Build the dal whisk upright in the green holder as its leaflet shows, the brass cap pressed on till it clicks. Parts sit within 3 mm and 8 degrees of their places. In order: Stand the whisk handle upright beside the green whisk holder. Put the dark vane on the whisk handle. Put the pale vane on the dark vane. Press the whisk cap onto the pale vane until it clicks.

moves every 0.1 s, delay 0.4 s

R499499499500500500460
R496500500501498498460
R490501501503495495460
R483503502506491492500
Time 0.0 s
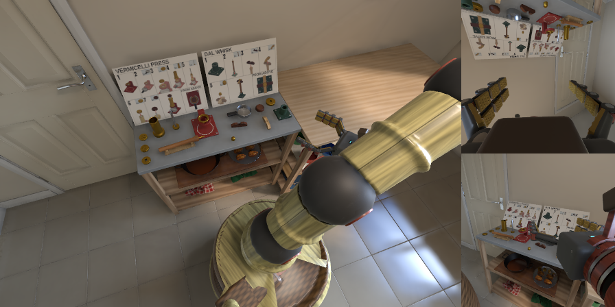C559 R569651373423507563437501423132e585551307

R476506503508488488500
R472508504509486486460
R471508504509484485460
R471508504510484485460
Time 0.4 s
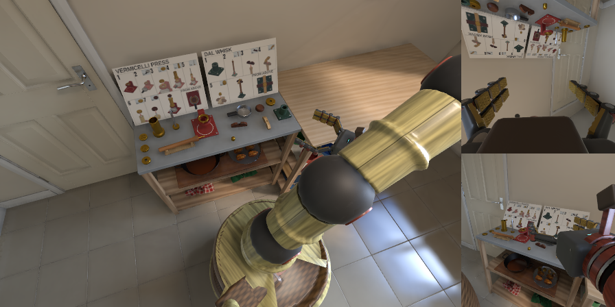C559 R566651373420509559441507420131e584550308

R471507504511484485460
R471508503511484485460
R471508503511483486460
R471507504511483486466
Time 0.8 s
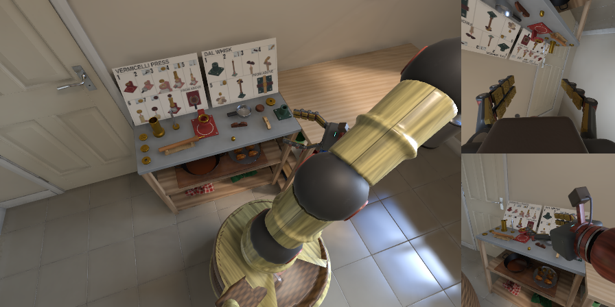C559 R554655375411519542464529411101e579550314

R471507504512483486500
R471508504512483486500
R471508504513482487500
R471508503514482488500
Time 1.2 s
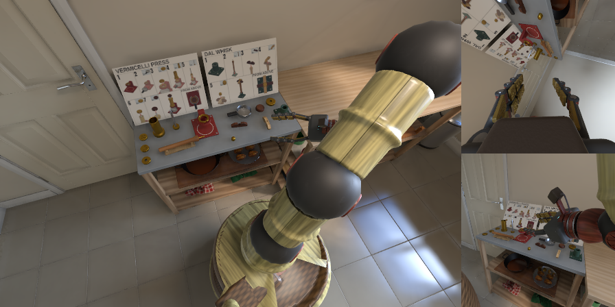C559 R541660377409533523496549413064e570548319

R471508504514481488500
R472507504515480489500
R471507504515480490500
R471508504515480490500
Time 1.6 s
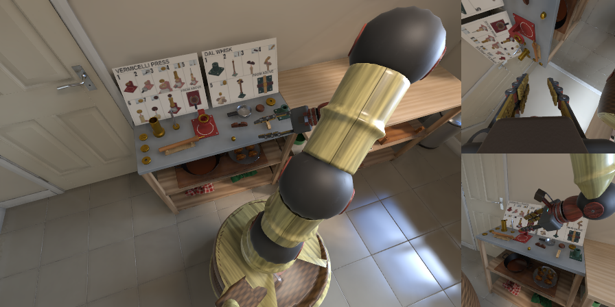C559 R529664379413549507529562427044e559545322

R471508504515479490500
R470508505516478491500
R470508505516477492500
R470508504516477493500
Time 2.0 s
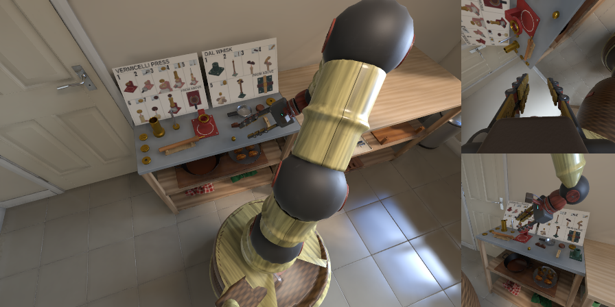C559 R514669382424564492561568460044e546543325

R470508505517477493500
R470508505517476494500
R470507504517476494500
R469508505517475494500
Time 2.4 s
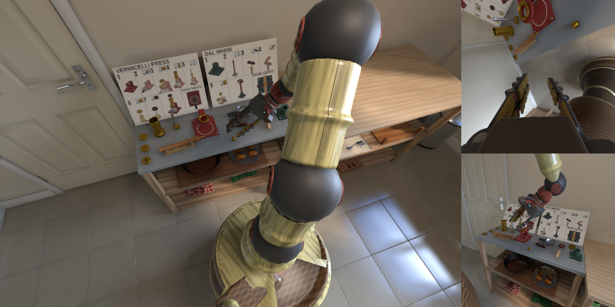C559 R503673384435574484576565496044e539542326

R469507506517475495500
R469508506517474495500
R469508505517474496500
R469508505517474496500
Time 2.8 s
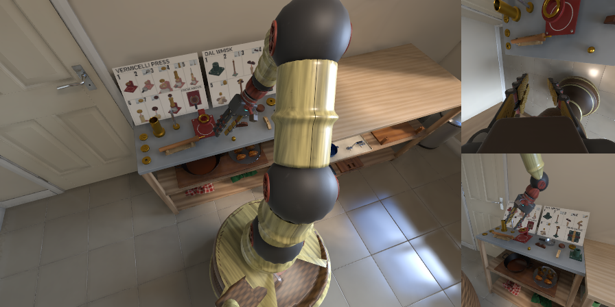C559 R488678387451585483573551545044e526543326

R469508505517473496500
R468508506517473497500
R468508506517473497500
R468508506518473497500
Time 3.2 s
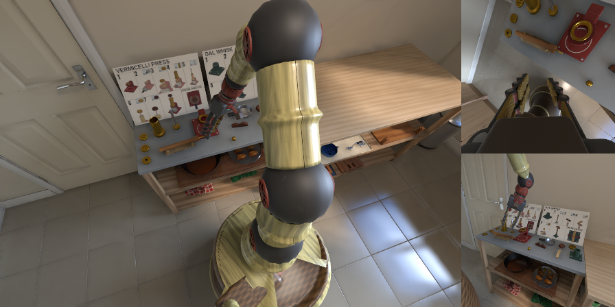C559 R476682389462591487553534578044e520543326

R468508506518472498500
R470508506516473498500
R471508506515474498500
R474512506513478498500
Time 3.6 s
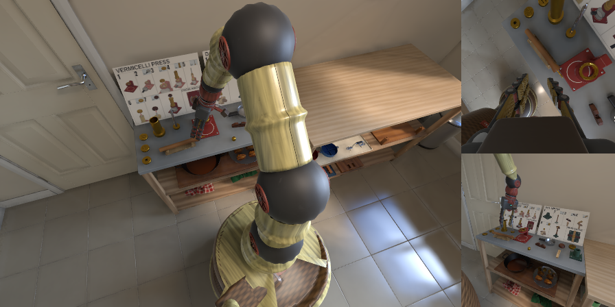C559 R462686392471596497517509598044e511545325

R478519505510484499500
R484523504507490500500
R490522504
R496514502501499501500
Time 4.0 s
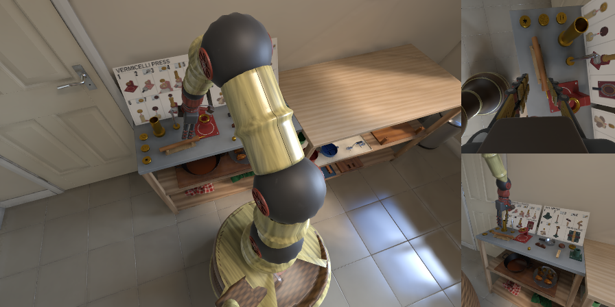C559 R447691396473596509472483595044e502549326

R500505500
hold
hold
hold
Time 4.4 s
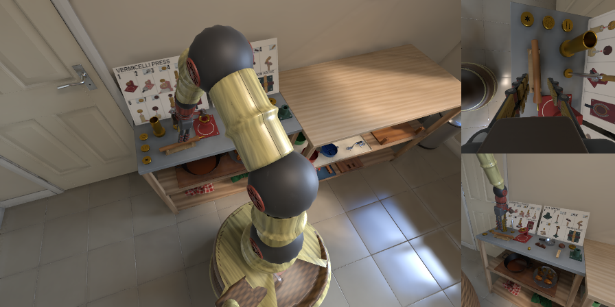C559 R442700397473595512463478590044e498554329

hold
hold
R502497500
hold
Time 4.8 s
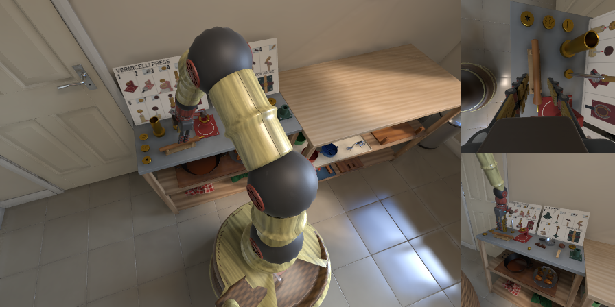C559 R442701398472595512463477590044e497556330

hold
R501499499
hold
R501501499
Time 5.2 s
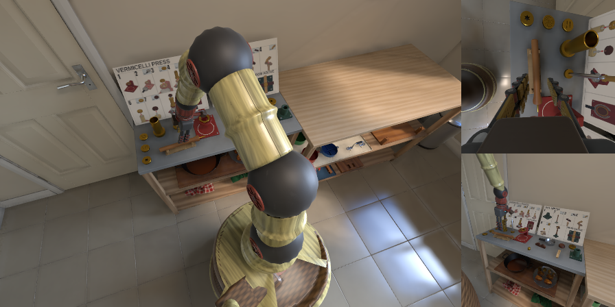C559 R442701398472595512463478590044e497555330

R500508500
R500517500
R499525501500500499500
R497527502
R496524502
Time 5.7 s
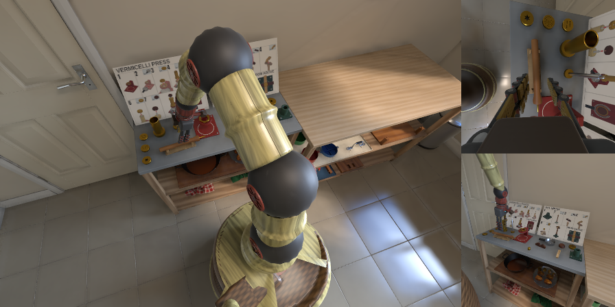C559 R442701398472595512463478590044e497557331

R497519501
R496514501
R497512501
R499506501
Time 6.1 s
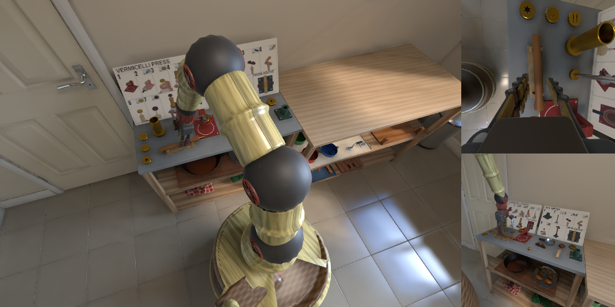C559 R441711398473596512463478590044e494562335

hold
R501498499
hold
hold
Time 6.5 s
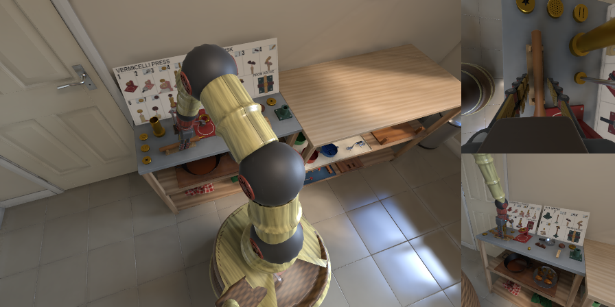C559 R439719399473596512463478590044e491568338

R500499500500500500460
R501499500500500500460
R501498499501500500460
R501498499
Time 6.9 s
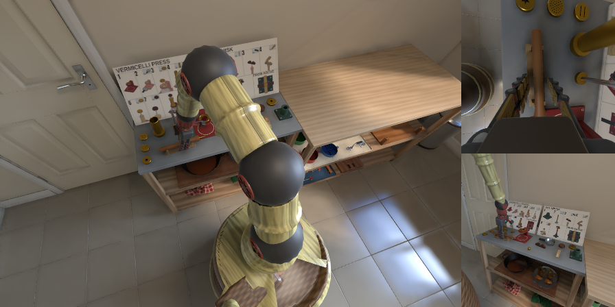C559 R439720399473596512463478590044e491568338

R501498499500500500460
hold
hold
hold
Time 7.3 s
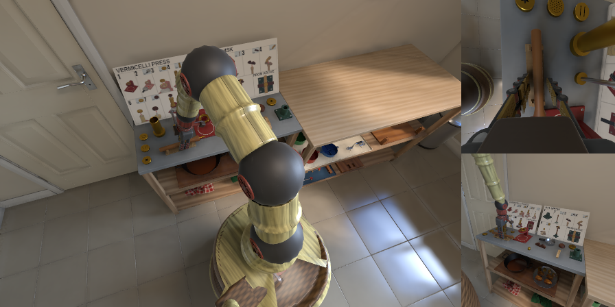C559 R439720399473595513463477590038e491568338

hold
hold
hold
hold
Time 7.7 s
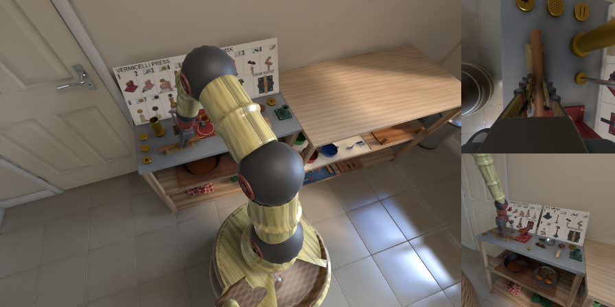C559 R439720399473596513463478590021e491568338

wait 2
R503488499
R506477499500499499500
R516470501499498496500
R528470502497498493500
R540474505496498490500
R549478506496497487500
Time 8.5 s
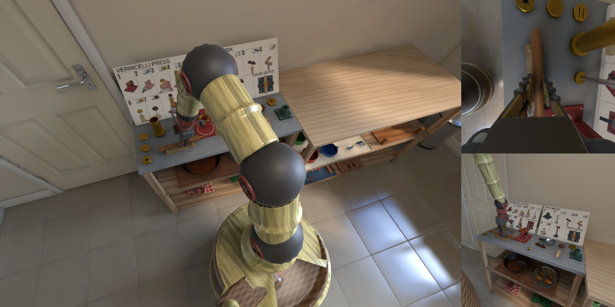C559 R440715399474596513462478590021e492565336

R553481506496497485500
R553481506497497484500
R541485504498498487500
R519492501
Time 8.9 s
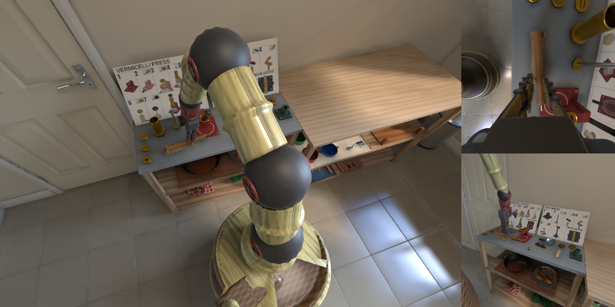C559 R453705401484598508458485589020e497558335

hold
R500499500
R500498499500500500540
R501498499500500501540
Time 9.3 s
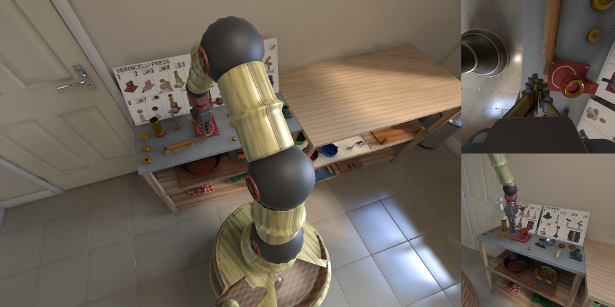C559 R471699403501600504453497588000e501554334

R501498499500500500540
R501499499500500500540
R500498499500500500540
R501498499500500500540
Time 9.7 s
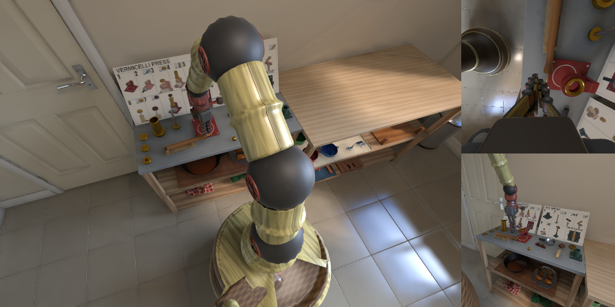C559 R472699403502600504452497588000e502554334

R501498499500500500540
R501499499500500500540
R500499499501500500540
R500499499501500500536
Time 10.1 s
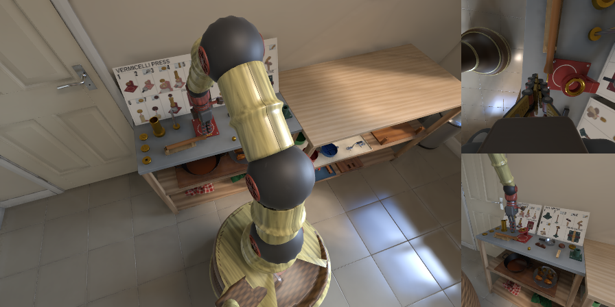C559 R472699403502600504453497588000e502554334

R500498499500500500500
hold
hold
hold
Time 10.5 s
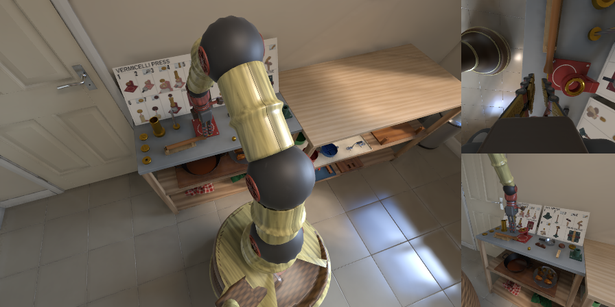C559 R472699403502600505452497588025e502554334

hold
hold
R491502498500501503500
R480506497499502506500
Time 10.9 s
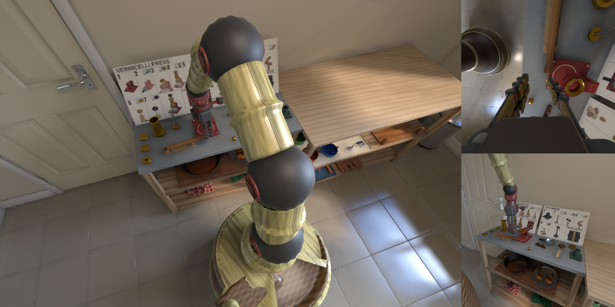C559 R471699403502600504452497588044e502554334

R470510496499503508500
R464512496499503510500
R462513496499504511500
R463514496499504511500
R467515496499503509500
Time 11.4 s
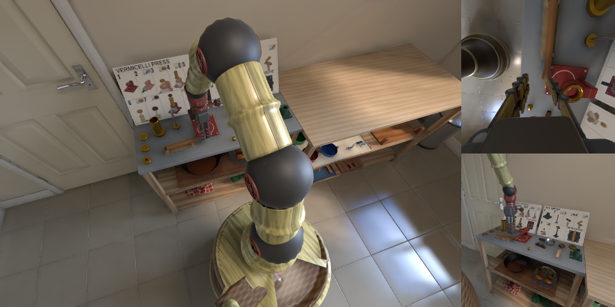C559 R463702402495600503455495589044e499556335

R474517497499502507500
R483518498500501505500
R491519499
R496518499
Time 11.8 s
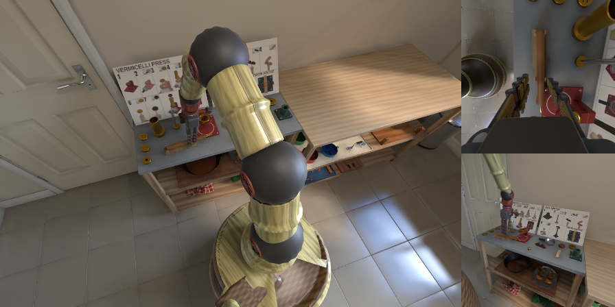C559 R449708401482598502461491592044e496560338

R497515500500500501500
R499508499
R500501499
hold
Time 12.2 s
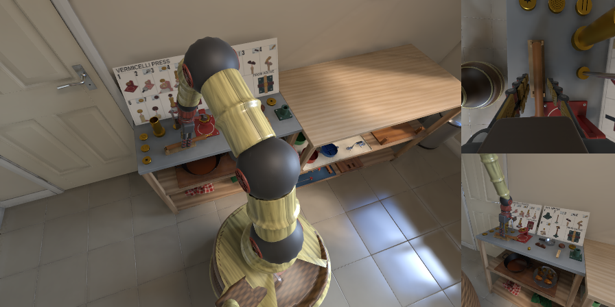C559 R443716400478597502463490592044e492566341

hold
R501499500500500500460
R501499500500500500460
R500499499500500500460
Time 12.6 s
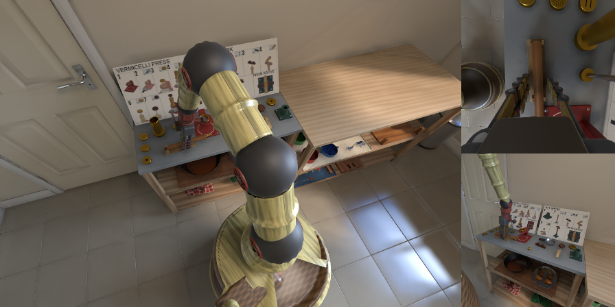C559 R442720400477597502463490592044e491569343

hold
R501498499500500500462
hold
hold
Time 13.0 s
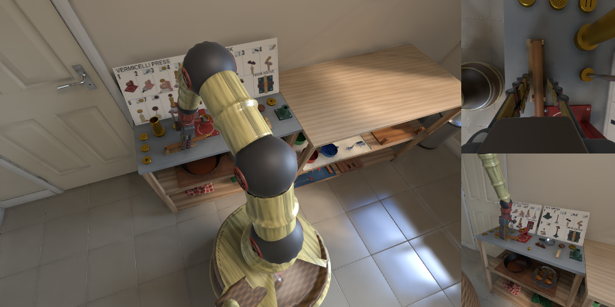C559 R442720400477597502463490592041e491570343

hold
hold
hold
hold
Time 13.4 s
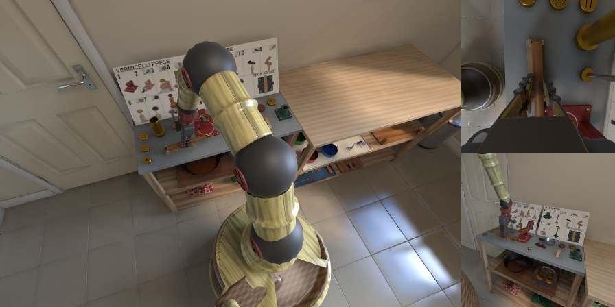C559 R442720400477597501463490592021e491569343

hold
R502488500
R505477501501500499500
R514469503502500496500
R524467505503500492500
R534468510504500489500
R542471512505500486500
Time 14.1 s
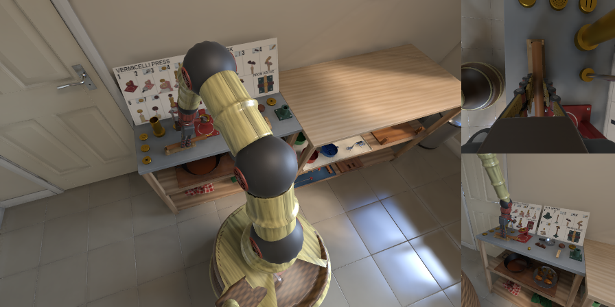C559 R442719400477597501463490592020e491568342

R546472514505500485500
R546472514505501484500
R546472513506501484500
R546472513506500484500
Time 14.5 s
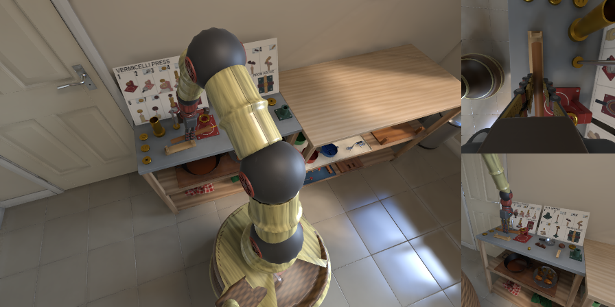C559 R454704404489599507461489591020e497557336

R547473513506500484500
R547475515506500484500
R548478516507501484500
R548481518507501483500
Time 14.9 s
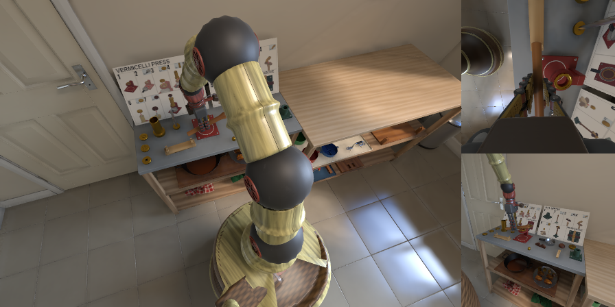C559 R473693410510598515459490591020e502551331

R549485518506500483500
R550487519506500483500
R550490520507500483500
R550493520507500483500
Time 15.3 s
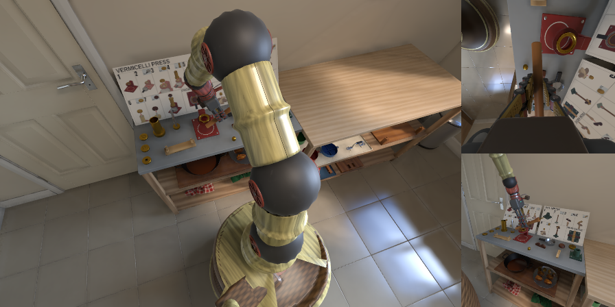C559 R491684416529593523458491590020e504549329

R550496521507500483500
R549498522507500483500
R548501522507500484500
R548503522507500484500
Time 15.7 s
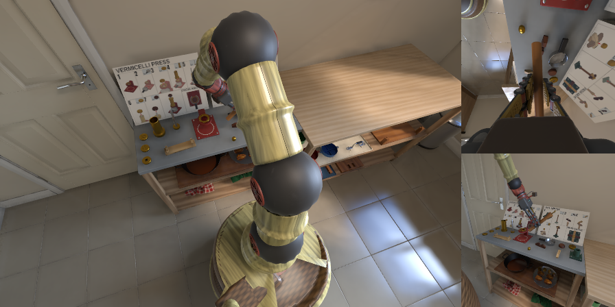C559 R515678426552579531456494589020e507552333

R548504522507500484500
R547506523507500484500
R546508523506500484500
R545509522506499484500
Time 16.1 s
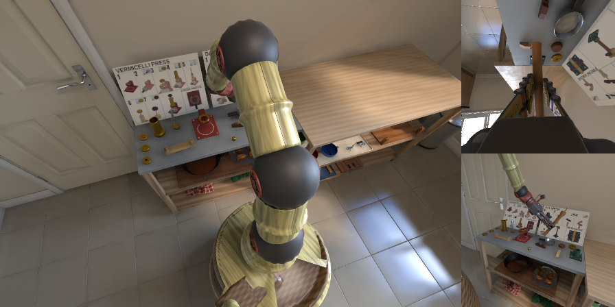C559 R533678435567564537455496589020e509558339

R543509521506499485500
R540508519506499487500
R531506515505500490500
R521504509504500492500
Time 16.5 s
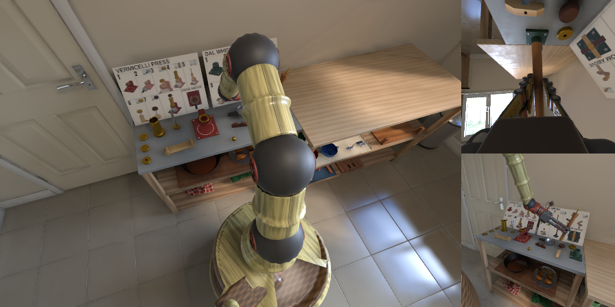C559 R556682447581541542455499589020e514574353

R510501503
R503499499
hold
hold
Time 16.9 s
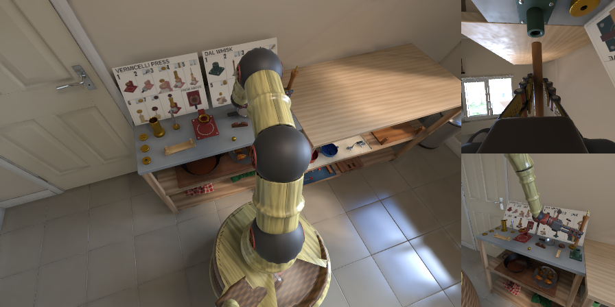C559 R570686454586525544454500589020e519585360

hold
hold
hold
R499498499
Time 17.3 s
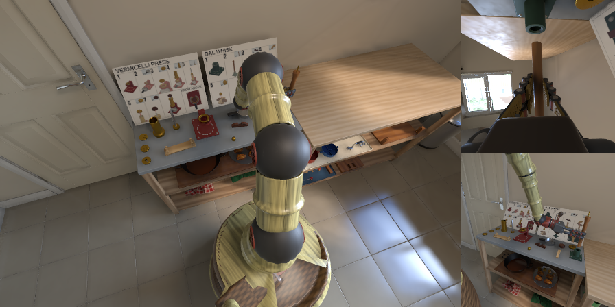C559 R573686455587521545454500589020e520587362

hold
hold
hold
R500504498
R499509497
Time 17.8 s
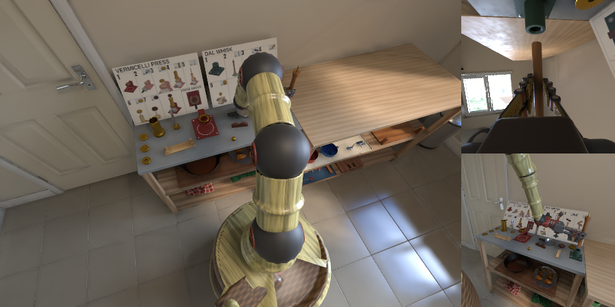C559 R573687455587521545454500589020e520588362

R499511497
R499510498500499500500
R500509499
R500509499
R500512499
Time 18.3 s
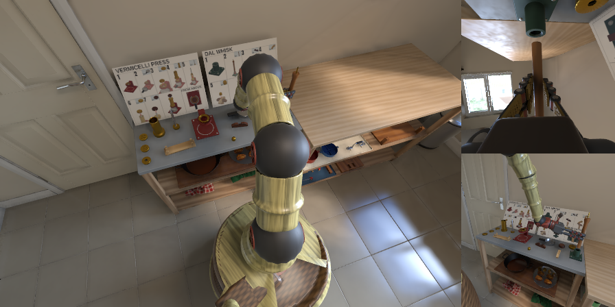C559 R572689455587521545454500589020e520589363

R500515498
R500517498
R500516499
R500512499
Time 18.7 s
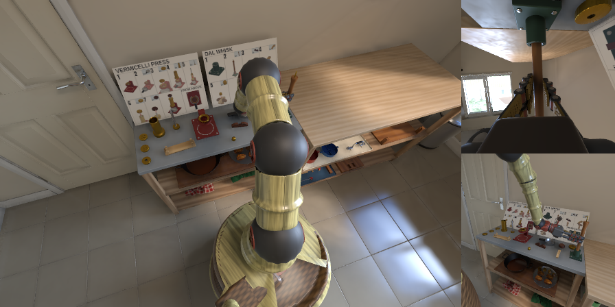C559 R572694455587521545454500589020e519593364

R500507498
R500502498
hold
hold
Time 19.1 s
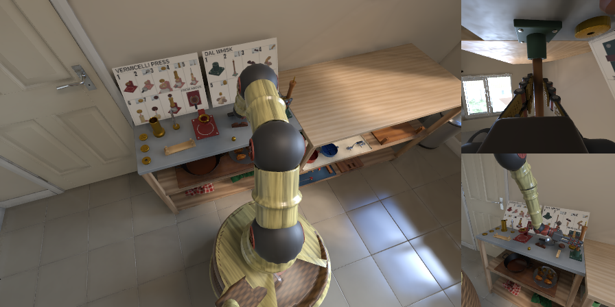C559 R572702455587521545454500589020e519599366

R500500498500500500523
hold
hold
hold
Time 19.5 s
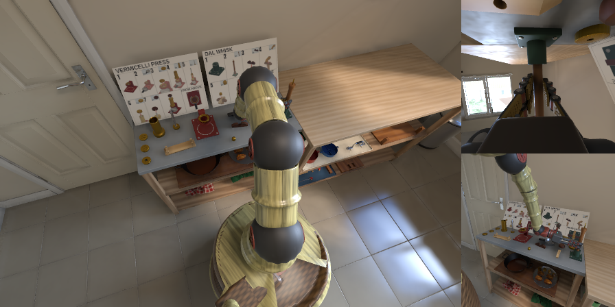C559 R573704455587520546454500589020e519601367

R500500498
hold
hold
hold
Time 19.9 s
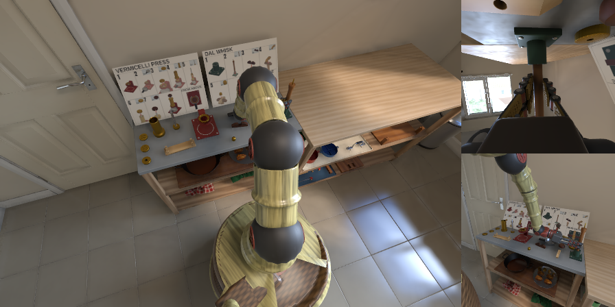C559 R573704455587520546453500589021e519602368

hold
hold
hold
hold
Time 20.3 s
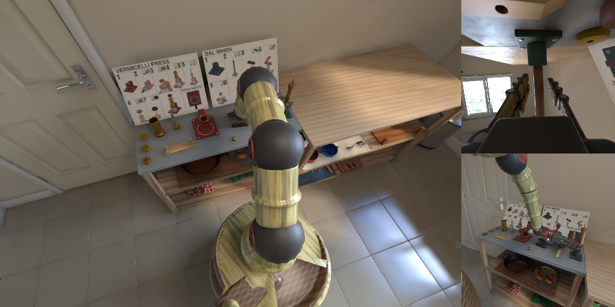C559 R572705455587521545453500589044e519602367

hold
R490495494
R479493489499501501500
R468492485498502505500
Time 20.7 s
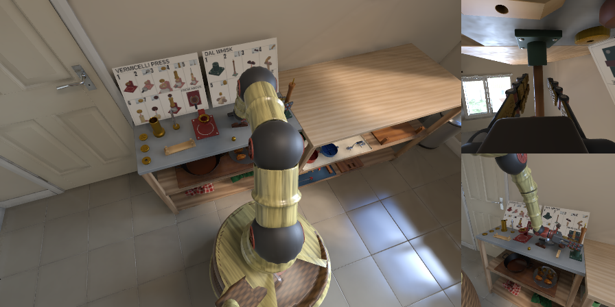C559 R572705455587521545454500589044e519602367

R463492483498503508500
R460492484496504512500
R459495486495505516500
R458494487495506518500
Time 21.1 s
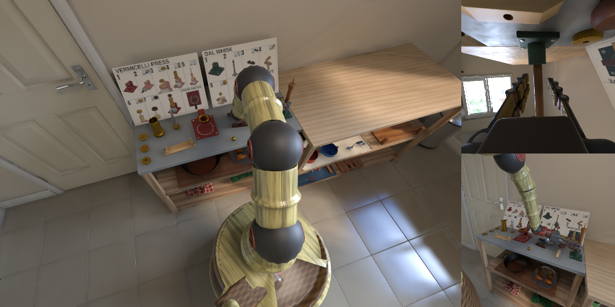C559 R566704452587522544454500589044e514598365

R458495486494507518500
R457496486494506518500
R457497486494506519500
R457499486493506519500
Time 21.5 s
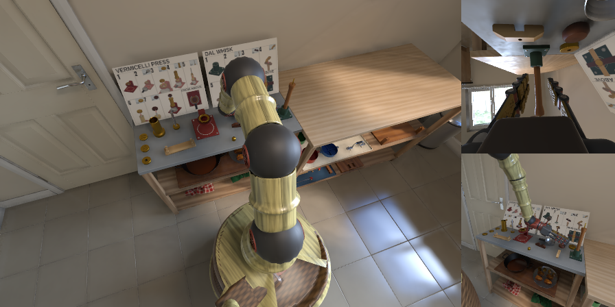C559 R549701446583541538460497592044e507586359

R456501487494506519500
R456505488494506519500
R456507488494506518500
R457510489494506518500
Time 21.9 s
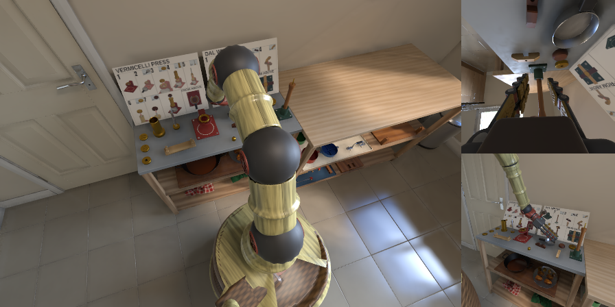C559 R533701441574562528468496595044e504578355

R460513490494505517500
R468512493496504514500
R477509495497503510500
R488504497
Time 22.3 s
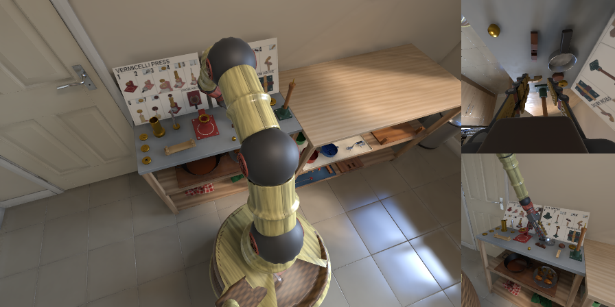C559 R514703436556581516478497597044e501573353

hold
R500498499500500501500
hold
R501500499
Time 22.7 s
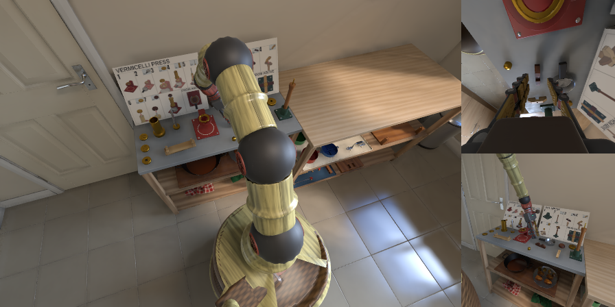C559 R500708432541591507484500599044e500574354

R503505499500500501500
R506511499
R509516499
R509518499
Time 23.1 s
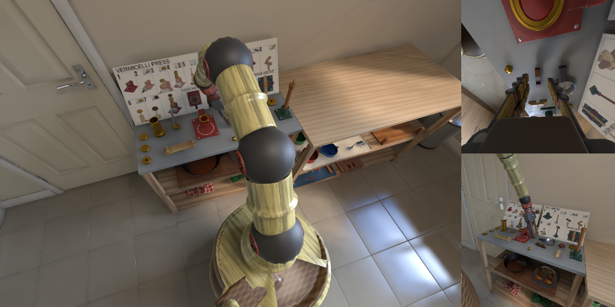C559 R499709432539592506485500599044e500574355

R508517499
R506513499
R505511500
R505510499
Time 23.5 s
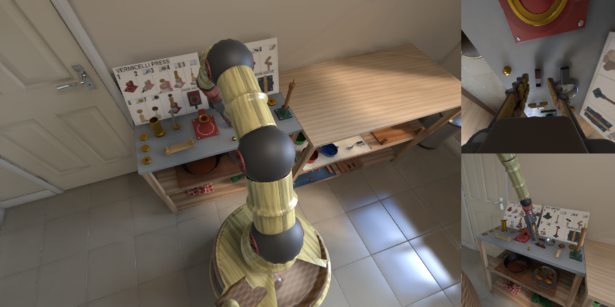C559 R501714433538592506485500599044e501577357

R504506499
R501500499
hold
hold
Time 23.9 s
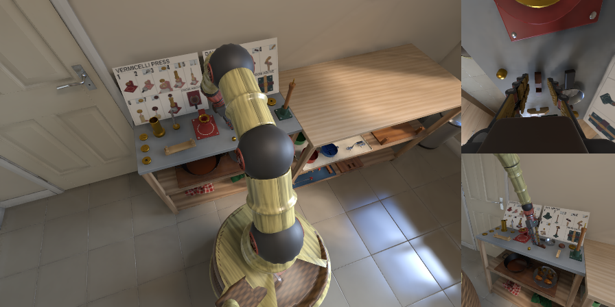C559 R504722433538592506485500599044e502582360

hold
hold
R500498499500501500460
R500498499500501500460
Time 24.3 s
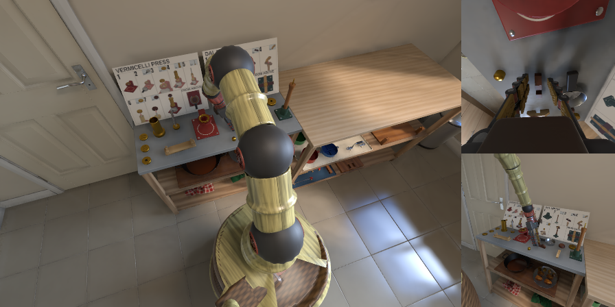C559 R505723433538592506485500599044e502582360

R500498499500500500460
hold
R500498498500500500461
hold
hold
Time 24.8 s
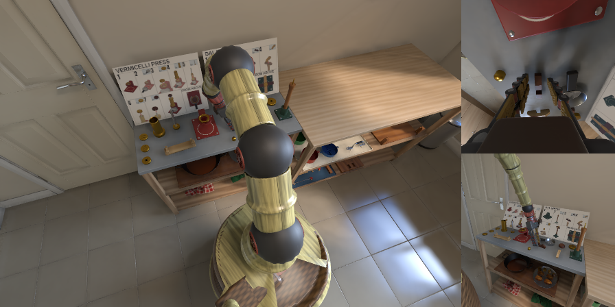C559 R505723433538592505485500599042e502582360

R500498499
hold
hold
hold
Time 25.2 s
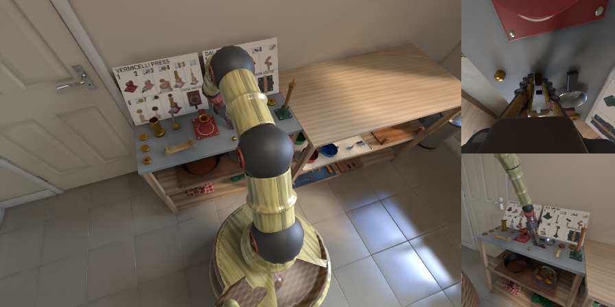C559 R505723433538592505485500599016e502582360

hold
hold
hold
R500497498
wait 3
R501487499
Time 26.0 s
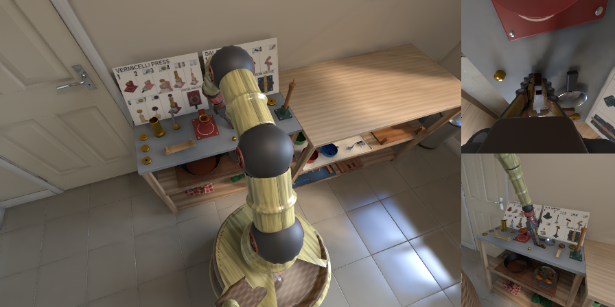C559 R505723433538592505485500599015e502582360

R503475499
R508464499500499500500
R516461499500499500500
R525458501500498500500
R533458501500498500500
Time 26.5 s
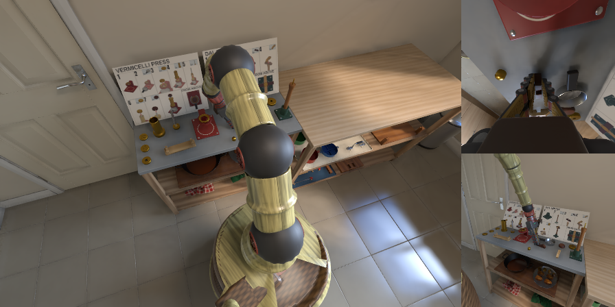C559 R505721432538592505485500599015e502581359

R537458501500498500500
R538459501499497500500
R538459501499497499500
R537458501500497499500
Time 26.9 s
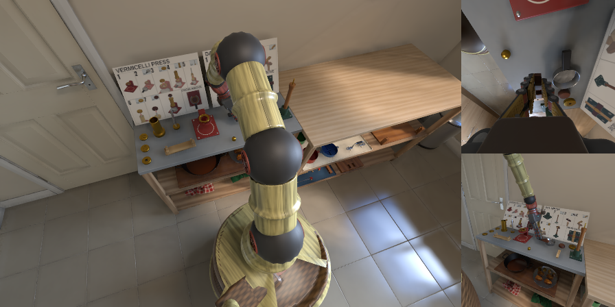C559 R512705433538592507483500599015e508570354

R537458501500497499500
R538458503500497499500
R539459505500497499500
R540461507500497499500
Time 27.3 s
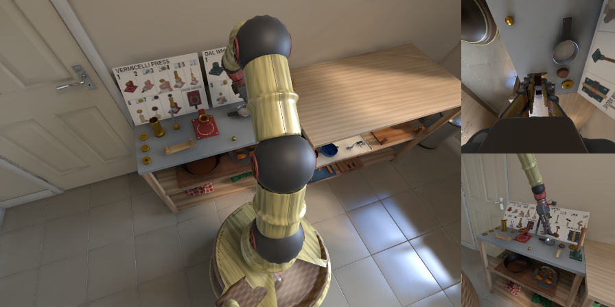C559 R528688434537593508479500598015e517559347

R540462511500497500500
R539466515499497500500
R535473523500498499500
R529482529500498499500
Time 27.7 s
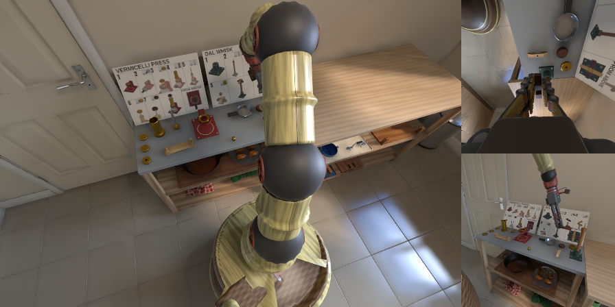C559 R545670437536593510474500597015e525551340

R519492527
R511498521501499499500
R504499510
hold
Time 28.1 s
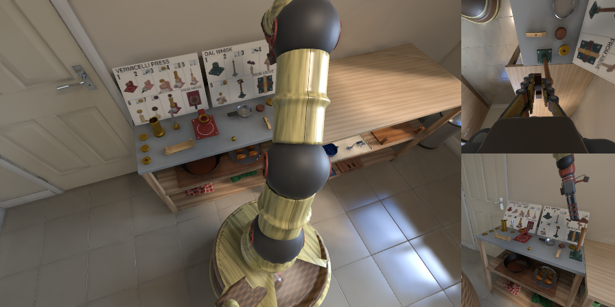C559 R561656445535593511470500595015e532549341

R499497497
hold
R500500499
R499505500500501500500
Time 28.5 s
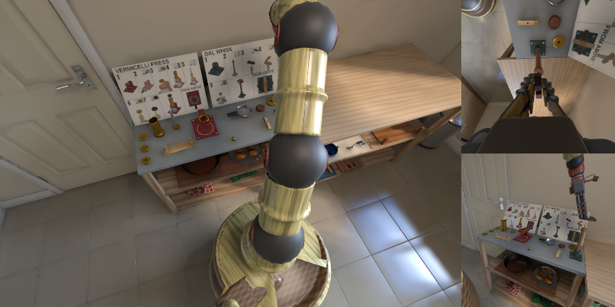C559 R567655453536593511468501595015e535554346

R498509499501502500500
R498509498
R499508497
R499508498
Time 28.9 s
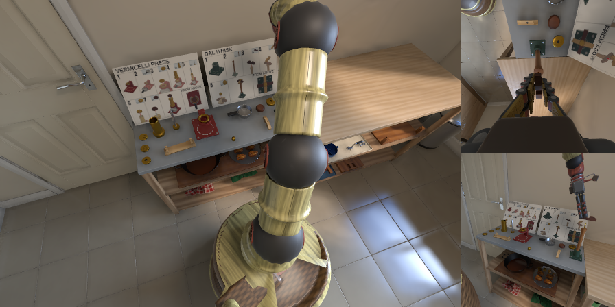C559 R567655454536593512468500595015e535554347

R500511498
R500514499
R500515499
R500512498
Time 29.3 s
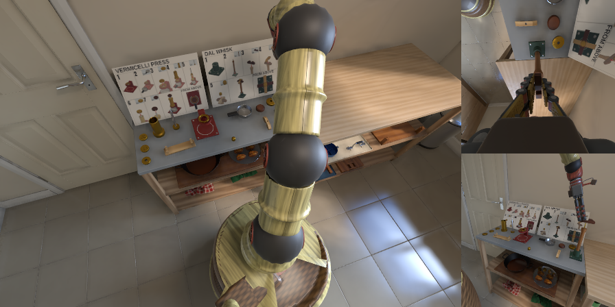C559 R566660454536592512470500595015e535556348

R499507498
R499502498
R500499498
hold
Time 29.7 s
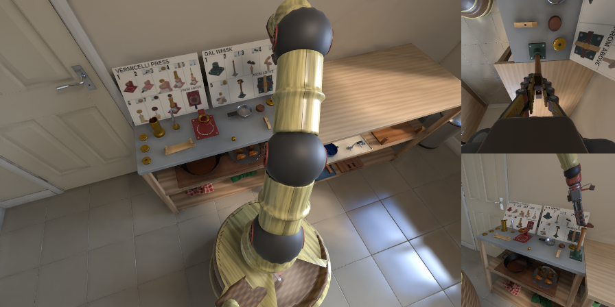C559 R566666454536593511470500595015e535558350

hold
R500498499500500500529
hold
hold
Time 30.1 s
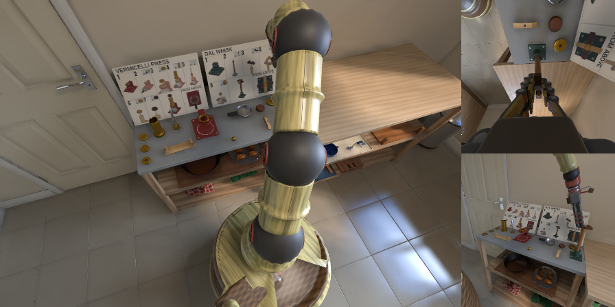C559 R566669454536592512470500595015e535559351

hold
R500498498
hold
hold
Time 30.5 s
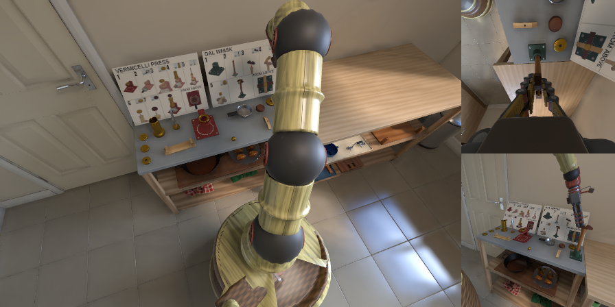C559 R566669454536593512470500595018e535559351

hold
hold
hold
R495488497
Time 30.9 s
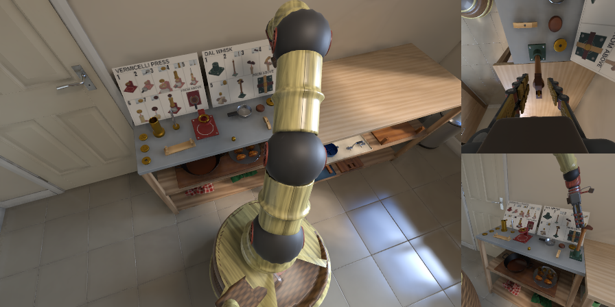C559 R566669454536593512470500595044e535559351

R491479495500501500500
R487477494501504501500
R486484492501508503500
R486494492502511505500
R486502492503514506500
R485507491504516507500
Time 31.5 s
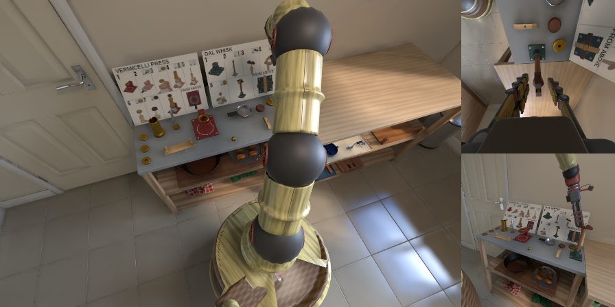C559 R564665453536592512470500596044e534557349

R485506491504516507500
R484506491504517507500
R484507491504517507500
R485508490504517508500
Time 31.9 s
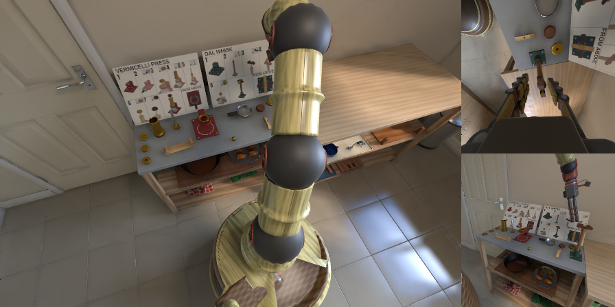C559 R558663450531595509489494599044e532555347

R486507490504517508500
R487508492504516507500
R488511492503516507500
R490514493504517508500
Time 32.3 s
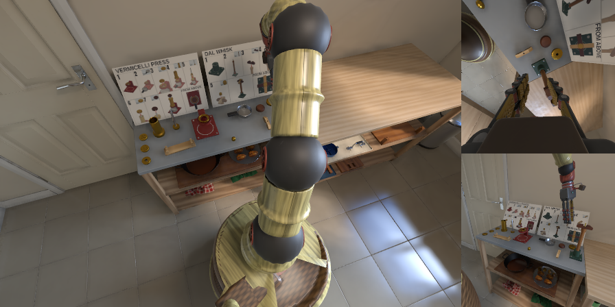C559 R551667447523597508516488598044e532554345

R493515494504517508500
R495516495504517507500
R496518495504517507500
R498521496504516508500
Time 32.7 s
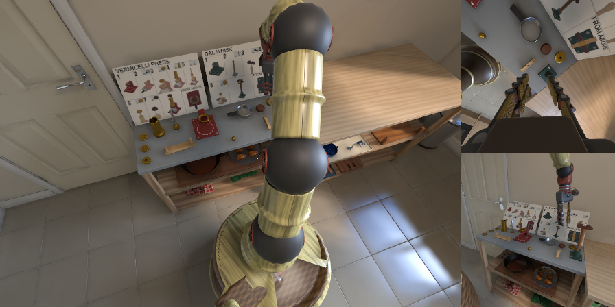C559 R545672444514599508542486590044e532554344

R500522497504516508500
R502524497504517507500
R503526498504517507500
R505528499504517507500
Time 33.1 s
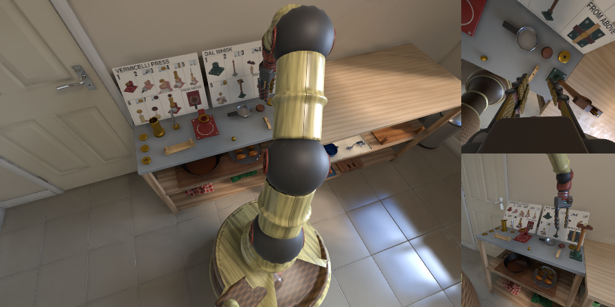C559 R543680442506599512565487575044e534556345

R508529499504517507500
R509529500505516507500
R509529500504514506500
R508523499503511505500
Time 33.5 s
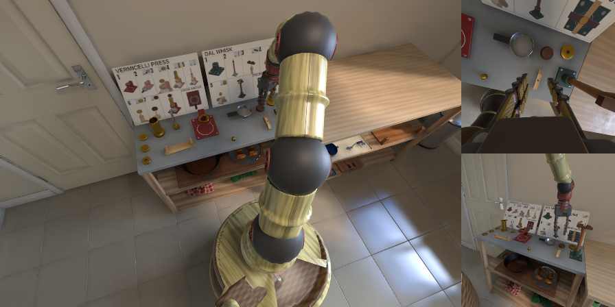C559 R544690442500599516581491558044e536559347

R506516499503508503500
R503507499502504502500
hold
hold
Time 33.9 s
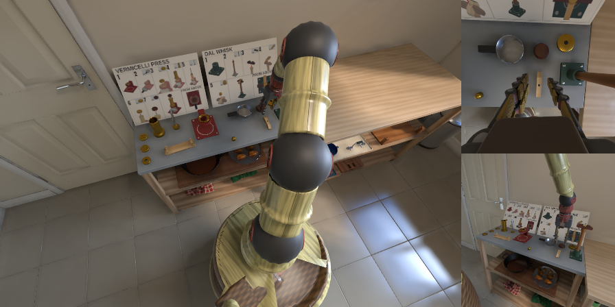C559 R547704442494597522593497536044e540565351

R500498498500500499500
R500498499
hold
R499499499
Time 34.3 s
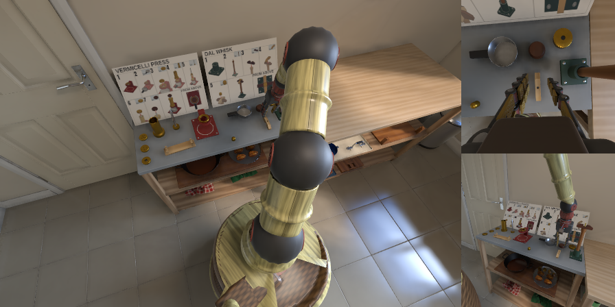C559 R549709443492597525596500528044e542567352

R498508501
R497518503
R497523504
R498521504
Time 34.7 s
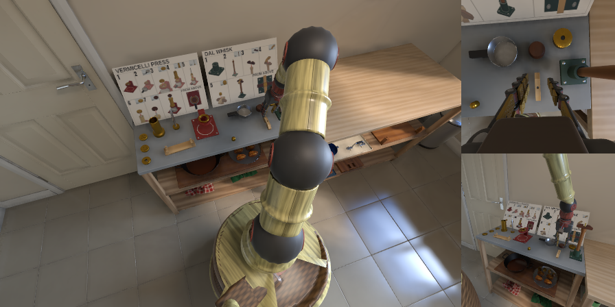C559 R549709443493597525596499528044e542567352

R498519503
R499515503
R499508501
hold
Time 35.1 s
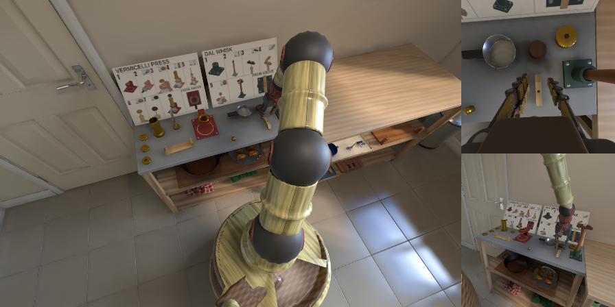C559 R548716444493597524596500528044e542572356

hold
hold
R500498499500500501460
R500498499500500501460
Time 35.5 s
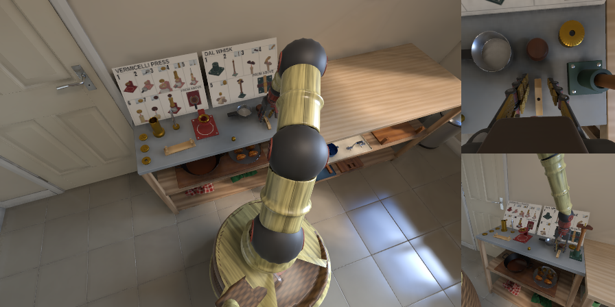C559 R547723446493597524596500528044e542578359

R500498499500500500460
hold
R500498498500500500460
R500498498500500500464
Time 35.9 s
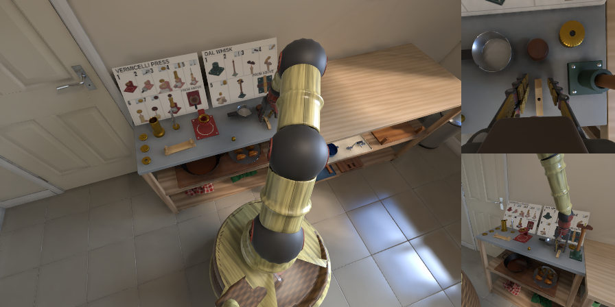C559 R547723446493597525596500528044e542578359

hold
hold
hold
hold
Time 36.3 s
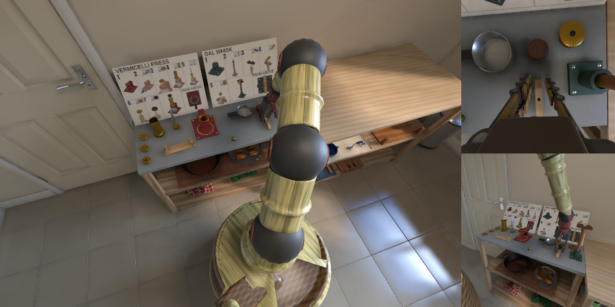C559 R547723446493597524596500528028e542578359

hold
hold
R500488499
R499477498
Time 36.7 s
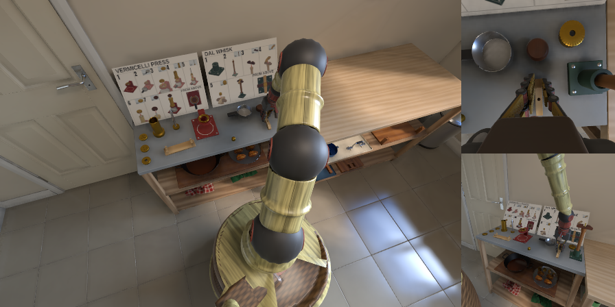C559 R547723446493597524596500528015e542578359

R497466497
R494460495
R491453494500499500500
R488450493
R487449493
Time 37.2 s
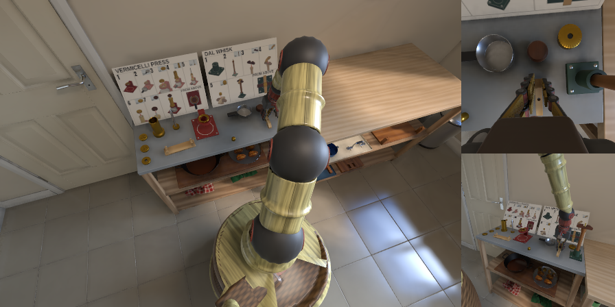C559 R547719446493597525596500528015e542575357

R487449493
R489448495
R494447498
R503450503
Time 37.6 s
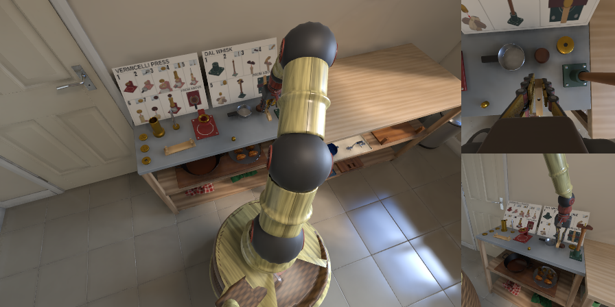C559 R544700444493596525596500529015e539562349

R514454509
R525462516
R533470522
R539478525
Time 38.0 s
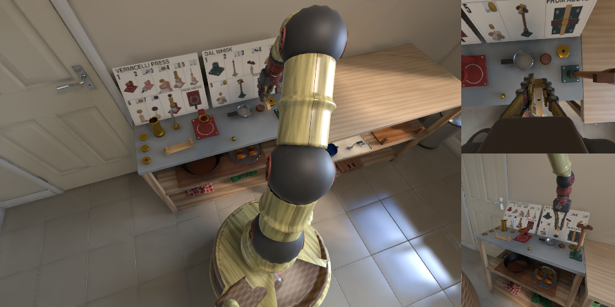C559 R539678442493597525596500529015e536551339

R541484525500499500500
R539489523
R536492521501500500500
R529494517
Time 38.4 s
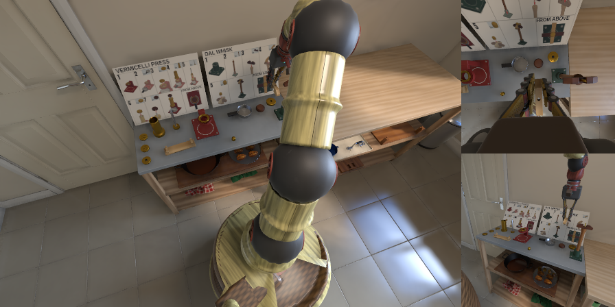C559 R549662450492597524596500529015e540550339

R520496511
R509497505
R502498500
hold
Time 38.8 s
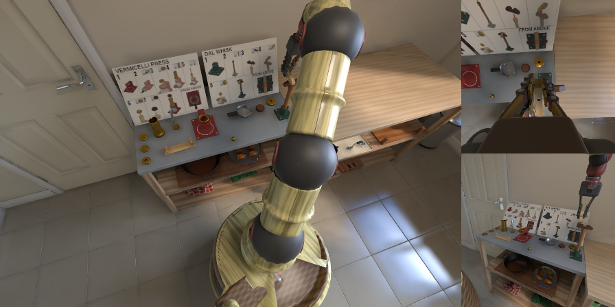C559 R566657460491597523595501530015e547557347

hold
R500504499
R500510499
R499512499
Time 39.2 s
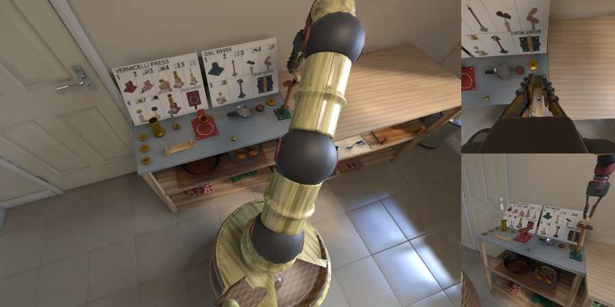C559 R571657464491597524595501530015e550559349

R499509499501500500500
R499507498
R500506498
R500509498
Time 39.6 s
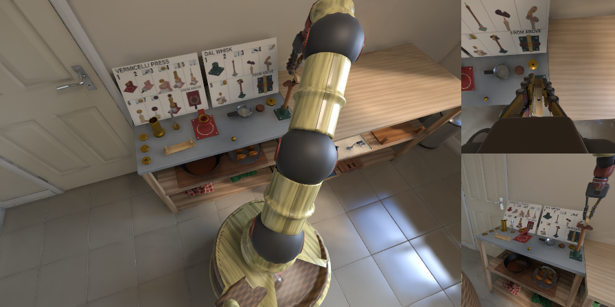C559 R571659464492597524595501530015e550560350

R500512499
R500511499
R499507498
R499503497
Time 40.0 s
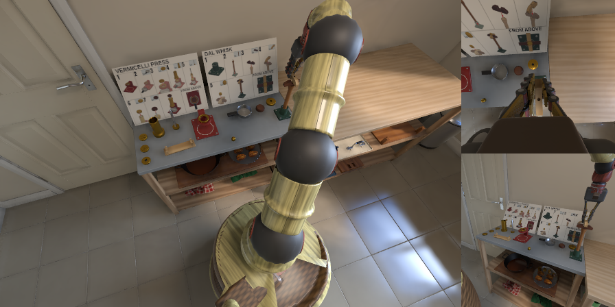C559 R571664464491597525595501530015e550561351

hold
R500499498
hold
R500499499500500500529
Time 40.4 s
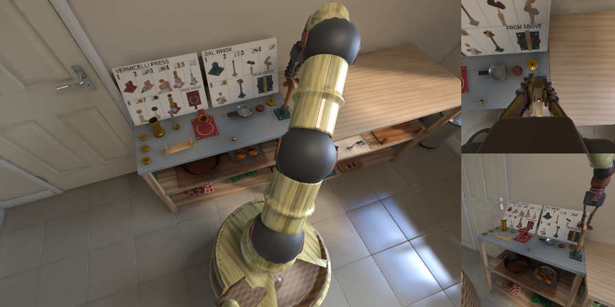C559 R571669464492597525595501530015e551563352

hold
hold
hold
hold
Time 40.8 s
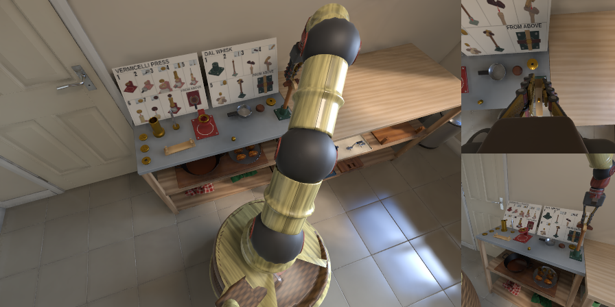C559 R571669464492597525595501530015e551563352

hold
hold
hold
R500498498
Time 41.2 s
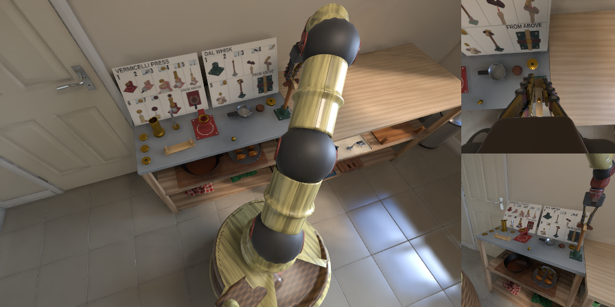C559 R571670464492597525595501530020e551564352

hold
hold
hold
R499487496
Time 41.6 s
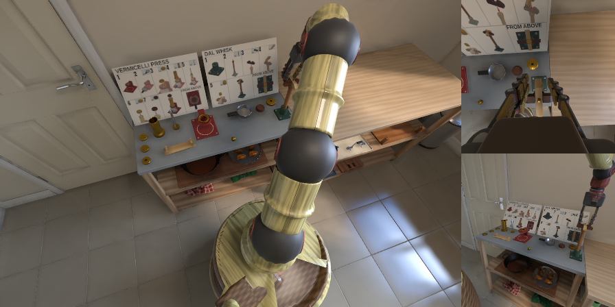C559 R571670464492597525595501530044e551563352

R497478492
R489474490500501500500
R478479488
R467488489
R460499488499501500500
R458509482
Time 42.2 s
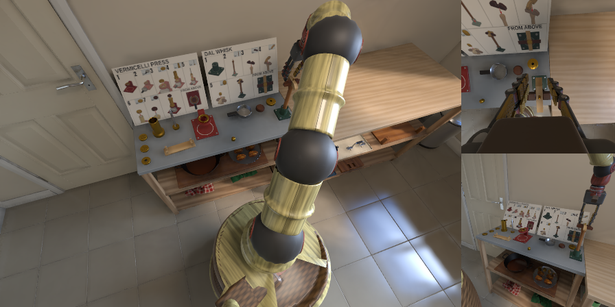C559 R570665463492596525595501530044e550561349

R458516476499501500500
R461521470499501500500
R463524468499501500500
R466527467499502500500
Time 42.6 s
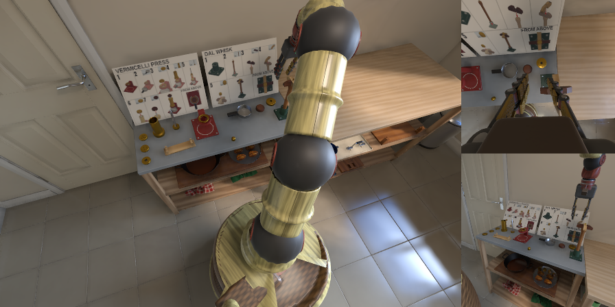C559 R558661459492597525596501528044e543555345

R467528468
R468529467499501501500
R469530466499501501500
R470530466499501500500
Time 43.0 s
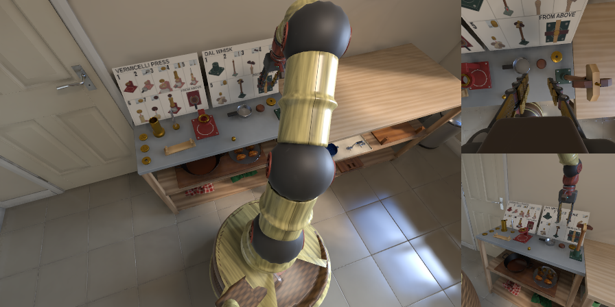C559 R541670447493597524596500527044e536551339

R471530466499501500500
R471531466499501500500
R472531466499501500500
R472529467499501500500
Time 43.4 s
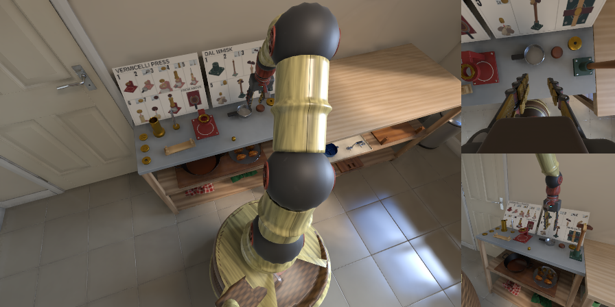C559 R525686431494597523597500524044e529550335

R474527469499501500500
R480521476499501500500
R486514483
R493506491
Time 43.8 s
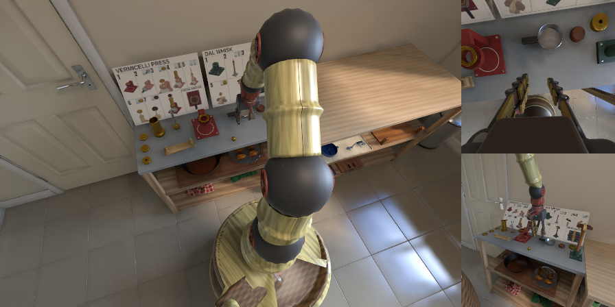C559 R514698419495597522597500523044e524551334

R498501496
hold
hold
R499509501
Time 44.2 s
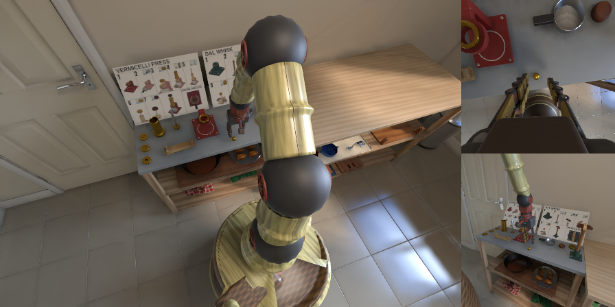C559 R506708408496598521598500521044e519554335

R499519503
R499524503
R499522504
R499519502
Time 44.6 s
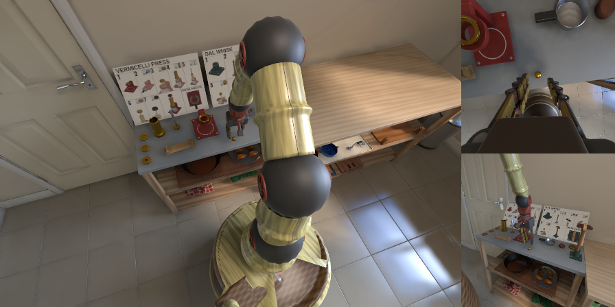C559 R505709408496598521598500521044e519554335

R499515502
R499508500
R500501500
hold
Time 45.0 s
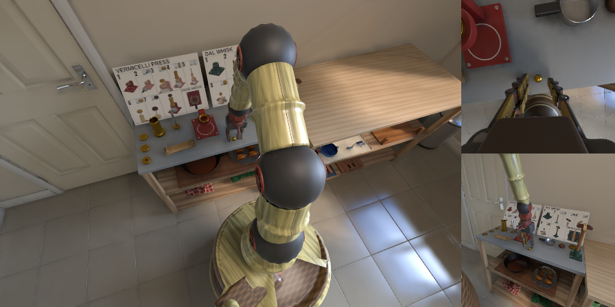C559 R504720410496598520598500521044e517563343

hold
R500498499500501500460
R500498499500501500460
R500498499500500500460
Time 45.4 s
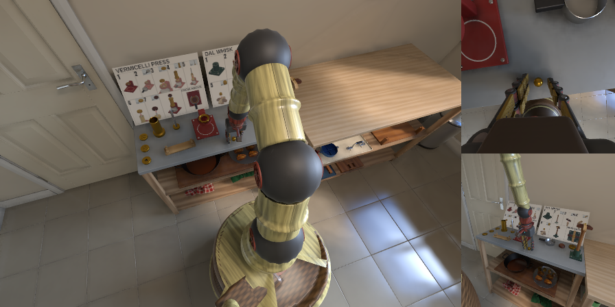C559 R504724410496598520598500521044e517565345

hold
hold
R500499499500500500460
hold
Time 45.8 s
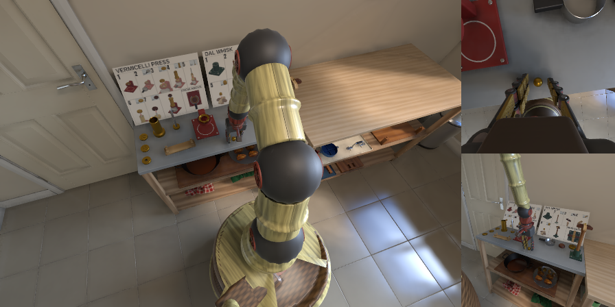C559 R504724410496598520598500520044e517564345

hold
hold
hold
hold
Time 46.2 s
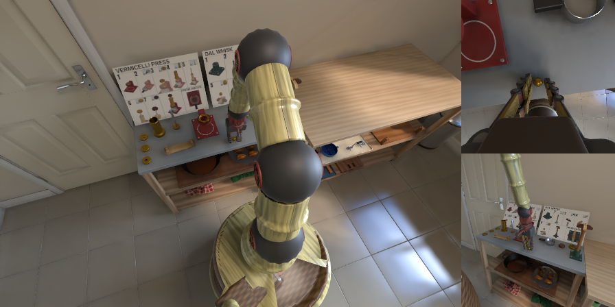C559 R504724410496598520598500521026e517565345

hold
R501487497
R504476497
R512465502
R519461507500499500500
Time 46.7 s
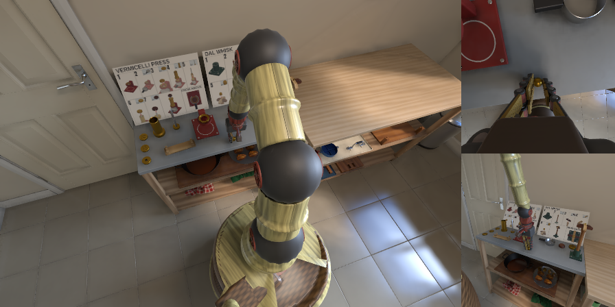C559 R504724410496598520598500521020e517565345

R526459514
R529459519499499500500
R531459520499498500500
R531458520
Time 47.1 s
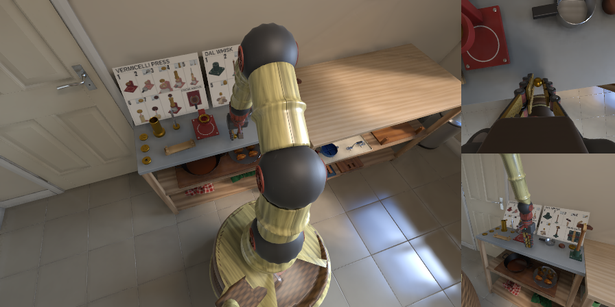C559 R508713411495598521598500521020e521556338

R531458519
R531458519500499499500
R531459519500498499500
R532461520
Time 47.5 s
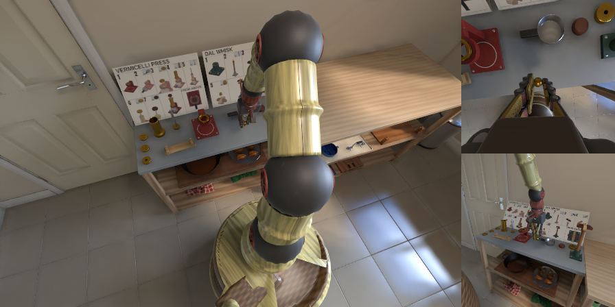C559 R518698418494598520597501523020e526551335

R533463521500499500500
R535464522501498500500
R536466522
R538469523500499500500
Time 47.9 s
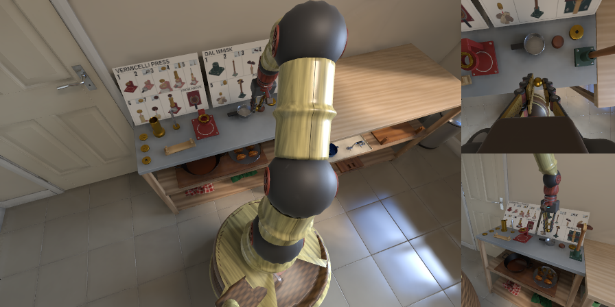C559 R532680427494598520597501525020e532547331

R539474525500498499500
R541479526
R541486525501499500500
R539492523501498500500
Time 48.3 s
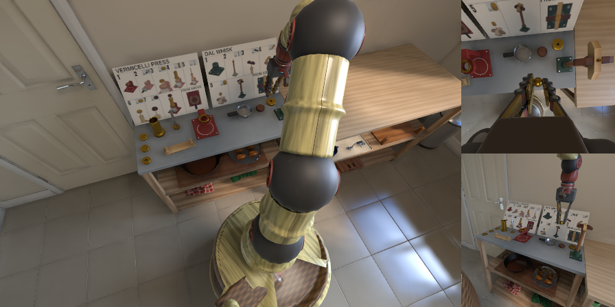C559 R547665437493598520596501527020e538546333

R530497518
R520500512
R510500505501500499500
hold
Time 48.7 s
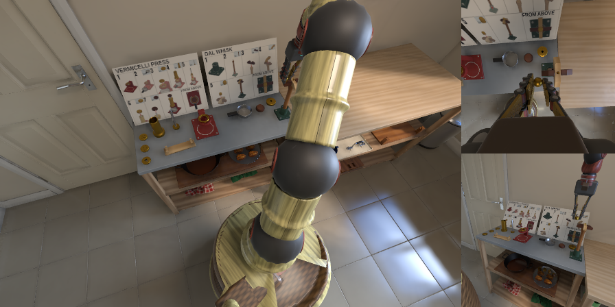C559 R564657449493598519596502530020e546551340

hold
hold
R499504499
R499509500
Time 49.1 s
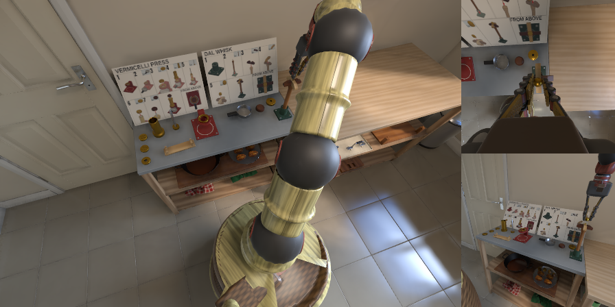C559 R574657455492598519595501531020e550556345

R499510500
R500507499
R500507497
R500507497
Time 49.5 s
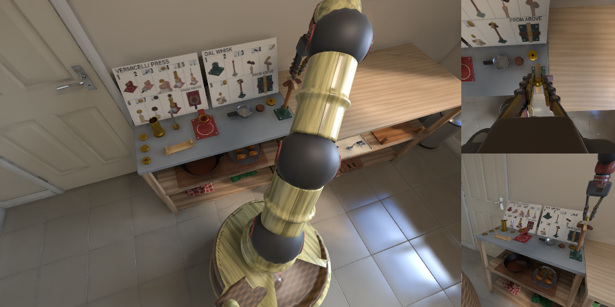C559 R574658455493598519595501531020e550556346

R500507498
R500507498
R499507498
hold
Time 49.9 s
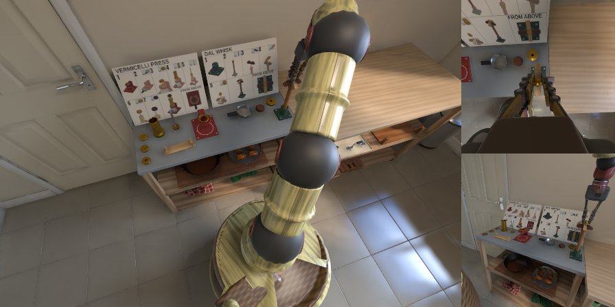C559 R574663455493598519595501531020e551558347

hold
hold
hold
R499503497
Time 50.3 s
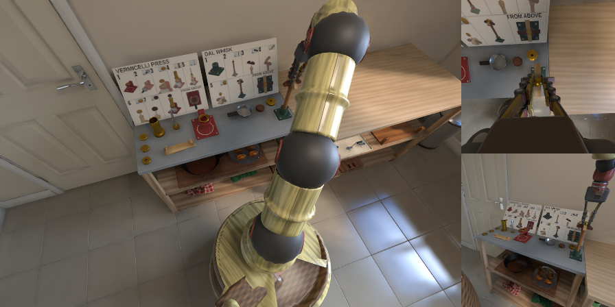C559 R574664456493598520595500531020e551558348

R499500497
R499497497
R499494497
hold
R500494498
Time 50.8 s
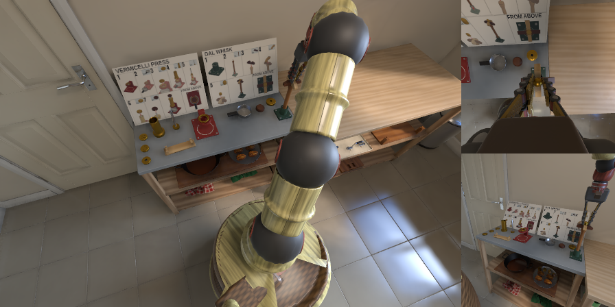C559 R574664456493598520595500531020e551559348

hold
hold
hold
R500500498
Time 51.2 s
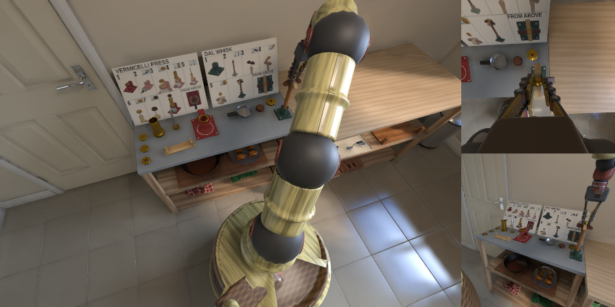C559 R574663455493598519595500531020e550558347

R499502498
hold
hold
hold
R500499499500500500524
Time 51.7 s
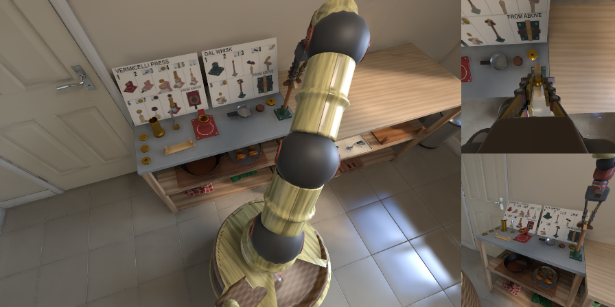C559 R574663455493598519595501531020e551558347

hold
R500499498
hold
hold
hold
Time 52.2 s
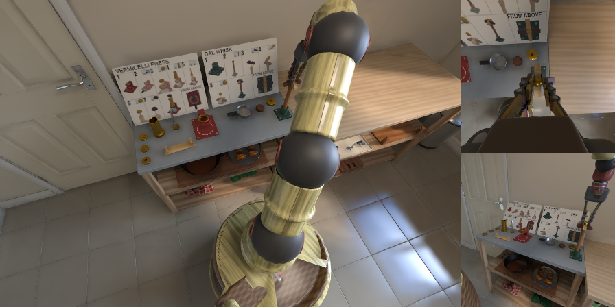C559 R574664456493598520595500531020e551558347

hold
hold
hold
hold
hold
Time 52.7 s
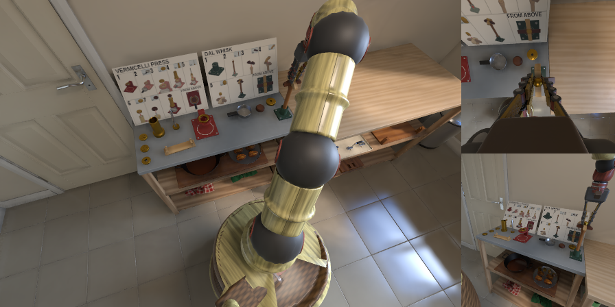C559 R574664456493598519595501531025e551558347

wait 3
R500487495501500500540
R500476491501500500540
R500468484503500501540
R498467477504500502540
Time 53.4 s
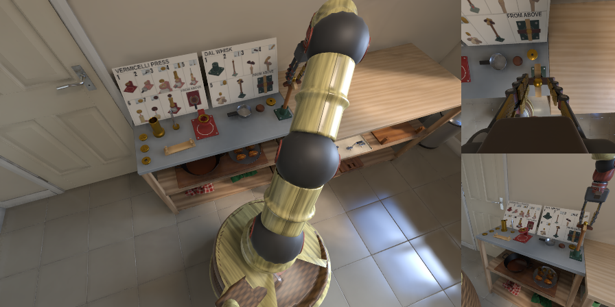C559 R574664456493598519595500531044e551558347

R496466471506500502540
R495469468507500502540
R495476472505500502540
R496483480504500501540
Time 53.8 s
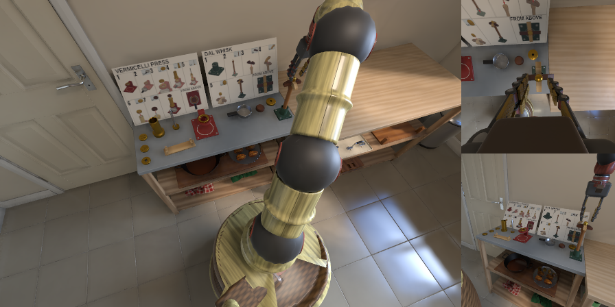C559 R574654451492597523595500531048e549550338

R498492490502500501540
R500497496500500501540
R501498499499500500538
hold
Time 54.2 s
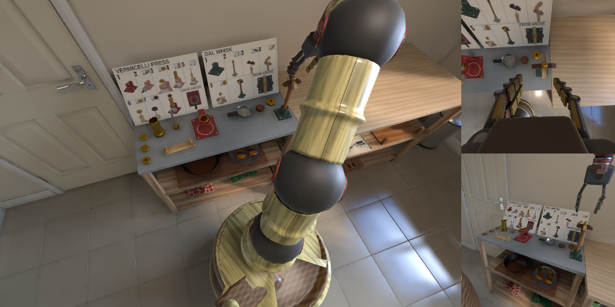C559 R572643441490594531595500531077e547542326

hold
hold
R499498498
hold
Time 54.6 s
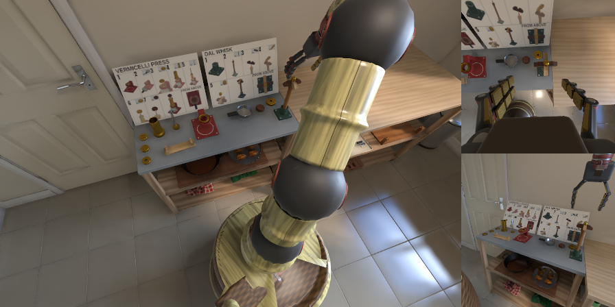C559 R572642438489594532595500531112e546540323

hold
R499498498
hold
hold
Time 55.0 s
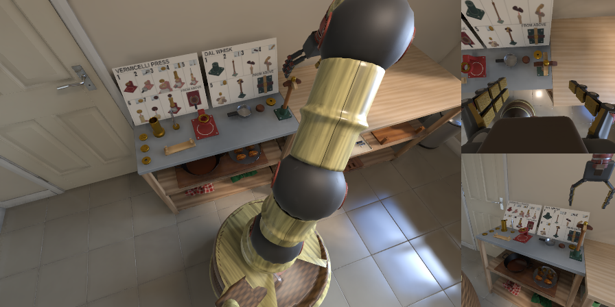C559 R572642438490594532595500531132e546540323

hold
hold
hold
hold
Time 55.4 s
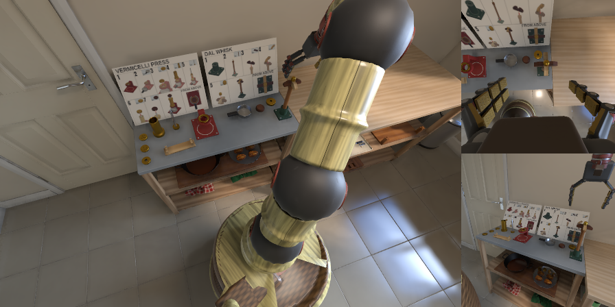C559 R571642438490594532595500531132e546540322

hold
hold
hold
hold
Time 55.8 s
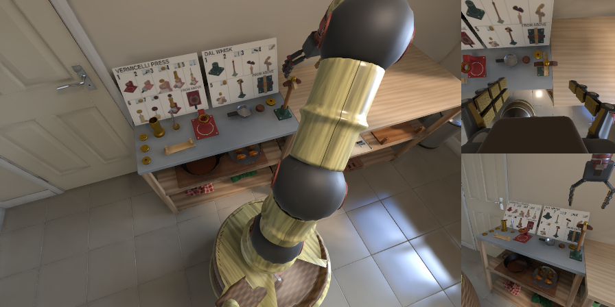C559 R571642438490594532595500531132e546540322

hold
hold
hold
hold
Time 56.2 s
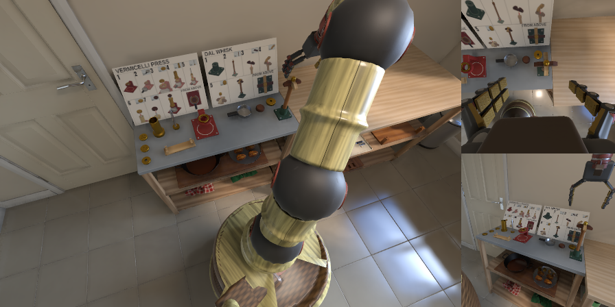C559 R571642438490594532595500531132e546540322

done
